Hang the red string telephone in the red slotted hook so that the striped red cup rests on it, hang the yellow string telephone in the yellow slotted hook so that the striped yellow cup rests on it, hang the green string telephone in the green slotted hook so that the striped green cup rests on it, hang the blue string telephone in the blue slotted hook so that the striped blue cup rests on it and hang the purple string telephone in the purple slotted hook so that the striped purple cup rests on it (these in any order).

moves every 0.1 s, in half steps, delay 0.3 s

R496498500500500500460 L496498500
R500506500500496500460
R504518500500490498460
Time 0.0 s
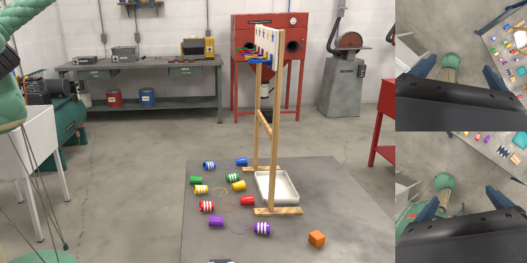C521 R424487525500600500566500425110e361456417 L433496675500600500566500425110e311463705

R516544501500480498464
R528574503500468496500
R538602504500458496500
R546616506500450496500e584586492
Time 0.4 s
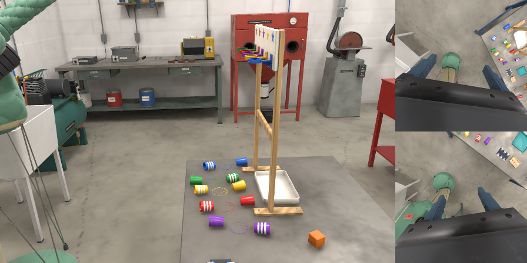C521 R425490525500600500570500428070e363458416 L433496675500600500566500425110e311463705

R548620508498448494500
R546624510496446494500
R545620512496446494500
R545620514496448494500
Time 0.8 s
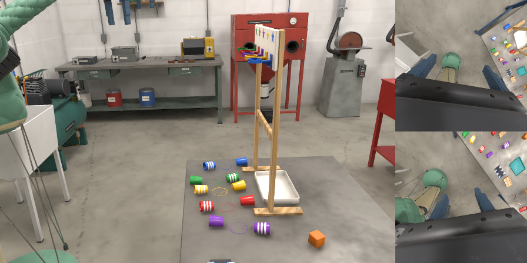C521 R435513526503600500589498454062e376474413 L434496675500600500566500425110e311463705

R547624514496446492500
R551624514496446492500
R551622516494448494500
R551622516494448492500
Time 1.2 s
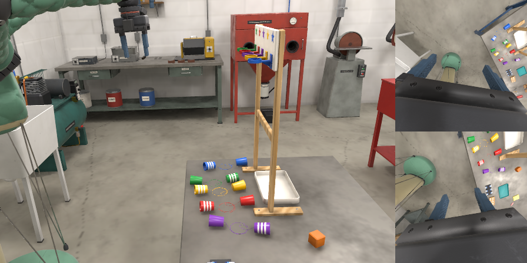C521 R445536528506600499599494487062e389490413 L433496675500600500566500425110e310462706

R551622516494448492500
R549618518494450492500
R549624520494448490500
R549624518494446490500 L494496500
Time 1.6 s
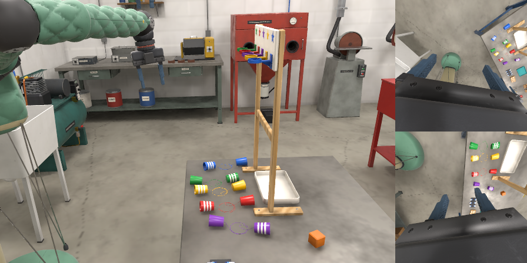C521 R458567532511599499594490531062e399502416 L433496675500600500566500425110e311462705

R549620518494448490500
R551624518492448490500
R549620518491450488500
R549620520491450488500
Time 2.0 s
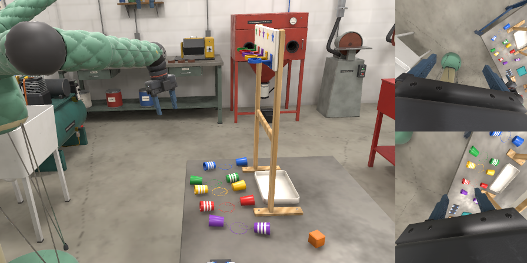C521 R469594536516599499574488566062e409515421 L433496675500600500566500425110e310462706

R549620520491448488500
R549622520489448486500
R551622520489450486500
R549622520489450486500
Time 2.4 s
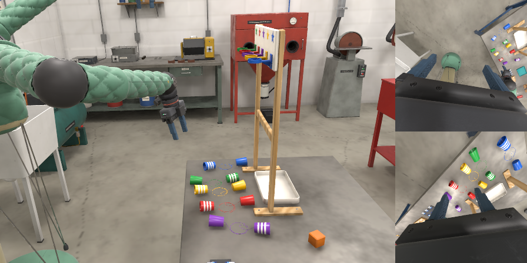C521 R478618540522597501548489587062e416535426 L433496675500600500566500425110e310462706

R547616520489452486500
R543602518489458488500
R533580513492466490500
R520548507496478492500
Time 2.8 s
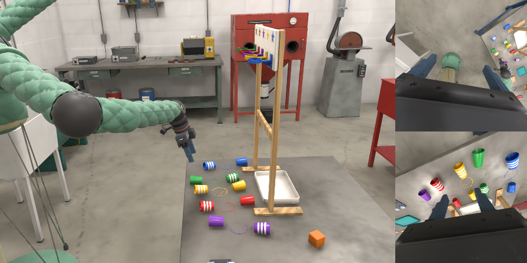C521 R490648545530595504506494600062e419556433 L433496675500600500566500425110e310462706

R510524502498488494500
R504506500
hold
hold
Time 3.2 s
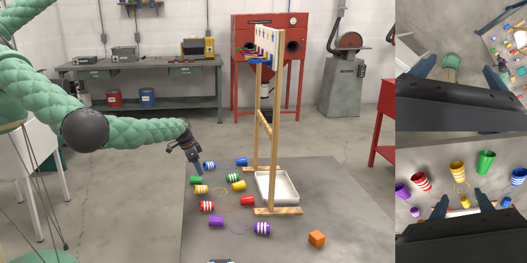C521 R497664548534594506484499599062e420569439 L433496675500600500566500425110e310462706

hold
R498496500
R498494500
R496492500
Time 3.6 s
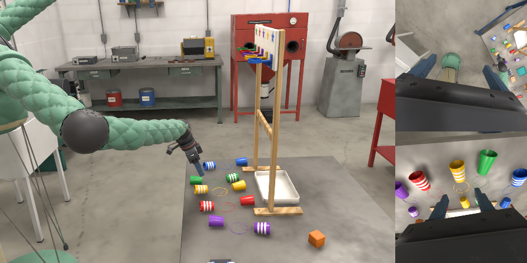C521 R497664548535593506483500599062e420570439 L433496675500600500566500425110e310462706

hold
R496494500
hold
hold
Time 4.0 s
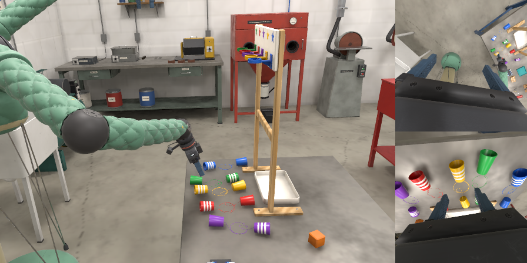C521 R497664548535593506483500599062e420570439 L433496675500600500566500425110e310462706

R494506498
R490518498
R484540497500502500500
R480556497
R480566497500502500500
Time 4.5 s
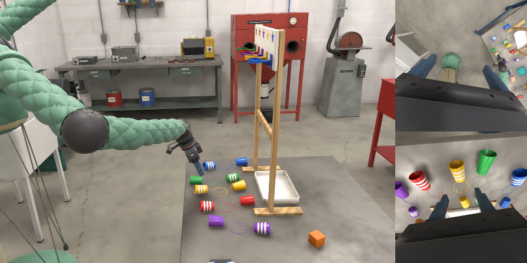C521 R497664548535593506483500599062e420570439 L433496675500600500566500425110e310462706

R486566497
R500558500
R510548502
R512536501
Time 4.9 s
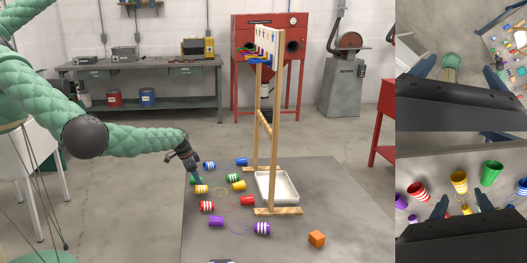C521 R494676548535594506485500599062e419576441 L433496675500600500566500425110e310462706

R508524502
R502508502
R498500500
hold
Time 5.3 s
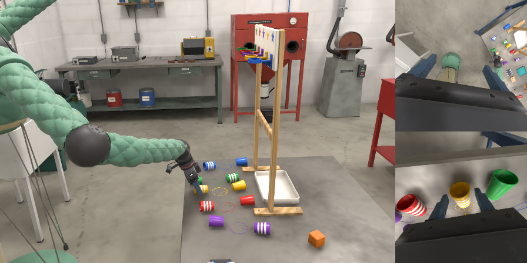C521 R495687548535594506485500599062e418583444 L433496675500600500566500425110e310462706

hold
R498496500500502498476
R498496500
R498496500500500500500
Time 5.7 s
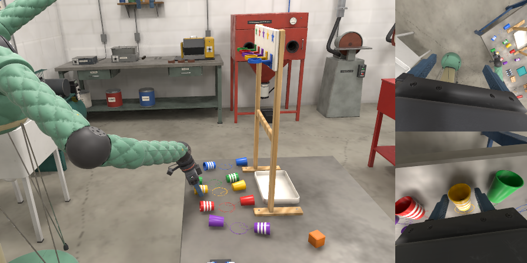C521 R496689548535594506485500599062e418584445 L433496675500600500566500425110e310462706

hold
R498492498
R496482498500500500494
R498466500
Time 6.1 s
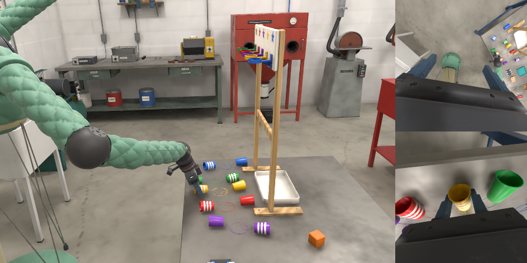C521 R496689548535593505485500599042e418585445 L433496675500600500566500425110e310462706

R500436504502506498500
R502408506504512498500
R508382510508524496500
R515366517514534493500
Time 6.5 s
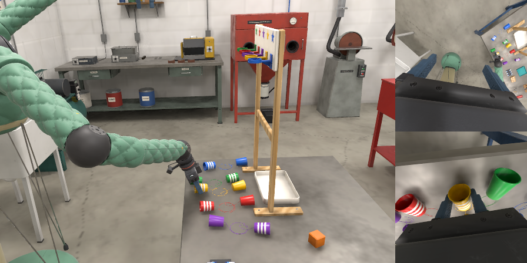C521 R496687548535593505485500599042e418583444 L433496675500600500566500425110e310462706

R521360521520546491500
R527358525524556489500
R533358527527560487500
R535360527531560487500
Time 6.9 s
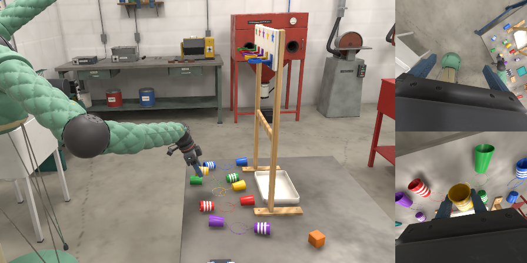C521 R498663550539592505502494600042e420573440 L433496675500600500566500425110e310462706

R541354524533560487500
R541352524533558487500
R541354522535556486500
R543352518537558484500
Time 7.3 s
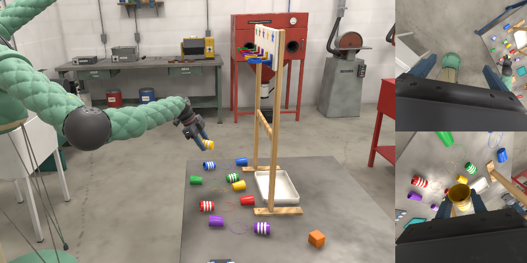C521 R504637555548588504536476590042e422568440 L433496675500600500566500425110e310462706

R541354512539556484500
R538360510541556484500
R532376505543552486500
R528390501545552484500
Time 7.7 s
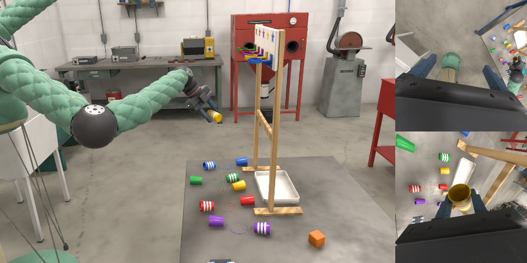C521 R515603560559581503568448552042e425569445 L433496675500600500566500425110e310462706

R522400493545550484500
R516404489545550484500
R511404482547548484500
R507404478549546484500
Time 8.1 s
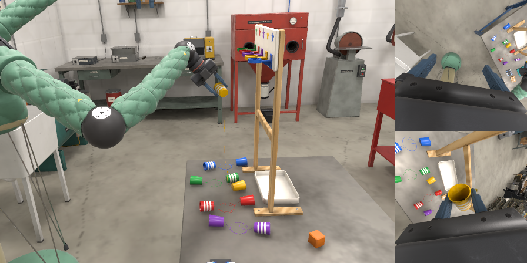C521 R523576562568573503573432503042e429573453 L433496675500600500566500425110e310462706

R501408470551544484500e505534534
R493414466553542484500
R482422463553542484500
R472428459553540484500
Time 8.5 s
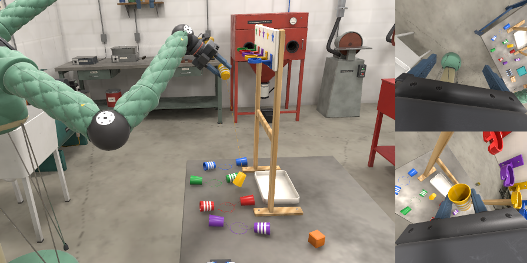C521 R526556558577564502558432454042e430577457 L433496675500600500566500425110e310462706

R464434457555538484500
R462446456553534486500
R466454457549530486500
R474462459544526488500
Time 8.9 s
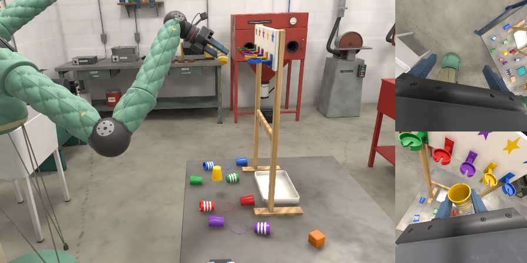C521 R524542551583556501534451420042e429584461 L433496675500600500566500425110e310462706

R492472462534520491500
R511482468524514493500
R527488473514508495500
R537490478508504496500
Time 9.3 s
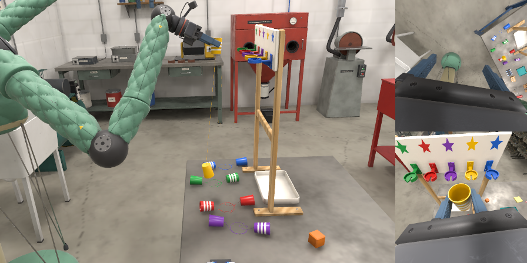C521 R517530541589546500507487401042e425595465 L433496675500600500566500425110e310462706

R539492482
R534494489
R520494493
hold
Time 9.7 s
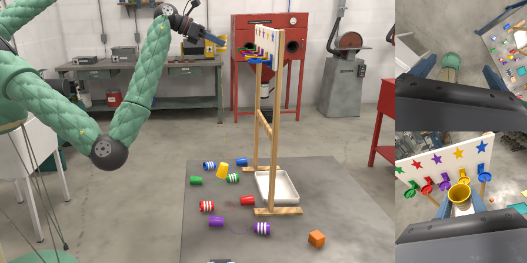C521 R522528535590543500500499400042e425599468 L433496675500600500566500425110e310462705

hold
hold
hold
hold
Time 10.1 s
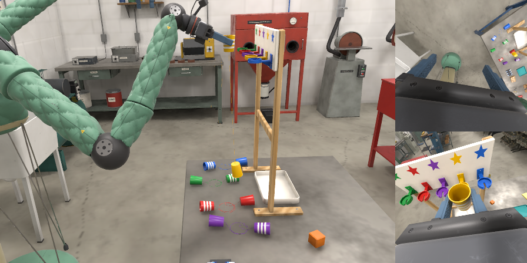C521 R528528533591542500500500400042e425598468 L433496675500600500566500425110e310462706

hold
R494496500
R494496500
hold
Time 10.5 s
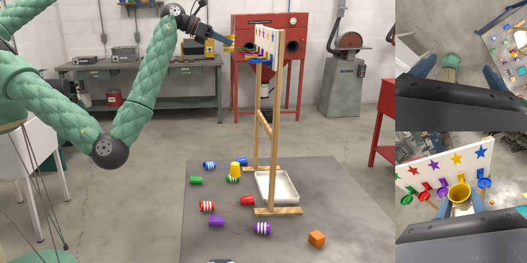C521 R528528533591542500500500400042e425598468 L433496675500600500566500425110e310462706

hold
hold
hold
R504498500
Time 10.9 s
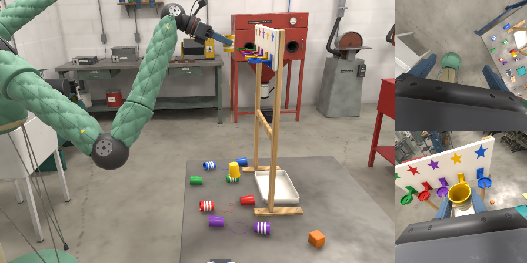C521 R528528533591542500500500400042e425598468 L433496675500600500566500425110e310462706

R512500499
R526502499
R540504498
R548504500
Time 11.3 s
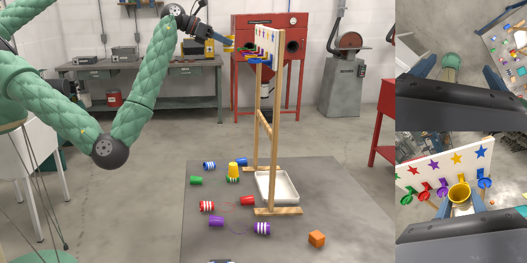C521 R529528533591542500500500400042e425598468 L433496675500600500566500425110e310462706

R548502498
R546500498
R540498500
R528496501
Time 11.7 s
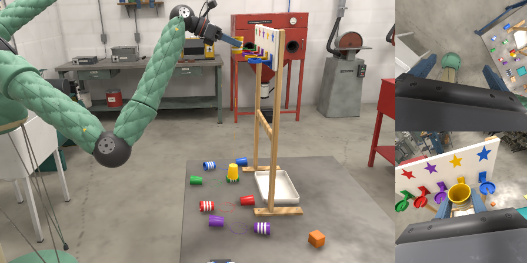C521 R536530533591542500500500400042e427597470 L433496675500600500566500425110e310462705

R518496499
R506498500
R498504500
R496508500
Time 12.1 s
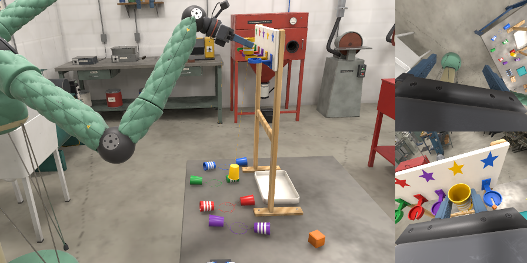C521 R546531533591542500500500400042e429595473 L433496675500600500566500425110e310462706

R496510498
R496508498
R496504500
hold
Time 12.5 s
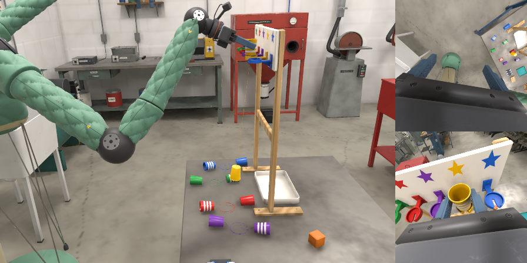C521 R548532533591542500500500400042e429595473 L433496675500600500566500425110e310462706

hold
hold
hold
hold
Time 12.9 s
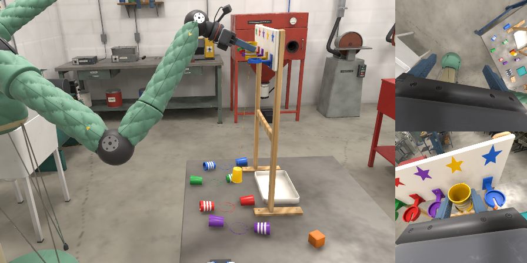C521 R548534533591542500500500400042e428596472 L433496675500600500566500425110e310462706

hold
hold
hold
hold
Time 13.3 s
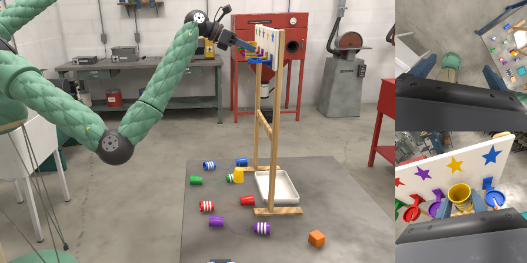C521 R548534533591542500500500400042e428596472 L433496675500600500566500425110e310462706

hold
hold
hold
hold
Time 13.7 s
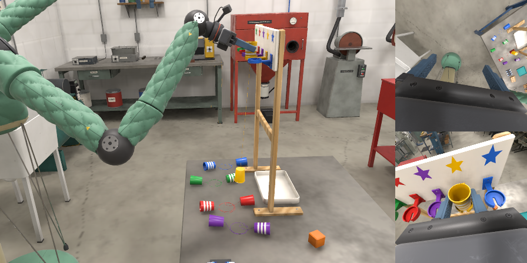C521 R548534533591542500500500400042e428596472 L433496675500600500566500425110e310462706

R494494498500500500519
hold
hold
R496496500
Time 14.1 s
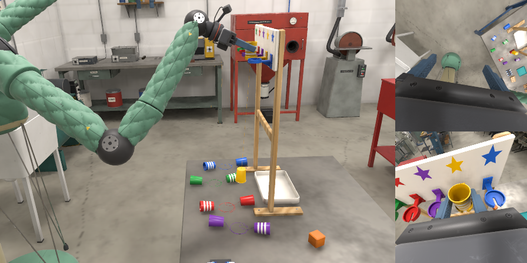C521 R548534533591542500500500400042e428596472 L433496675500600500566500425110e310462706

hold
R486496501
R470496499
R440496501
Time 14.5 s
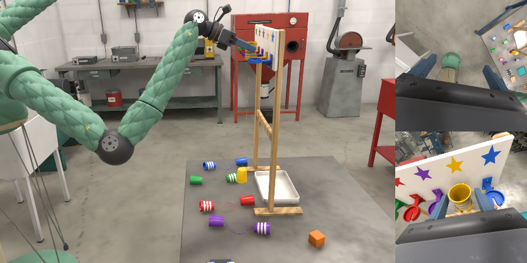C521 R548534533591542500500500400061e428596472 L433496675500600500566500425110e310462706

R412496500
R400522508500500504500e469532483
R409556520499498512500
R437594533497498518500
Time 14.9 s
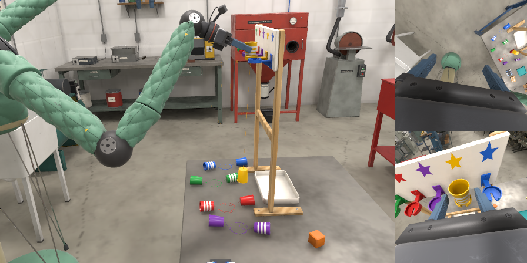C521 R544534533591542500500500400061e426598471 L433496675500600500566500425110e310462706

R474620541497498524500
R494636546497496526500
R496638546497496526500
R494634544497496526500e483536529
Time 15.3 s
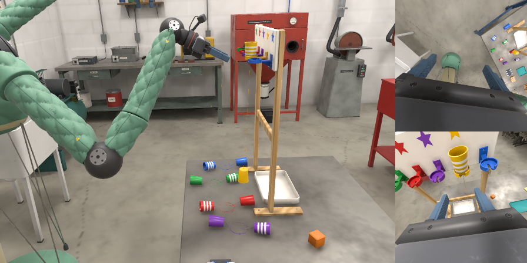C521 R524545536588548500501499400061e419607467 L433496675500600500566500425110e310462706

R492630544497496526500e487532531
R492632544497496526500e487534535
R492632546499496526500e488536541
R492632546499496526500
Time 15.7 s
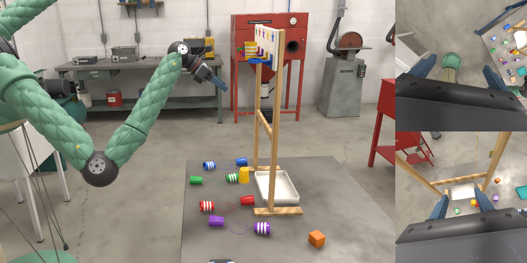C521 R524575546577564501504497400061e413616472 L434497675499600500566500425110e311462705

R494630544499496526500
R494630544499496526500
R494632544499496526500
R496630542497494524500
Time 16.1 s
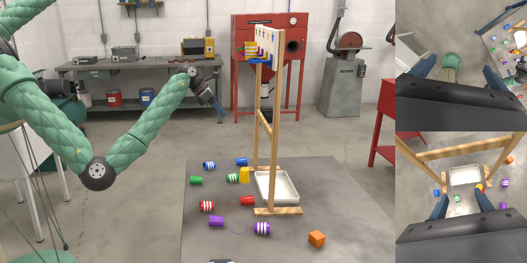C521 R523604556563578502507497400061e410623478 L433496675500600500566500425110e310462705

R498632538497494524500
R505632530499496526500
R515632521501496526500
R524622511499496524500
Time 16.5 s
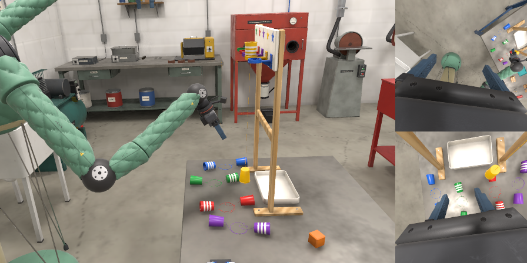C521 R523629564549587503510497401061e407630486 L433496675500600500566500425110e310462705

R526612503499496522500
R522580499501496516500
R510548500500498510500
R504520500
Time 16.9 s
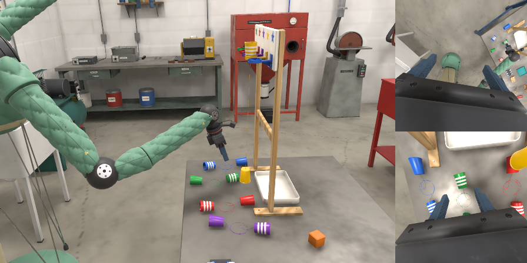C521 R526662570529596503515498401061e407632496 L433496675500600500566500425110e310462705

hold
hold
R498496498500500500500
hold
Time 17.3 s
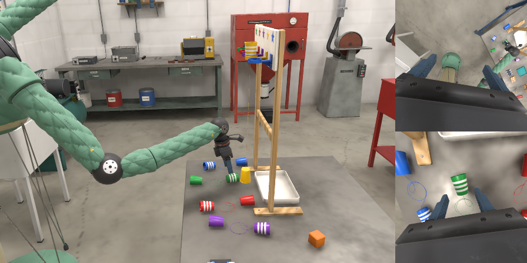C521 R530675570521598503516500401061e410631502 L433496675500600500566500425110e310462705

R504502500500498500500
R508506502
R514520503
R520534505500498500500
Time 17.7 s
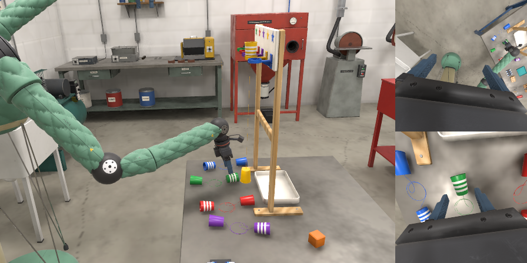C521 R530675570521598503516500401061e410631502 L433496675500600500566500425110e310462705

R518542503
R512544501
R506536502
R504524502
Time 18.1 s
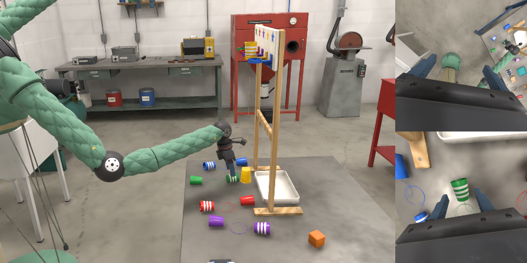C521 R533679570520598503518500402061e412630505 L433496675500600500566500425110e310462705

R500512500
hold
hold
hold
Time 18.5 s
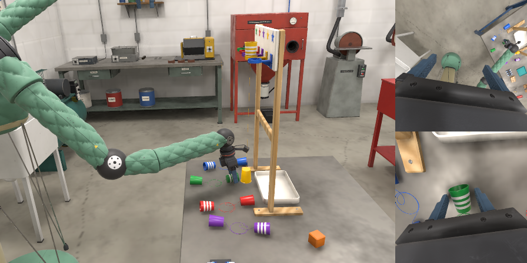C521 R536689571520598504518500402061e412630509 L433496675500600500566500425110e310462705

hold
hold
R498496500
R500496500
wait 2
R496494500500500500476
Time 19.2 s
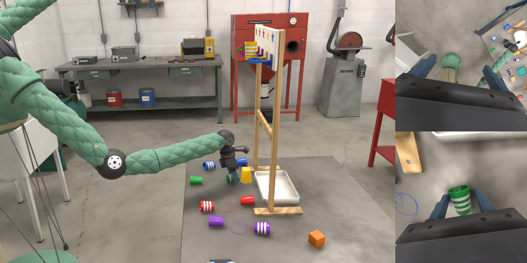C521 R536690571520598504518500402061e412630509 L433496675500600500566500425110e310462705

hold
hold
hold
hold
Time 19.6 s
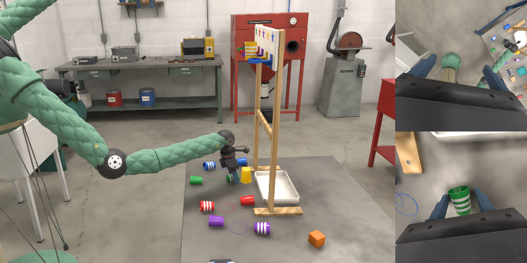C521 R536690571520598504518500402061e412630509 L433496675500600500566500425110e310462705

R498486500500500498494
R498472500
R494444498500500498500
R488416499500500496500
R480384497502502490500
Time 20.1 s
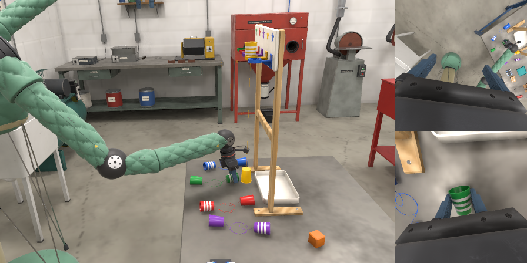C521 R536689571521598504518500402042e412630509 L433496675500600500566500425110e310462705

R472364495501502486500
R464350494501502480500e498492458
R456350496501504474500e494492456
R448344492501504470500
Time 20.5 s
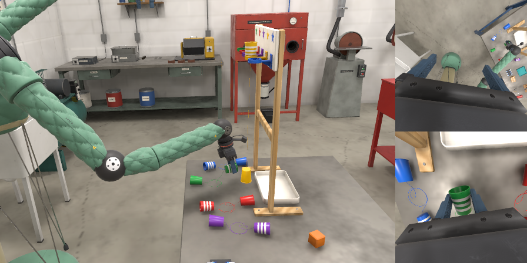C521 R534673571525597504518499402042e412630503 L433496675500600500566500425110e310462705

R444350494501504470500
R442348492501504470500
R438348495503504470500
R436344495503504470500
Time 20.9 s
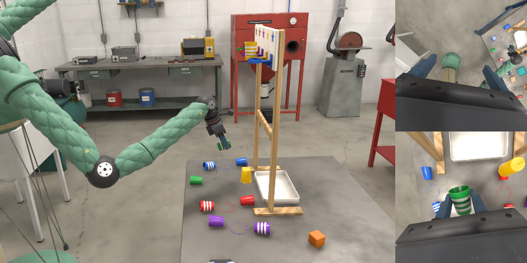C521 R527645570540592504516497401042e408629491 L433496675500600500566500425110e310462706

R440348497501504470500
R444350498501504468500
R446352500503504468500
R456370502503504468500e526476499
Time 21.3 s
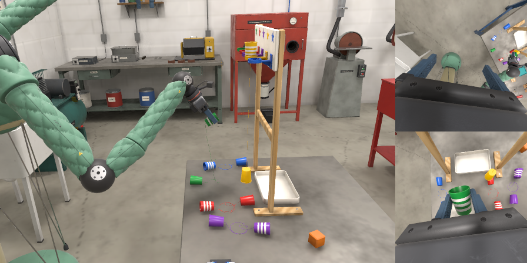C521 R514613568559581504512496401042e407628482 L433496675500600500566500425110e310462705

R464386506503504468500e526476499
R476398507503502468500
R486404511503502468500
R501408514503502468500
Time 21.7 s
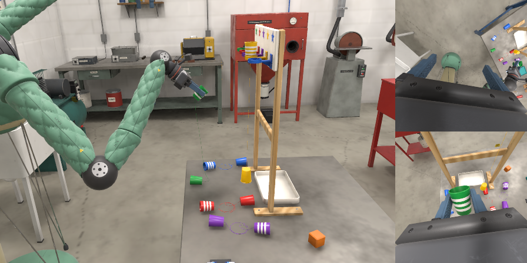C521 R503582568576565503508495400042e411623480 L433496675500600500566500425110e311462705

R511414518503502468500
R523418519503502468500e527478517
R533426523503502468500e525480519
R539434524503502466500e521484521
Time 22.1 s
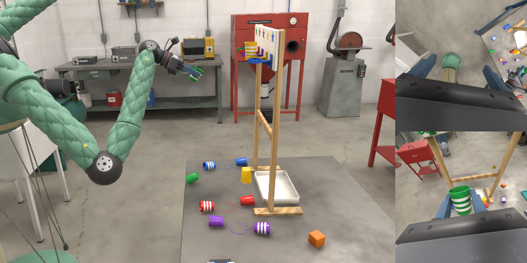C521 R499560570590543502505495400042e415619481 L433496675500600500566500425110e311462705

R541442528503502466500e517492525
R545450528505502468500e513494527
R545458530503500470500
R545466530503500470500
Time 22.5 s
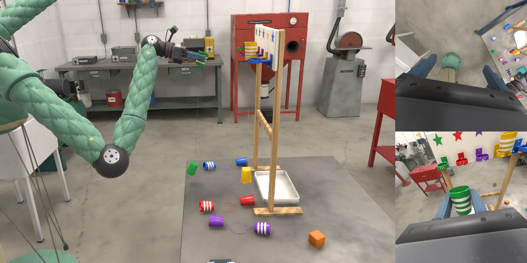C521 R507545575598521501502496400042e421614484 L433496675500600500566500425110e311462705

R545474530503500474500
R543482528501500480500
R541488526501500484500e511498534
R539492524502500490500e513496531
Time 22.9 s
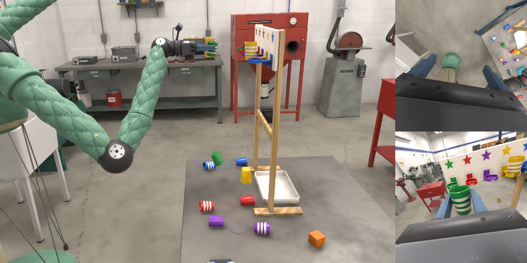C521 R516537580600502500500498400042e423613489 L433496675500600500566500425110e310462705

R537494520500500494500
R529494517
R521496513
R512496507
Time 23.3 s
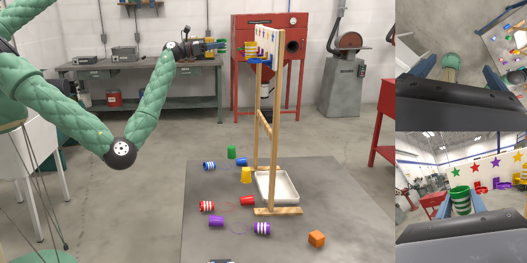C521 R527534587599487499499500400042e425612495 L433496675500600500566500425110e310462705

hold
hold
hold
hold
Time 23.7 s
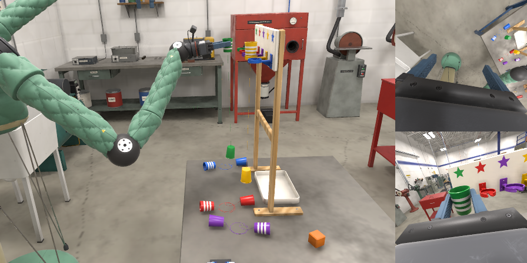C521 R533534590599486499499500400042e427612499 L433496675500600500566500425110e310462705

hold
hold
hold
R498488500
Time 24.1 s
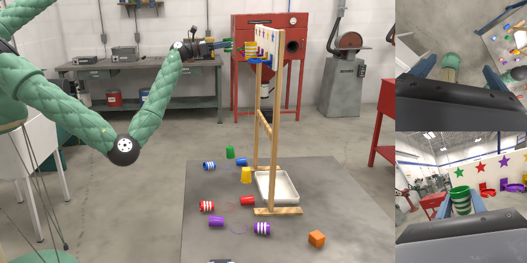C521 R533534590599486499499500400042e427612499 L433496675500600500566500425110e310462705

R504480500
R514472499
R522466499
R530474499
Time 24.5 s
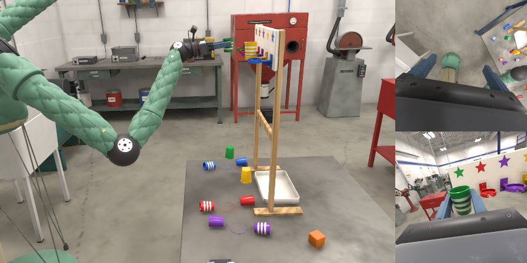C521 R533533590599486499499500400042e427611499 L433496675500600500566500425110e310462705

R538488500e515482517
R540496500
R538496498
R526498501500498500500
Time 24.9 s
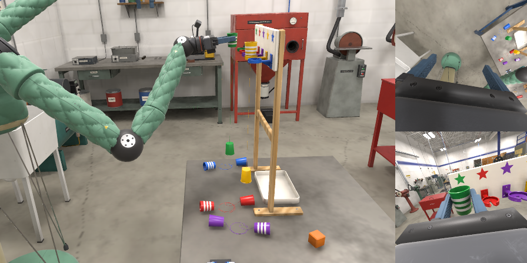C521 R538529590599486499499500400042e430608502 L433496675500600500566500425110e310462705

R516496499
R506500500
R500502500
R496508500
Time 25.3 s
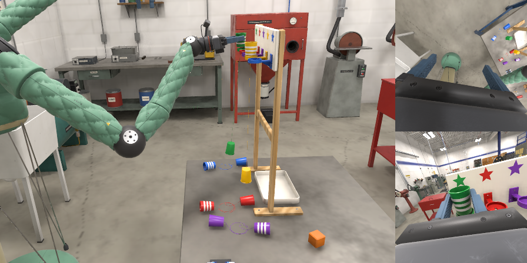C521 R547529590599486499499500400042e432605503 L433496675500600500566500425110e310462705

R496510500
R496508500
R496504500
hold
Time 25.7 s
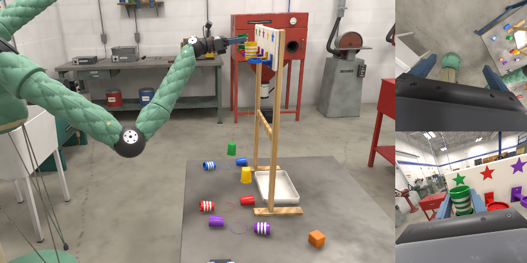C521 R549530590599486500500500400042e432606503 L433496675500600500566500425110e310462706

hold
hold
hold
hold
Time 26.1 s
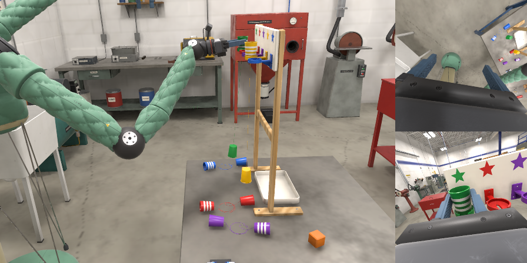C521 R549532590599486500500500400042e431607503 L433496675500600500566500425110e310462705

hold
R494496498
hold
hold
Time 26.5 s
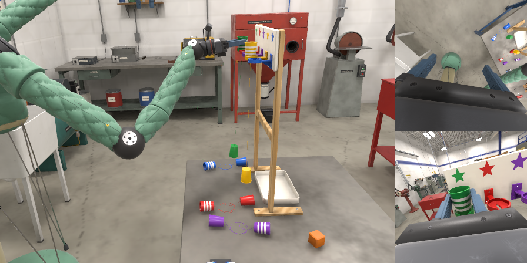C521 R549532590599486500500500400042e431607503 L433496675500600500566500425110e310462706

R496494500
hold
hold
hold
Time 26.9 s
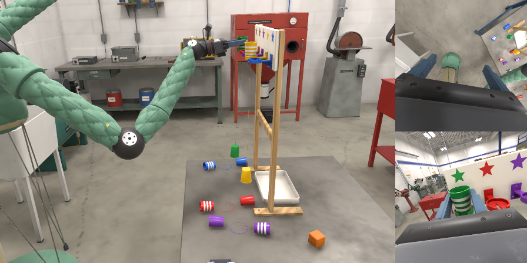C521 R548532589599486500500500400042e431607503 L433496675500600500566500425110e310462706

hold
hold
hold
hold
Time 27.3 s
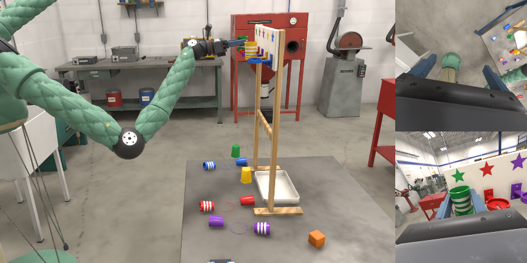C521 R548532590599486500500500400042e431607503 L433496675500600500566500425110e310462706

R496496500500500500519
hold
hold
hold
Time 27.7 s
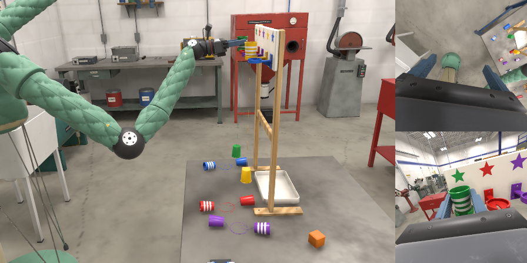C521 R548532590599486500500500400042e431607503 L433496675500600500566500425110e310462706

hold
R484494501
R470494499
R442496500e490514494
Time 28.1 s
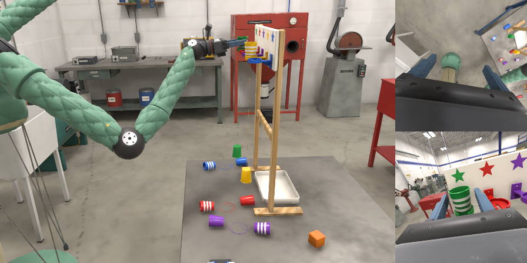C521 R548532590599487500500500400061e431607503 L433496675500600500566500425110e310462706

R414498500e483520485
R399516490486498503500e478518453
R401544476468494509500e476502413
R424574459449490516500e479474373
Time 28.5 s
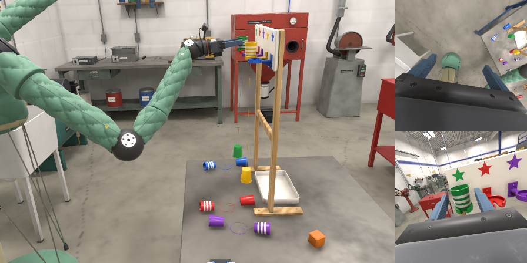C521 R543532590599487500500500400061e430608501 L433496675500600500566500425110e310462706

R456598450435486521500e482442355
R478610443429486523500e486416354 L498498498
R481614441425486525500e490398366
R480612445425484525500 L496498504
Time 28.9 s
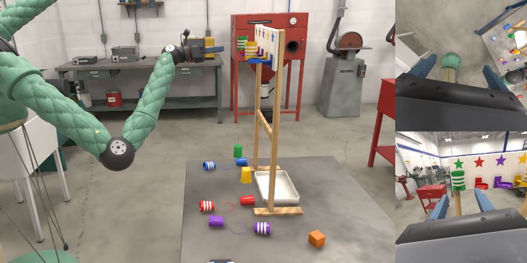C521 R524542585600493507505479402061e424608481 L433496675500600500566500425110e310462705

R478612443427484525500
R475612441427484525500
R475610439427486525500
R477610435425486525500
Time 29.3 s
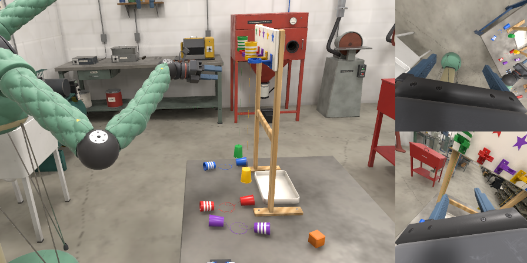C521 R520566573598516515522434428061e421587451 L433496675500600500566500425110e310462706

R477612435427484525500
R477610437431474523500
R477608441439462523500
R476608443447452522500
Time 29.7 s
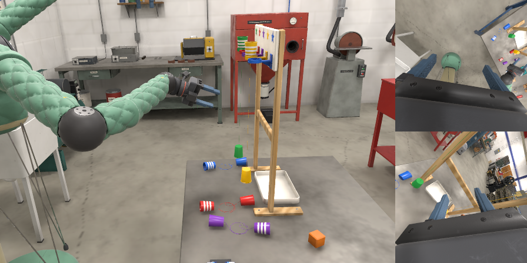C521 R515591561591540510541412475061e419566437 L433496675500600500566500425110e310462706

R474610443449446524500
R474606445451444522500 L494496500
R472608443453442524500
R473610441453440524500
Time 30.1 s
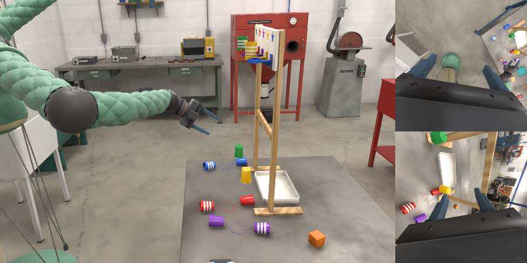C521 R511615547581558510554420528061e417550430 L433496675500600500566500425110e310462706

R473610439451440524500
R471608439451442522500 L496498500
R471608439451442522500
R474596443455446522500
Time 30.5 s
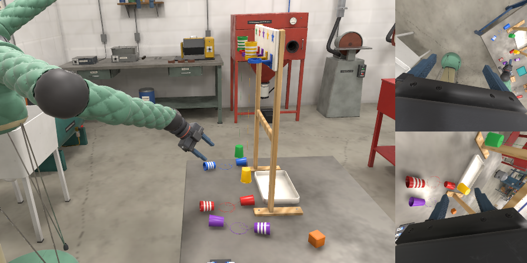C521 R506639535564575517543447574061e416541426 L433496675500600500566500425110e310462706

R476588447459450520500
R480564459469462513500
R485542471478476509500
R491518484488488505500
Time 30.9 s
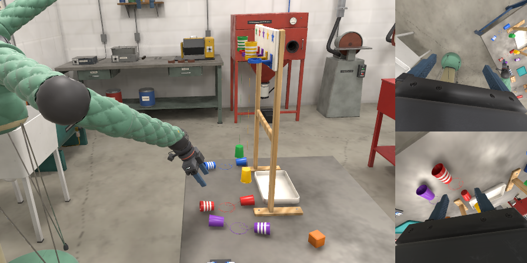C521 R502660524547588512516479596061e416546427 L433496675500600500566500425110e310462706

hold
hold
R498496500500500500500
hold
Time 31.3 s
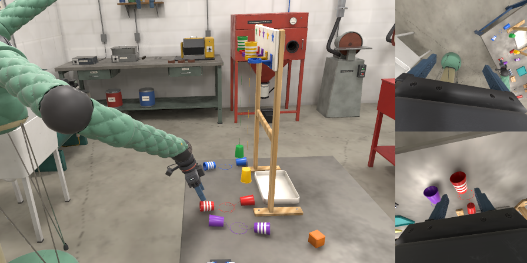C521 R499673516536593503493499600061e416552428 L433496675500600500566500425110e310462706

hold
hold
hold
R496504498
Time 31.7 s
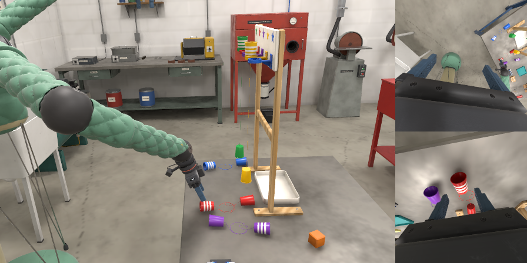C521 R498674516536593503492500600061e416552428 L433496675500600500566500425110e310462706

R496516498500498500500
R498534500
R502544500500496500500
R506550502
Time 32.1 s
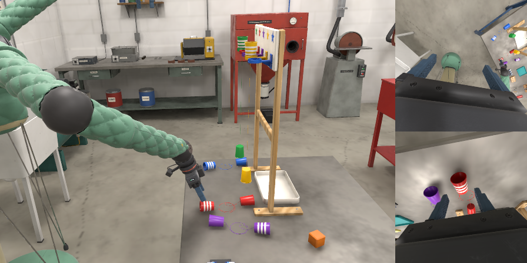C521 R499674516536593503492500600061e416552428 L433496675500600500566500425110e310462706

R512542499
R510532502
R506520502
R502508500
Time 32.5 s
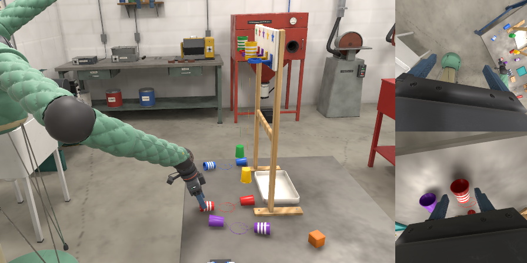C521 R499684516535594504489500599061e416560430 L433496675500600500566500425110e310463706

hold
hold
hold
hold
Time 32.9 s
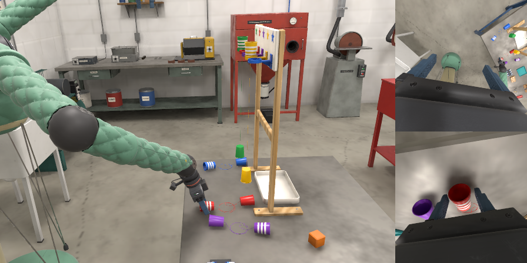C521 R501690516535594504489500599061e416565432 L433496675500600500566500425110e310462706

hold
R498496500
R500496500
hold
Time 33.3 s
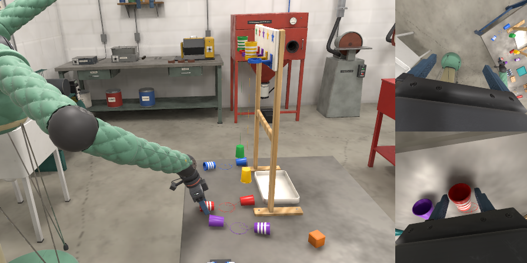C521 R501689516535594504489500599061e416565432 L433496675500600500566500425110e310462706

hold
R496496500
hold
hold
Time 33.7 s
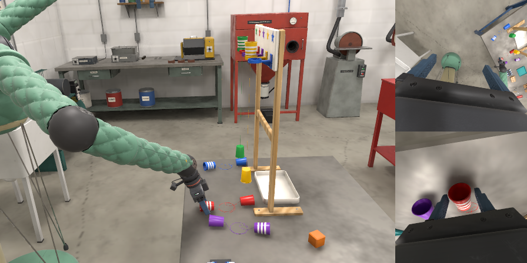C521 R502690516535594504489500599061e416566432 L433496675500600500566500425110e310462706

hold
hold
R498496500500500498476
hold
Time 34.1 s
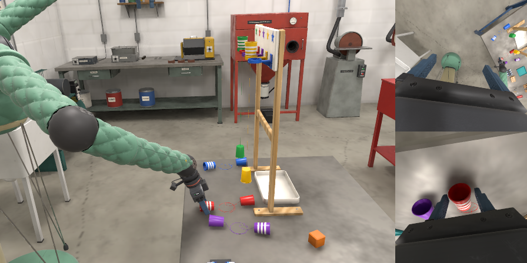C521 R502690516535594504489500599061e416566432 L433496675500600500566500425110e310462706

hold
hold
R496492500
R496480500500500500494
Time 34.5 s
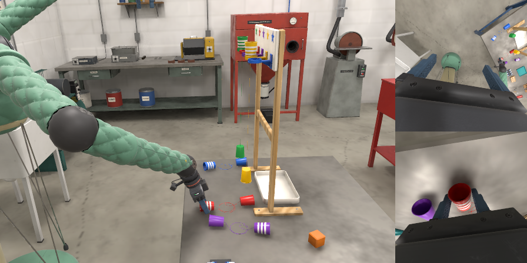C521 R502690516536593504489500599049e416566432 L433496675500600500566500425110e310462706

R498462500500502500500
R502434500502506500500
R504406502504512498500
R508380506510524496500
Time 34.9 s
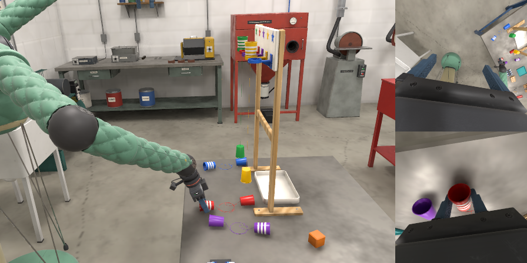C521 R502689516536593504489500599042e416565432 L433496675500600500566500425110e310462706

R514364507514536491500
R522356511520546489500
R527358513526554489500
R533358515529558487500
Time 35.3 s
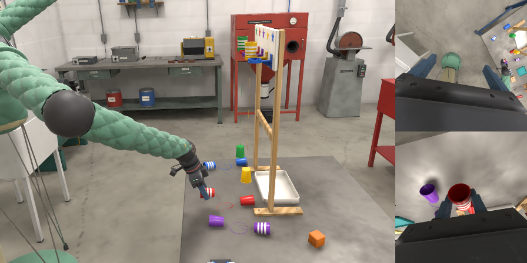C521 R503671517538593504499496600042e416552429 L433496675500600500566500425110e310462706

R535358517531560487500
R541352516533560485500
R541350516535558484500
R541348516537558484500
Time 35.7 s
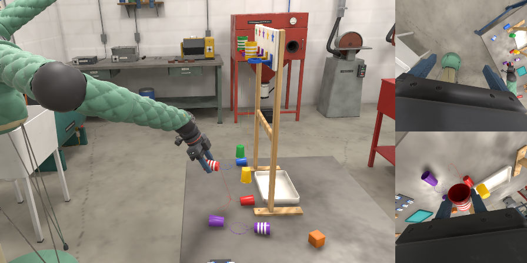C521 R509641520547588503535478591042e415536426 L433496675500600500566500425110e310463706

R539352518537554486500
R537354520539554486500
R535358523541554484500
R531374525543552484500
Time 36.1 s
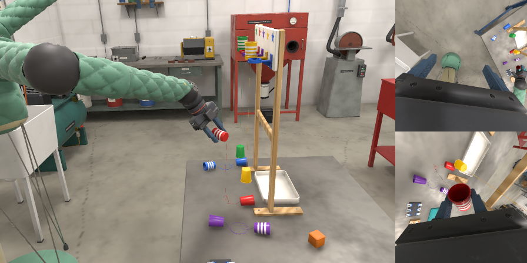C521 R517614523556583503563455564042e414526424 L433496675500600500566500425110e310462706

R525392525543550484500
R521398527547550484500
R513404531547548484500
R510402536549548484500
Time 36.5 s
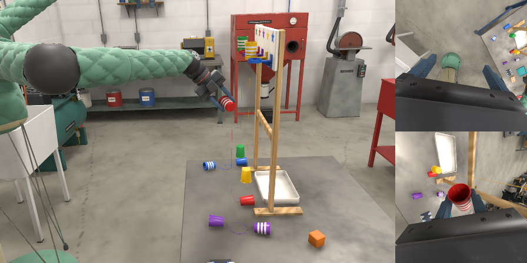C521 R526581528566575502574434514042e414527425 L433496675500600500566500425110e310462706

R504406538549546484500e538580546
R498408540551544484500e540580554
R492412544553542484500
R480424545553540484500
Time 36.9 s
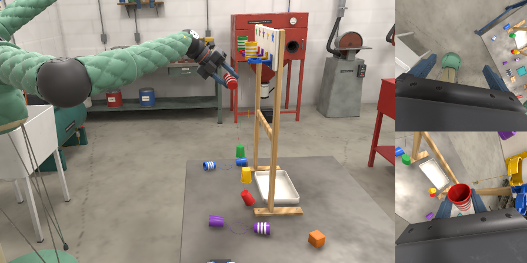C521 R530564533574568502565430470042e418537429 L433496675500600500566500425110e310462706

R470432547553538484500
R462436550555538482500
R460446550553534484500
R464454554549530486500
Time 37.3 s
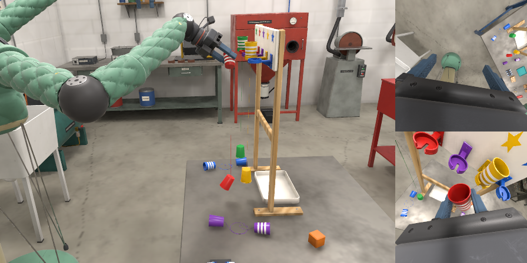C521 R529544544582557501538448424042e424549438 L433496675500600500566500425110e310462706

R476464553544524488500
R496476552534518491500
R514482549524512491500
R530488547514508493500
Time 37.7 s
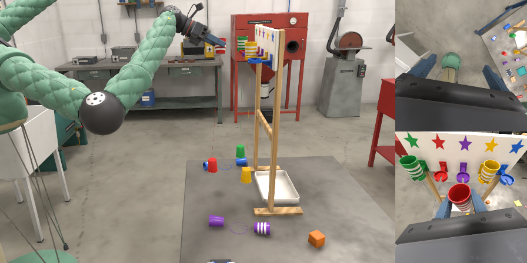C521 R522532555588548500511480403042e431563450 L433496675500600500566500425110e310462706

R540490542508504498500e527522573
R541494534
R535494523
R519496513
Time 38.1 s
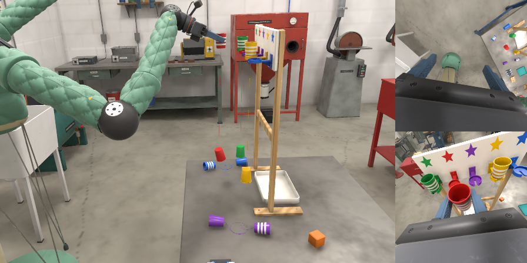C521 R524529564590543500501498400042e436573466 L433496675500600500566500425110e310462706

hold
hold
hold
hold
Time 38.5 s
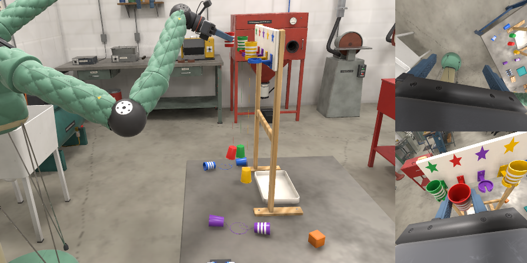C521 R533528571590543500500500400042e440573474 L433496675500600500566500425110e310462706

hold
hold
hold
R504498500
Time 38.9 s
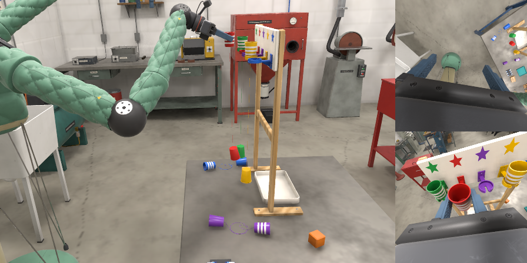C521 R533528571590543500500500400042e440573474 L433496675500600500566500425110e310462706

R514500499
R530504499
R542508500500500498500
R548506500
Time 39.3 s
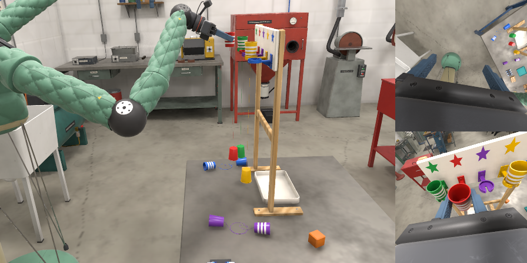C521 R533529571590543500500500400042e440574475 L433496675500600500566500425110e310462706

R544500500
R532496501
R520496501
R508500500
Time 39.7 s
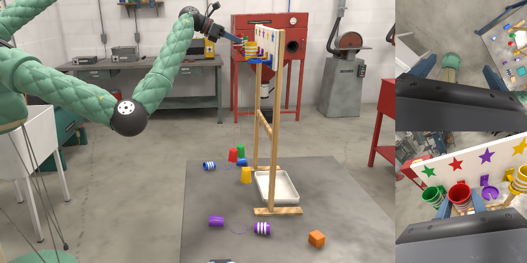C521 R543531571591542500500500400042e441574478 L433496675500600500566500425110e310462706

R498502498
R496508498
R496510500
R496510500
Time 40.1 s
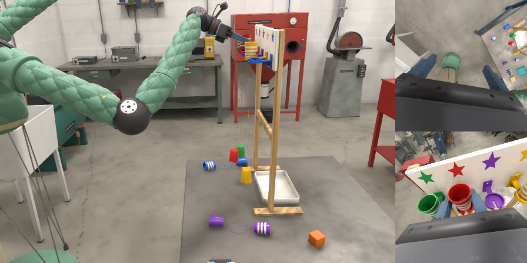C521 R549531571591542500500500400042e441574480 L433496675500600500566500425110e310462706

R496504500
hold
R496496500
hold
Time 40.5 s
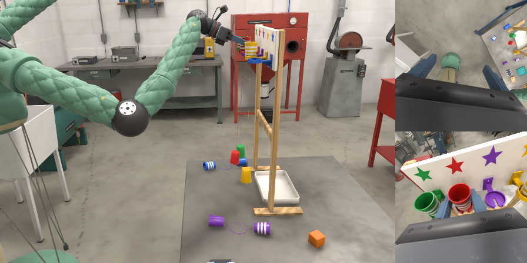C521 R548534571591542500500500400042e441575479 L433496675500600500566500425110e310462706

hold
hold
hold
R494496500
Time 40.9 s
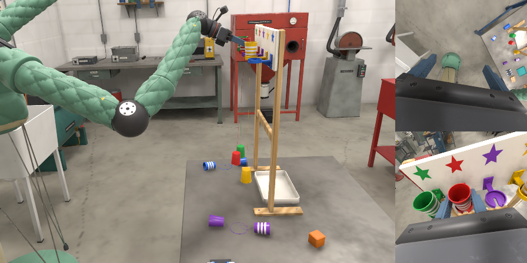C521 R549535571591542500500500400042e441576479 L433496675500600500566500425110e310462706

hold
hold
hold
hold
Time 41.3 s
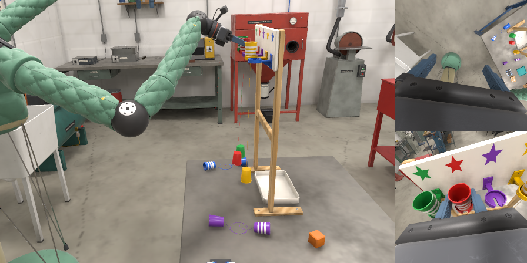C521 R548535571591542500500500400042e441576479 L433496675500600500566500425110e310462706

hold
hold
hold
hold
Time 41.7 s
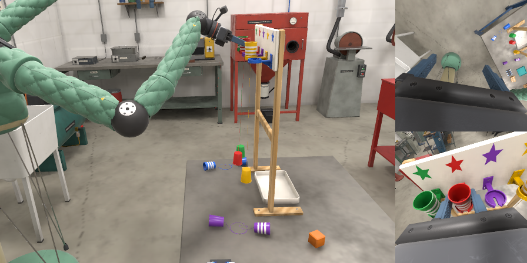C521 R548535571591542500500500400042e441576479 L433496675500600500566500425110e310462706

hold
R496496500500500500520
hold
hold
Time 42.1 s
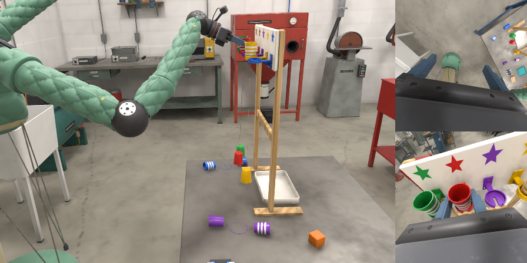C521 R548535571591542500500500400042e441576479 L433496675500600500566500425110e310462706

R496494498
R492494498e504496508
R478494499e500500502
R456494500
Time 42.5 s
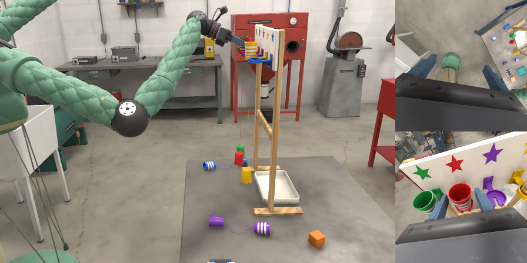C521 R548535571591542500500500400062e441576479 L433496675500600500566500425110e310462706

R424496501
R402506502494496500500
R400534510478484505500
R413566518460470508500
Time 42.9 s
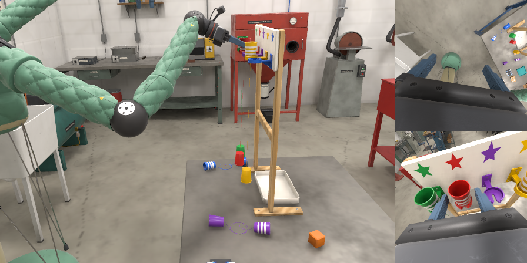C521 R546535571591542500500500400062e440575476 L433496675500600500566500425110e310462706

R447590522448460510500e484484455
R471606525440454513500e488482462
R483612527436452513500e495486480
R483612527436450513500
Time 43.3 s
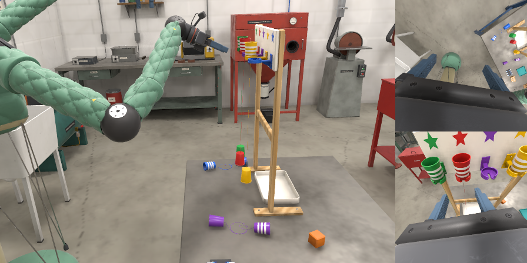C521 R527539572590544502508490401062e436575466 L433496675500600500566500425110e310462706

R481610527436450513500
R479608525438450513500
R479604523438452511500
R479606523438452511500
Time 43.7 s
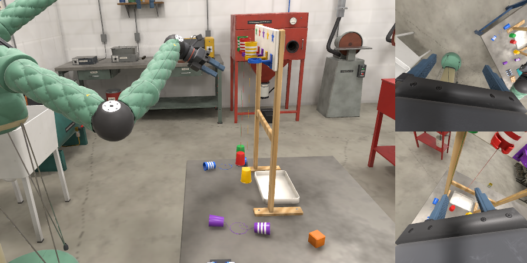C521 R521565578583555511544448427062e433570458 L433496675500600500566500425110e310462706

R481608523438452513500
R481606523440450511500
R481606525446444508500
R481606525454438508500
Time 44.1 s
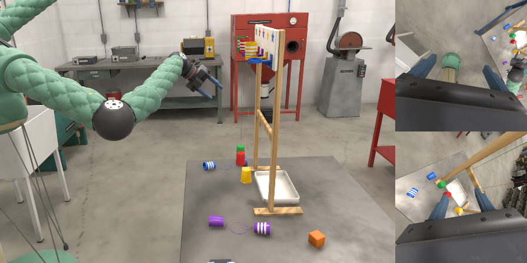C521 R518586583575565511565430470062e434570460 L433496675500600500566500425110e310462706

R481606525458432508500
R479604525460432506500
R479606527460430506500
R479604527462432508500e512518538
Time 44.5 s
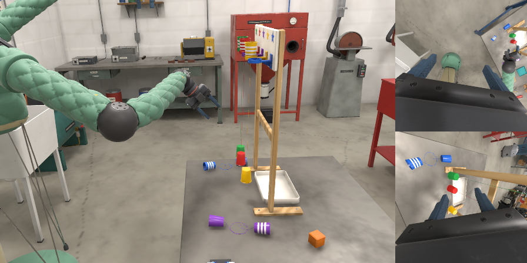C521 R514610588566575509570435527062e435573464 L433497675500600500566500425110e310462706

R481606525460430508500
R481606525460430506500
R479604525462432506500
R479604523462432506500
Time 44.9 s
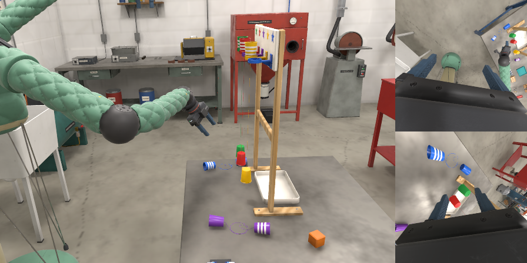C521 R510637594553583517542456579062e436576467 L433496675500600500566500425110e310462706

R483592517466440505500
R485574515470450505500
R486552511478462503500
R492530506486476503500
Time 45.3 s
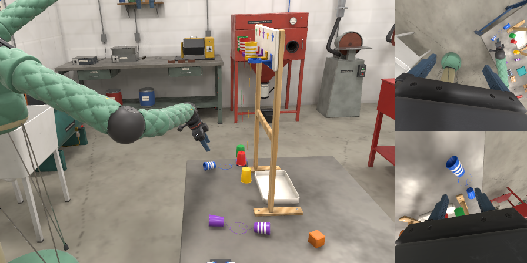C521 R507660600541590516497484599062e438580476 L433496675500600500566500425110e310462706

R496512500
hold
R496496500
hold
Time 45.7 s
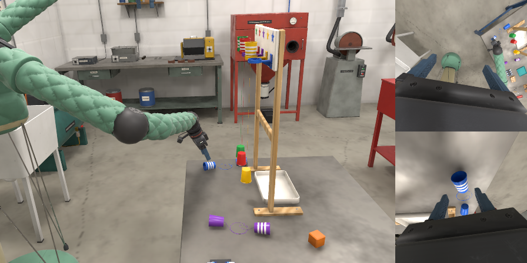C521 R505673602534593512470499595062e439583483 L433496675500600500566500425110e310462706

hold
hold
hold
R496504500500498498500
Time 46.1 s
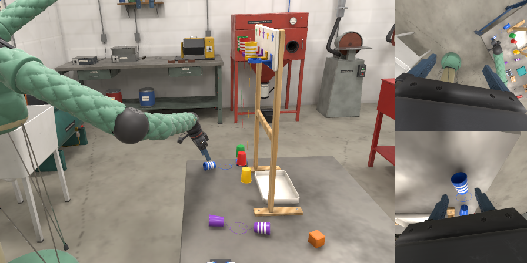C521 R505674602534594511468500595062e439583484 L433496675500600500566500425110e310462706

R496516500
R496534500500498500500
R500546502
R506550504500498500500
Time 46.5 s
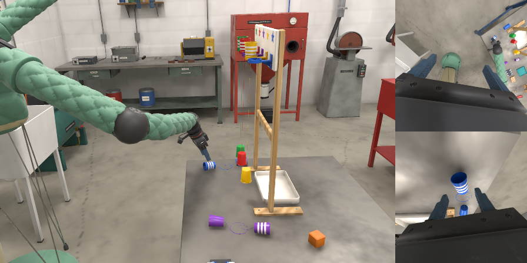C521 R505674602534593511468500595062e439584484 L433496675500600500566500425110e310462706

R512542503
R510532504
R504520504
R502508500
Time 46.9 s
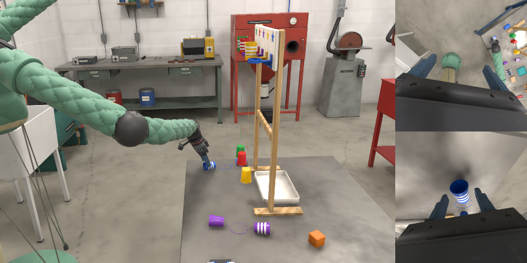C521 R505684603533594512467500594062e438588487 L433496675500600500566500425110e310462705

hold
hold
hold
hold
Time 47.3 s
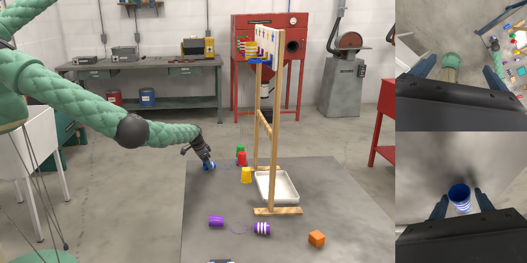C521 R507689603533593512466500594062e438590490 L433496675500600500566500425110e310462706

hold
R498496502
R498496502
hold
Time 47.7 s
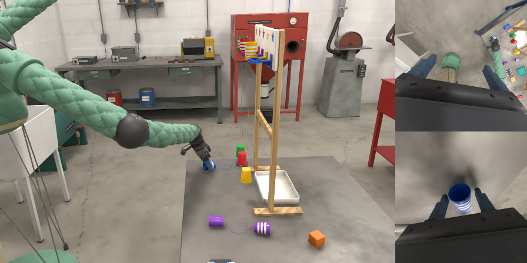C521 R507689603534593512466500594062e438590489 L433496675500600500566500425110e310462705

R498496500
hold
hold
hold
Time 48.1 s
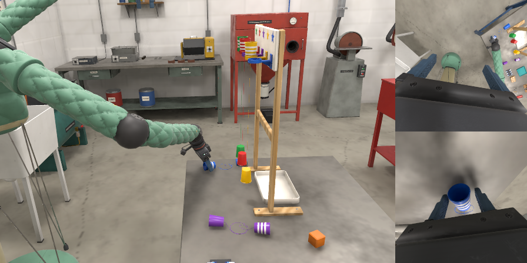C521 R508689603534593512466500594062e438590490 L433496675500600500566500425110e310462705

hold
hold
R498496500500500500475
hold
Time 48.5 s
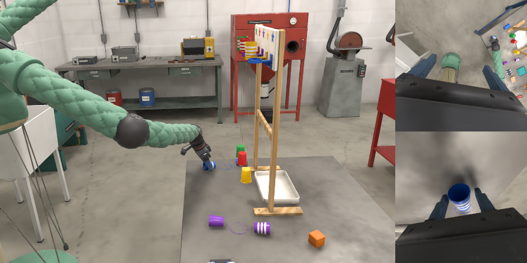C521 R508689603534593512466500594062e438591490 L433496675500600500566500425110e310462705

hold
hold
hold
hold
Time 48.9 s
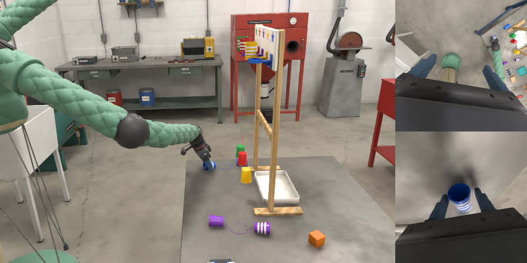C521 R508690603534593512466500594062e438591490 L433496675500600500566500425110e310462705

R496494500500500500494
R496484500
R498468500
R500440502502504498500
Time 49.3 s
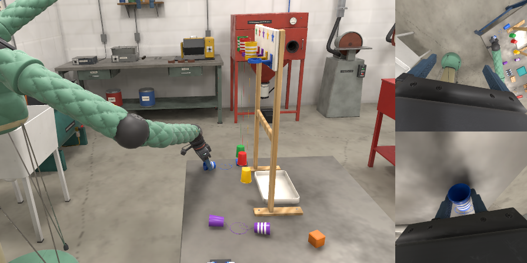C521 R508689603533593512466500594042e438591490 L433496675500600500566500425110e310462705

R500410504504510498500
R504382510506520498500
R507368518510528498500e516466507
R511360524514540495500
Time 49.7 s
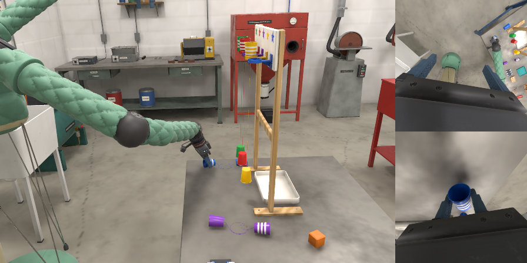C521 R508686604534593512466500594042e438588488 L433496675500600500566500425110e310462706

R515358529518548495500
R519356531522552493500
R521360529524552493500
R523356531526554493500
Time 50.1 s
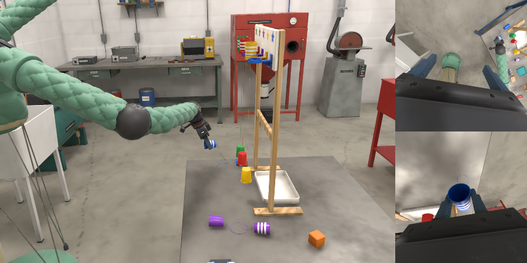C521 R510657607539592512487493599042e441580485 L433496675500600500566500425110e310462706

R527352531526554493500
R527352529528552491500
R527356523528550491500e518478549
R529354519530552491500
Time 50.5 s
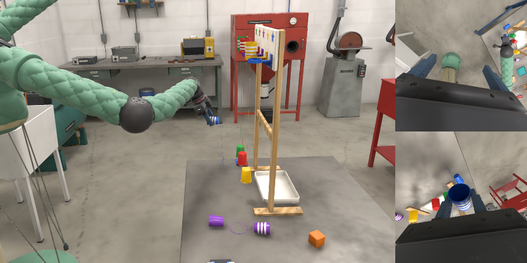C521 R515628613547588510525476594042e444575488 L433496675500600500566500425110e310462706

R527362513532550491500
R522378507532548491500
R522390499534548491500
R516404491534546491500
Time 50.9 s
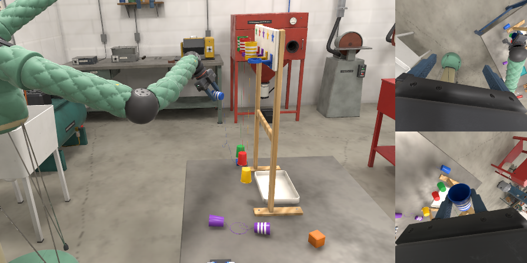C521 R520601618555583509552458575042e447570496 L433496675500600500566500425110e310462706

R513402483536546488500
R505406474538546488500
R496408464538544490500
R482412451538544490500
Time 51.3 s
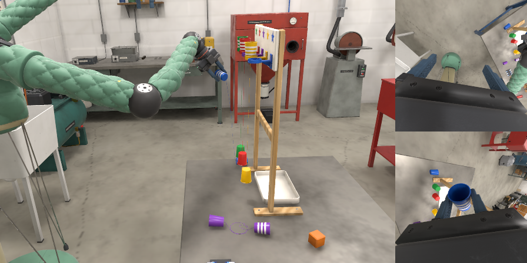C521 R526576619563578508570440540042e449567500 L433496675500600500566500425110e310462706

R469412441540544488500e497496474
R453422428542540488500
R442426412542540490500
R438434397544540490500
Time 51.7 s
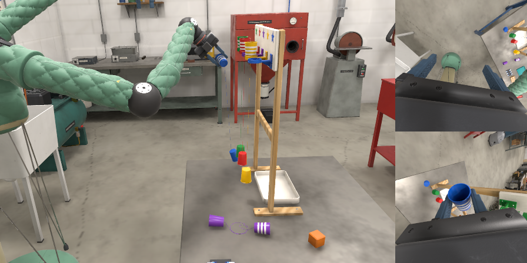C521 R527557613570571506571430497042e449566498 L433496675500600500566500425110e310462706

R439440384544540490500
R453450372544538490500
R468458365546536488500
R491470372542532490500
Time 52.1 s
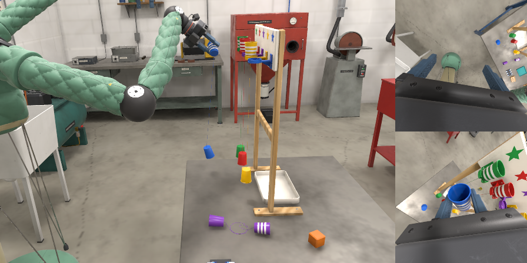C521 R516540593578562504556433451042e445566483 L433496675500600500566500425110e310462706

R509478384538528490500e450472396
R522484399534524491500
R526486415530520493500
R527490429526516495500
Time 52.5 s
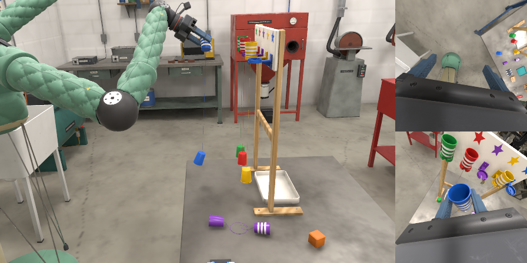C521 R509532569583555503536449422042e435563458 L433496675500600500566500425110e310462706

R529492433524514493500e464456444
R527494433522514493500e455406430
R523492435520514493500e451360430 L494496500
R520490447516510495500e460372456
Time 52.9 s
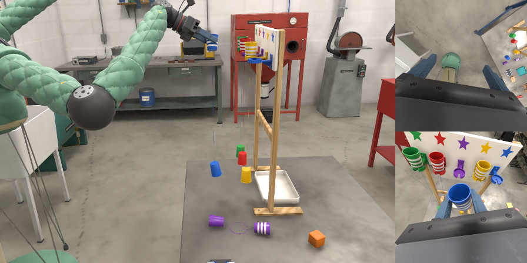C521 R515529549586550501520468407042e425553440 L433496675500600500566500425110e310462706

R520492453516508495500e473418479
R524494453518508497500e477458483 L496498502
R530496447518508495500e477464485
R533498439518508495500e478462489
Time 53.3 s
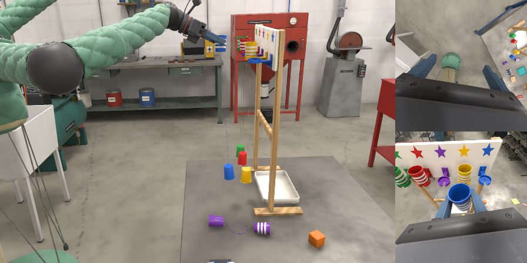C521 R522528535589546500508483402042e414522425 L433496675500600500566500425110e310462706

R527496437514506497500
R516492445508504498500
R506492462
R503494476
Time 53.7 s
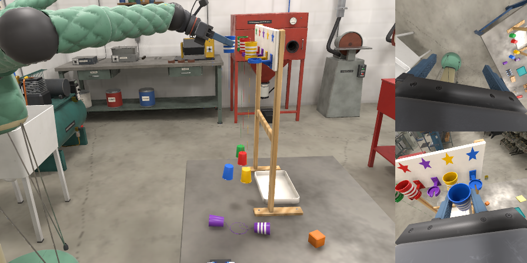C521 R528528526590543500502494400042e405507420 L433496676500600500566500425110e311463706

R501496486
hold
hold
hold
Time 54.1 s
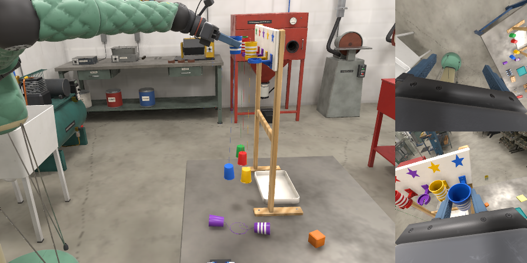C521 R533528515591542500500500400042e400500418 L433496675500600500566500425110e310463706

hold
hold
hold
R492492502
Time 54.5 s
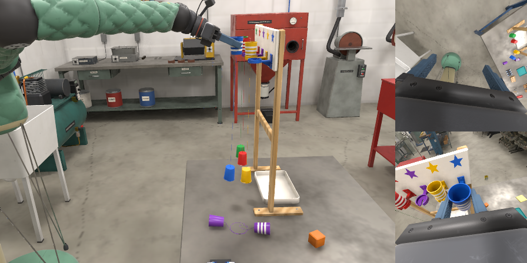C521 R533528514591542500500500400042e400500417 L433497675500600500566500425110e311463706

hold
hold
hold
hold
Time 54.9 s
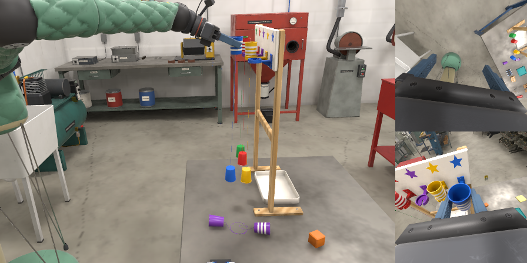C521 R533528514591542500500500400042e399499417 L433496675500600500566500425110e310463706

hold
hold
R502498500
R514502499
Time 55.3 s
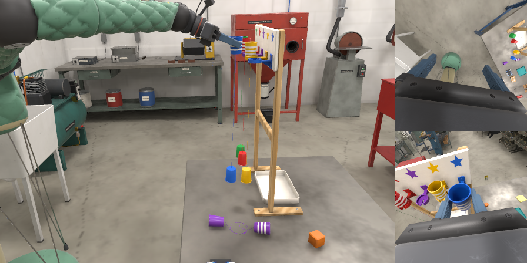C521 R533528514591542500500500400042e400499417 L433496675500600500566500425110e310463706

R530508497
R542510498
R548506498
R544500498
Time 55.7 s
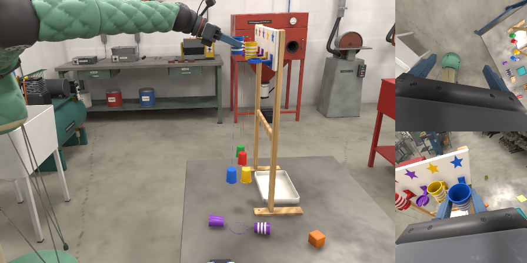C521 R534528514591542500500500400042e401501418 L433496675500600500566500425110e310463706

R532496499
R518494499
R504496500
R496502500
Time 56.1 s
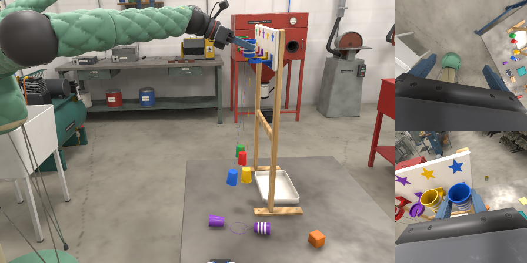C521 R545531514590543500500500400042e408511421 L434497675500600500566500425110e311463706

R494508500
R494512498
R496508498
R496504500
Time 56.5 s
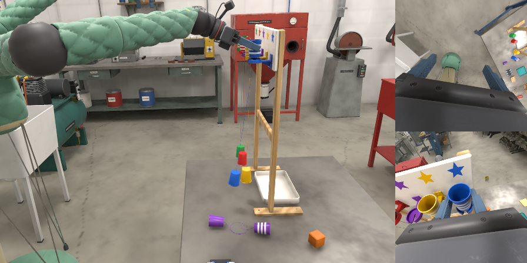C521 R548531514591542500500500400042e410515422 L433496675500600500566500425110e310463706

hold
hold
hold
hold
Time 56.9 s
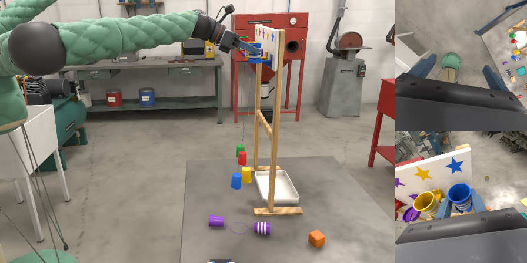C521 R548534514591542500500500400042e410515422 L433496675500600500566500425110e310463706

hold
R496496498
R496498496
hold
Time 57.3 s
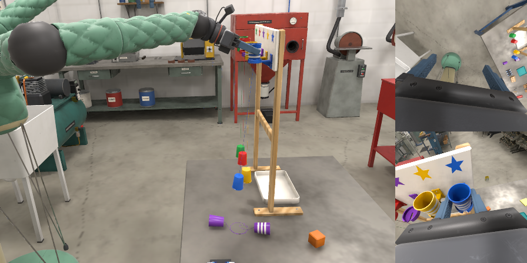C521 R548534514591542500500500400042e410515422 L433496675500600500566500425110e310463706

hold
hold
hold
hold
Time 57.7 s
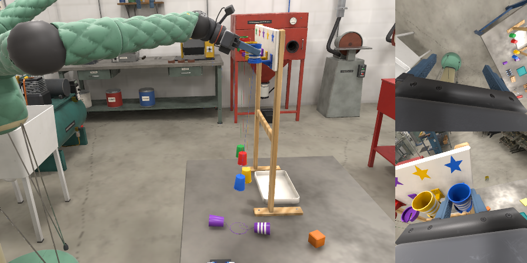C521 R548535513591542500500500400042e409515422 L433496675500600500566500425110e310463706

hold
hold
hold
hold
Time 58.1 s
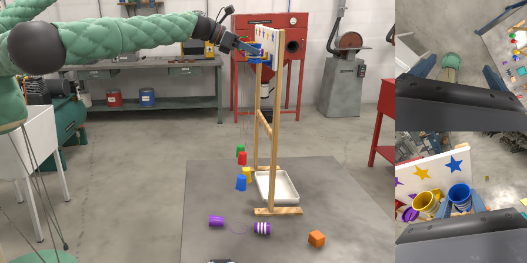C521 R548534513591542500500500400042e409515422 L433496675500600500566500425110e310463706

R494494500500500500520
hold
hold
hold
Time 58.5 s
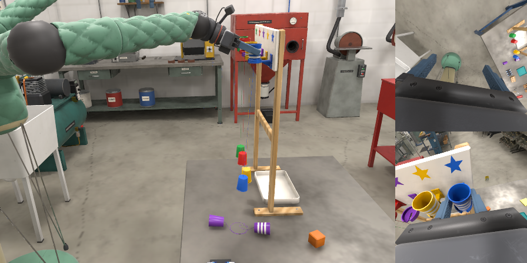C521 R548534513591542500500500400042e409515422 L433496675500600500566500425110e310463706

hold
hold
R488496499
R474496499
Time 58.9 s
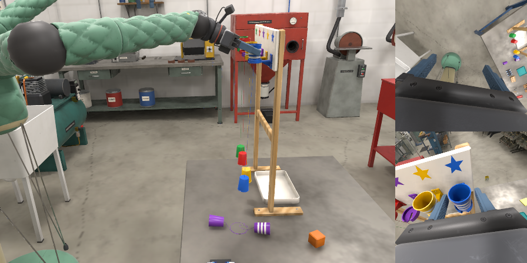C521 R548534513591542500500500400062e409515422 L433496675500600500566500425110e310463706

R450494500
R422492501
R404508496500500502500
R401536488502502508500
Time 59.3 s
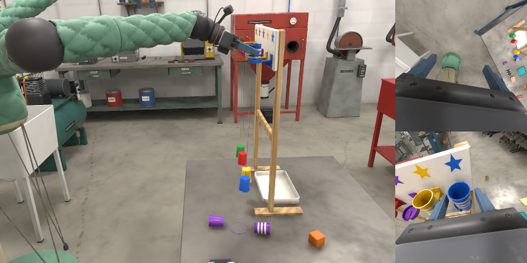C521 R546535513591542500500500400062e408512421 L433496675500600500566500425110e310463706

R427574477503502514500e478468493
R465608467503504520500e502496502
R490628462505504524500
R498634462505504526500
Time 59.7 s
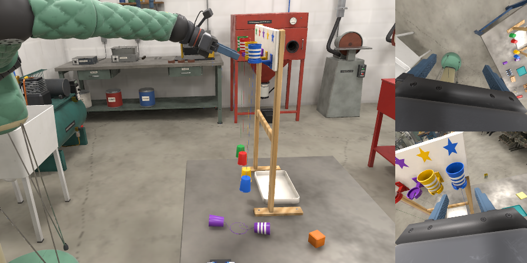C521 R531537513590543499499500400062e397496416 L433496675500600500566500425110e310463706

R496628462503506524500
R490626462503506524500
R488624462505504524500
R488622462503504522500
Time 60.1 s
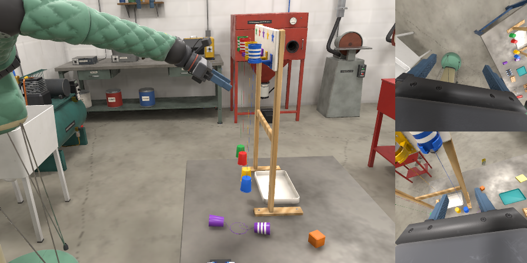C521 R524560506583556499497503400062e396495416 L433496675500600500566500425110e311463705

R490628462503506522500
R494630462503506524500
R496628462503506524500
R494630460503508524500
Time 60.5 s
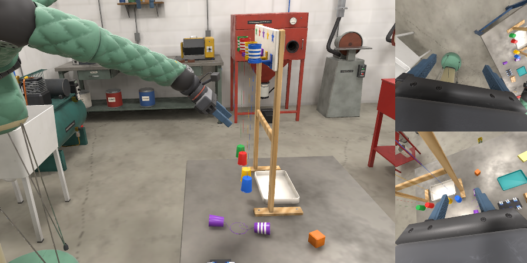C521 R524588498572569498493505400062e400500418 L433496675500600500566500425110e310463706

R496624462503508524500
R498626464501506524500
R511624470501506524500
R529618475503508524500
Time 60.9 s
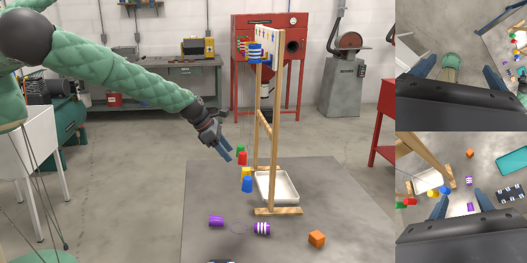C521 R523617490559581497487505401062e406511420 L433496675500600500566500425110e311463706

R551612484503508524500
R570606491501508524500
R574592497501506520500
R568578499501506518500
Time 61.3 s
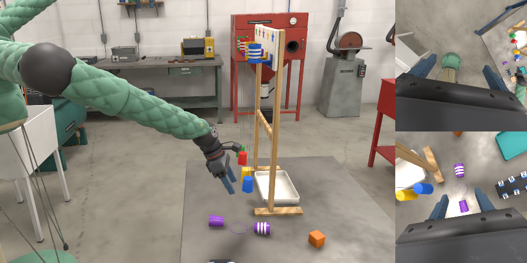C521 R525644483543590495481504402062e413530424 L433496675500600500566500425110e310463706

R554556502499506514500
R534534503498504508500
R518514501498502504500
hold
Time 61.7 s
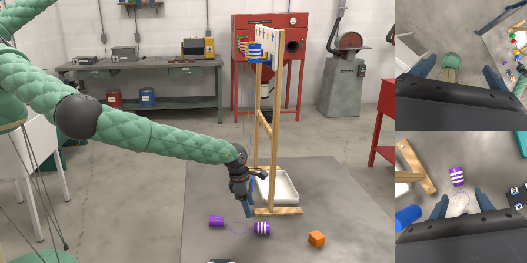C521 R542669480525597495475502403062e421561437 L434497675500600500566500425110e310463706

L496496496
hold
L498498498
hold
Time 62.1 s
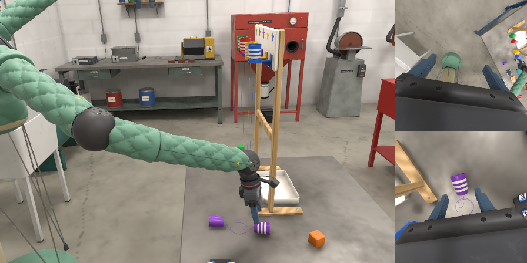C521 R547675481520598495473500404062e424571445 L433496676500600500566500425110e310462706

R498494500 L496498502
R500494500
R500494498
hold
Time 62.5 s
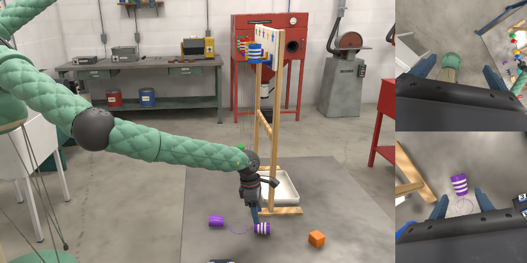C521 R547675481520598494473500404062e424571445 L433496675500600500566500425110e310463706

R498494498
hold
hold
hold
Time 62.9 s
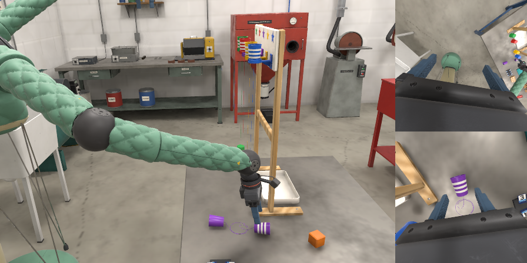C521 R548675481520598494473500404062e425571445 L433496675500600500566500425110e310463706

hold
R502502500500498500500
R510510498
R516526495500498500500
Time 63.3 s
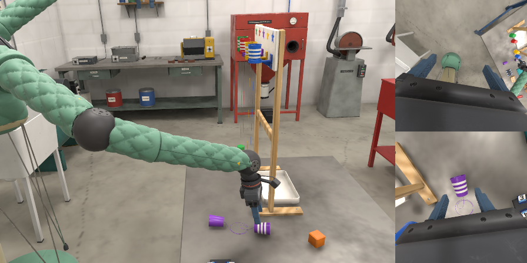C521 R548675480520598494473500404062e425571446 L433496675500600500566500425110e310463706

R520538493500496498500
R514546495
R510542496
R506530496
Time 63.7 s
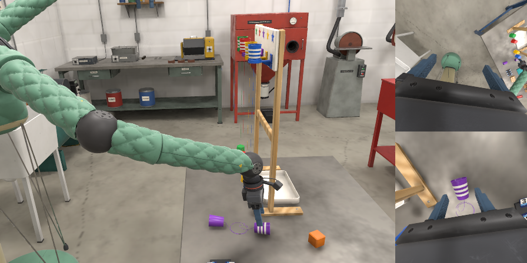C521 R550678480520598495475500403062e426575449 L433496675500600500566500425110e310463706

R500520500
hold
hold
R498494498
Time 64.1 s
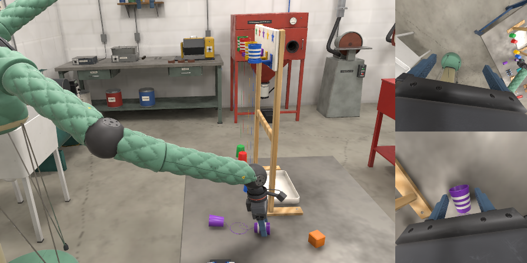C521 R554688479520598495476500403062e427582457 L433496675500600500566500425110e310463706

hold
hold
hold
hold
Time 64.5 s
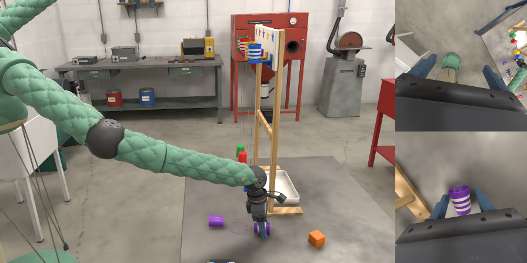C521 R554689479520598495476500403062e427583458 L433496675500600500566500425110e310463706

hold
R496494498500500500475
hold
hold
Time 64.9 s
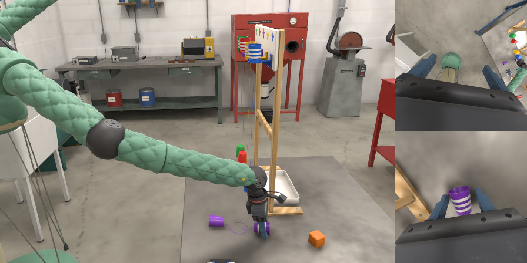C521 R554689479520598495476500403062e428584458 L433496675500600500566500425110e310463706

hold
R494488500
R492476500500502500494
R486452499500500498500
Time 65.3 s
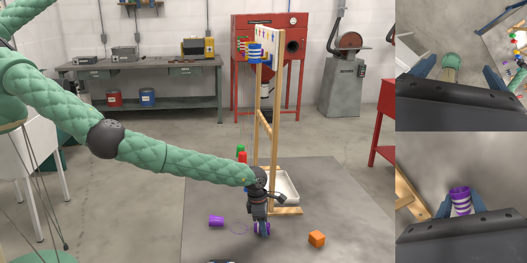C521 R554689479520598495476500403043e428584458 L433496675500600500566500425110e310463706

R476422499500500496500e494458462
R468390497500498492500e485428437
R460364498501498488500
R456350498501496482500 L494496500
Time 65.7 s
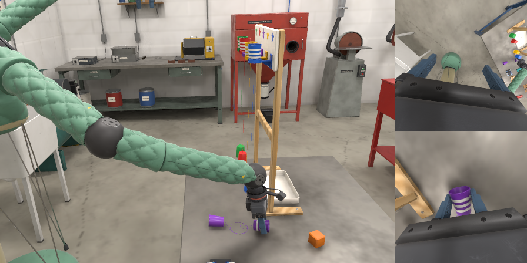C521 R553686479520598495476500403042e427581454 L433496675500600500566500425110e310463706

R452346500499496478500
R450344504499496474500
R450344506501496472500
R448344506499494472500
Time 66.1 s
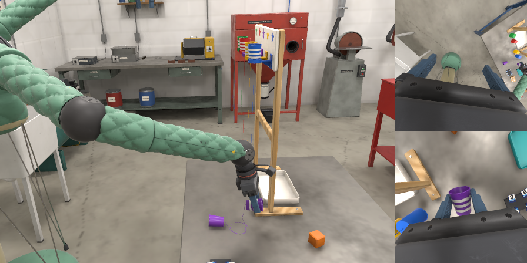C521 R545660479530595495477501403042e421557435 L433496675500600500566500425110e310463706

R448344508499494472500e457376472
R448340512499494470500
R450342512499496470500
R453348516499496472500
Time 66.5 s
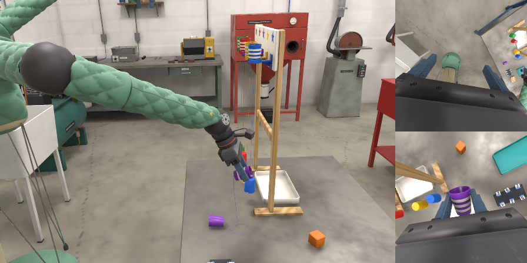C521 R535628480548587495481504402042e411522422 L433496675500600500566500425110e310463706

R457350518497496472500 L496498500
R461366522497494470500
R467380527497494470500
R473392531497496470500
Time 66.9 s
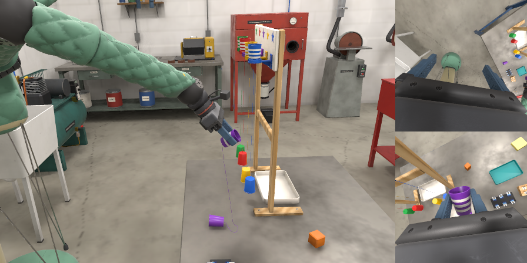C521 R525596483566575495486507401042e398495417 L433496675500600500566500425110e310463706

R479404535497496470500
R486410539497496470500
R492412544497496470500
R498418550497498470500
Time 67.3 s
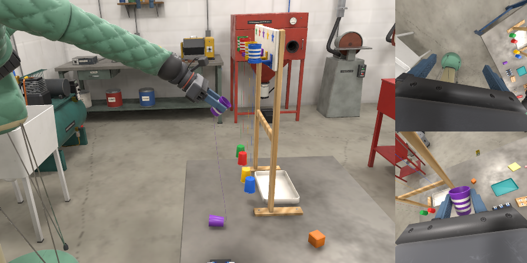C521 R518571488580560496490507401042e386486413 L433496675500600500566500425110e311463706

R504424558497498468500
R511432562497498468500
R515440569497496470500
R517448575495496470500
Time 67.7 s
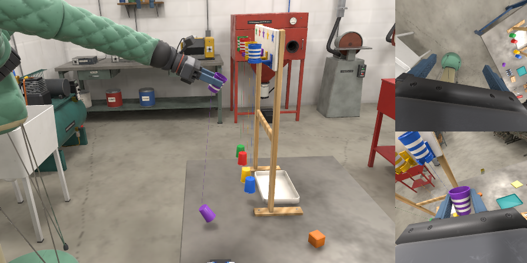C521 R517555496590544497494506400042e384489411 L433496675500600500566500425110e311463706

R517456581495498468500
R518464585497498468500
R518472585497498470500
R518478585497498472500
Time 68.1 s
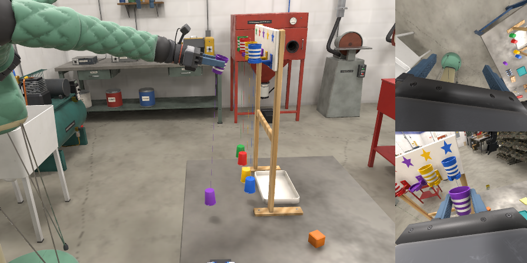C521 R520540512598521498498504400042e393500412 L433496675500600500566500425110e311463706

R518486583497500474500
R519490577497500478500
R519494571497498484500
R517496559498498490500
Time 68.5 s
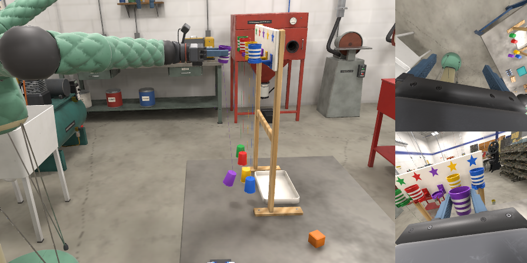C521 R524535528600502499499502400042e408520420 L433496675500600500566500425110e310463706

R514496547500500494500
R514496535500500496500 L494496498
R511496528
R507496516
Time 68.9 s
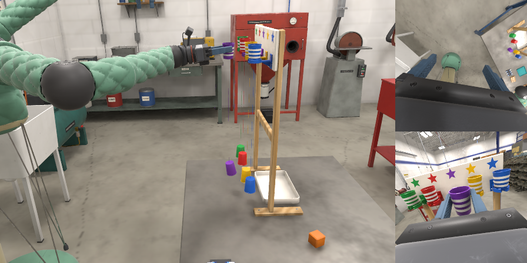C521 R529534543599488500500500400042e419539430 L433496675500600500566500425110e310463706

R500496508
hold
hold
hold
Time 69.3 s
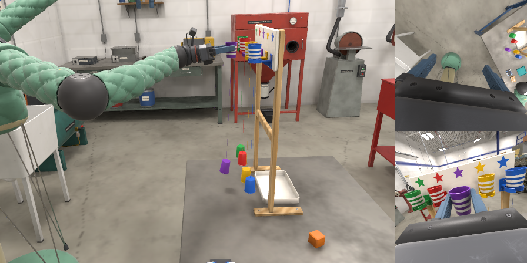C521 R533534551599486500500500400042e424546436 L433496675500600500566500425110e310463706

R496496500
R494496502
hold
hold
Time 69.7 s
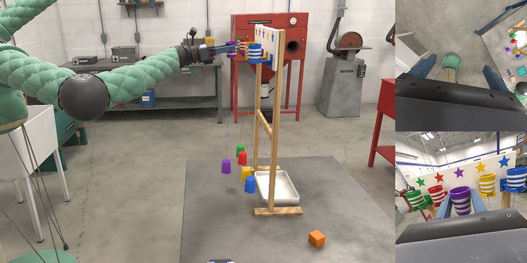C521 R533534551599486500500500400042e424547437 L433496675500600500566500425110e310463706

R496496500
hold
hold
hold
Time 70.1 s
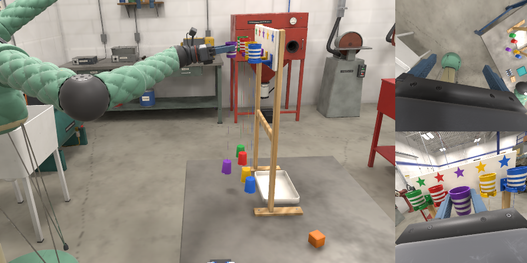C521 R533534552599486500500500400042e424547437 L433496675500600500566500425110e310463706

hold
R500490498
R504482498
R512470497
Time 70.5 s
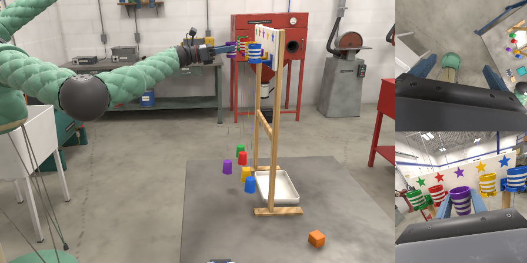C521 R533534552599486500500500400042e424547437 L433496675500600500566500425110e310463706

R522464497
R532474499
R538490500
R542496500
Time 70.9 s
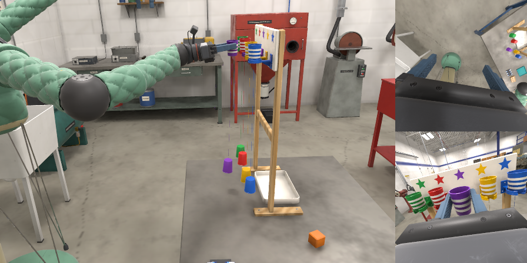C521 R534532551599486500500500400042e425547437 L433496675500600500566500425110e310463706

R538496500
R526496501
R516496497
R504500498
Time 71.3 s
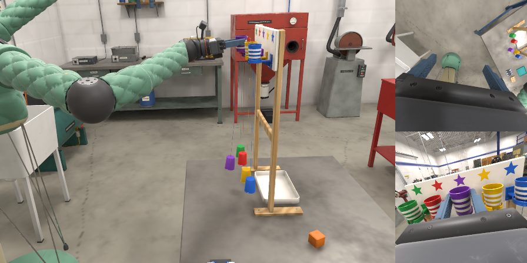C521 R542528551599486500500500400042e427550441 L433496675500600500566500425110e310463706

R498504500
R496508500
R496510500
R496510500
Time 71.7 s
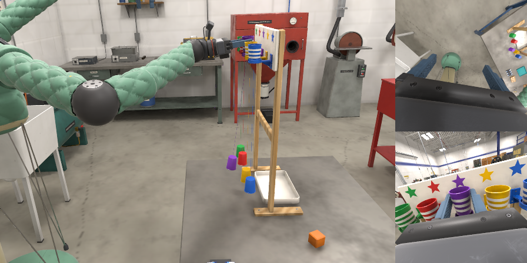C521 R548529551599486500500500400042e428552443 L433496675500600500566500425110e310463706

R496504500
hold
R496496500
hold
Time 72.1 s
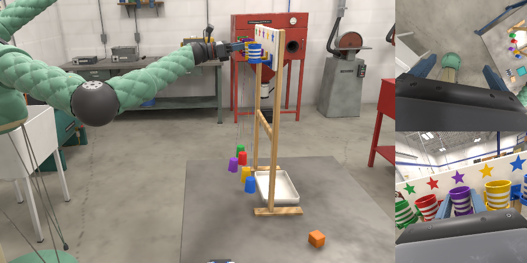C521 R548532551599486500500500400042e428553443 L433496675500600500566500425110e310463706

hold
hold
hold
hold
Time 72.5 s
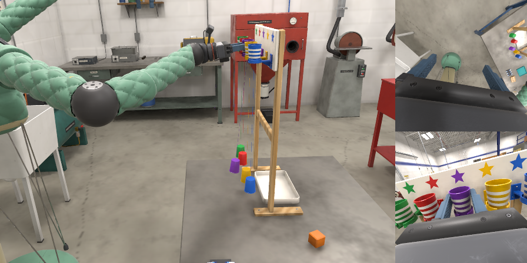C521 R548532551599486500500500400042e428553443 L433496675500600500566500425110e310463706

R496496500500500500519
hold
hold
hold
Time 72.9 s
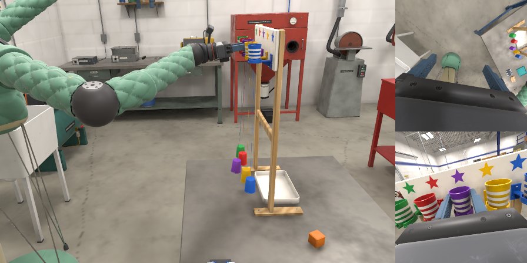C521 R548532551599486500500500400042e428553443 L433496675500600500566500425110e310463706

hold
hold
R490494498
R480494499
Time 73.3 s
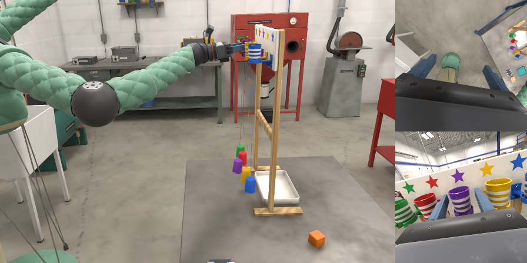C521 R548532551599486500500500400061e428553443 L433496675500600500566500425110e310463706

R464496500
R444496498
R422496499
R408494500
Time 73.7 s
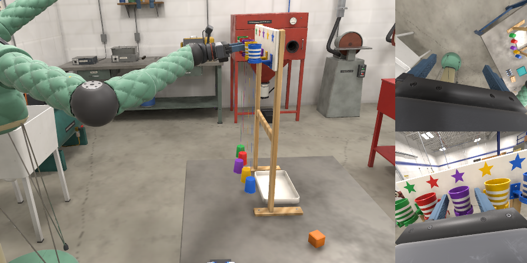C521 R547532551599486500500500400061e427552442 L433496675500600500566500425110e310463706

R406494500
R412496500
R426496499
R448496500
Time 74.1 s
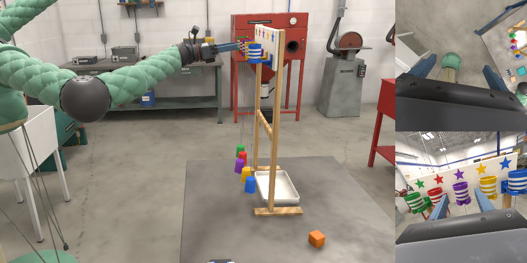C521 R532532551599486500500500400061e424547436 L433496675500600500566500425110e310463706

R470496501
R486498501
R494496498
hold
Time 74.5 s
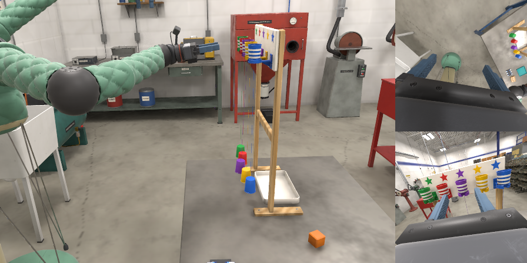C521 R517532551599486500500500400061e420541432 L433496675500600500566500425110e310463706

hold
hold
hold
R494496502
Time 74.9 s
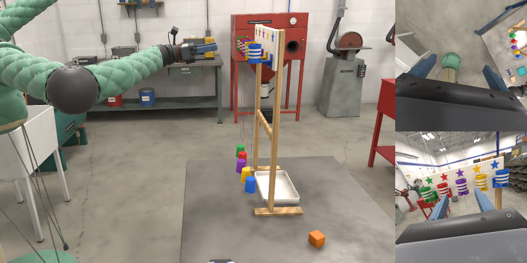C521 R516532551599486500500500400061e420540431 L433497675500600500566500425110e311463706

hold
hold
hold
hold
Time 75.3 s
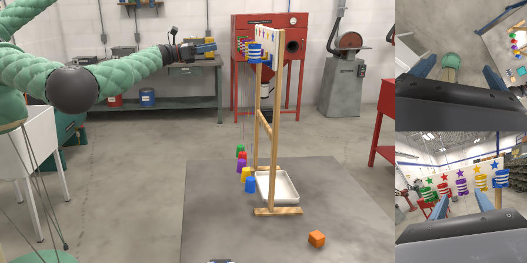C521 R516532551599486500500500400061e420541431 L433496675500600500566500425110e310463706

R496494500
hold
hold
hold
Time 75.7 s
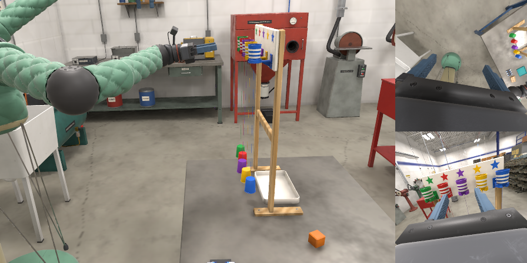C521 R516532551599486500500500400061e420541431 L433496675500600500566500425110e310463706

hold
hold
hold
hold
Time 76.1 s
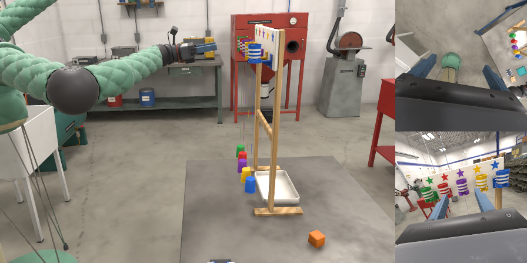C521 R516532551599486500500500400061e420541431 L433496675500600500566500425110e310463706

hold
hold
hold
hold
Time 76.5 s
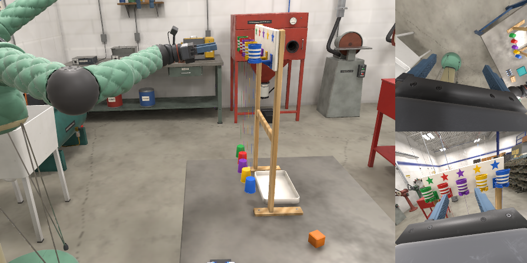C521 R516532551599486500500500400061e420541431 L433496675500600500566500425110e310463706

hold
hold
hold
hold
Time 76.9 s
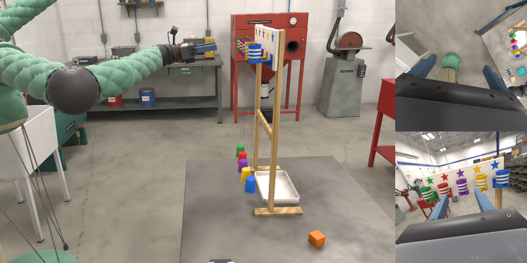C521 R516532551599486500500500400061e420541431 L433496675500600500566500425110e310463706

hold
hold
hold
hold
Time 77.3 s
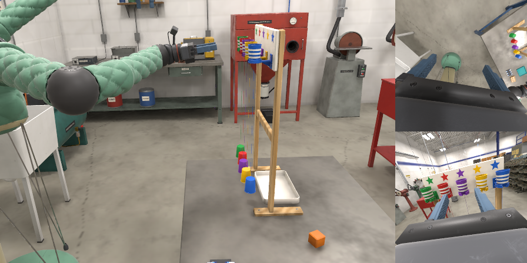C521 R516532551599486500500500400061e420541431 L433496675500600500566500425110e310463706

hold
hold
hold
hold
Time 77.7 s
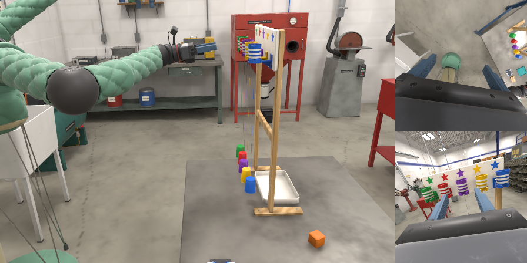C521 R516532551599486500500500400061e420541431 L433496675500600500566500425110e310463706

hold
hold
hold
hold
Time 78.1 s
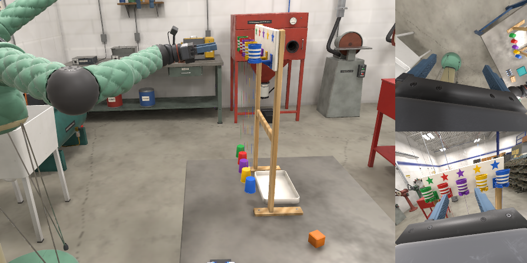C521 R516532551599486500500500400061e420541431 L433496675500600500566500425110e310463706

hold
hold
hold
hold
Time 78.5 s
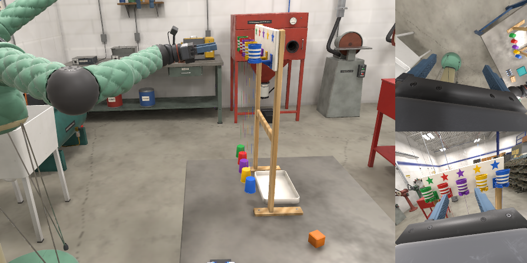C521 R516532551599486500500500400061e420541431 L433496675500600500566500425110e310463706

hold
hold
hold
hold
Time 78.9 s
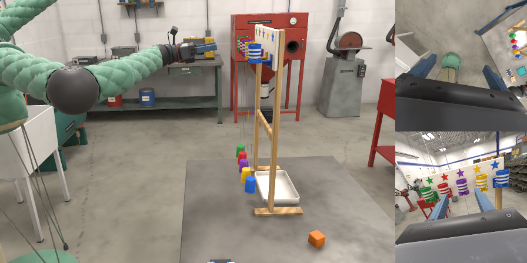C521 R516532551599486500500500400061e420541431 L433496675500600500566500425110e310463706

hold
hold
hold
hold
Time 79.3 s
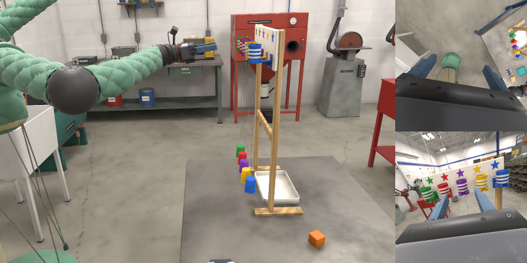C521 R516532551599486500500500400061e420541431 L433496675500600500566500425110e310463706

hold
hold
hold
hold
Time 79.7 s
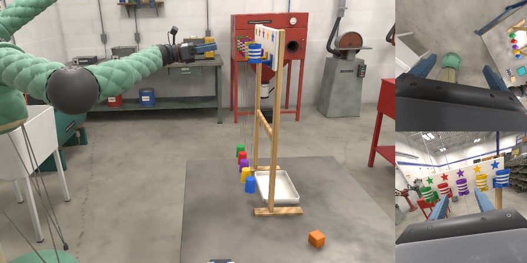C521 R516532551599486500500500400061e420541431 L433496675500600500566500425110e310463706

done
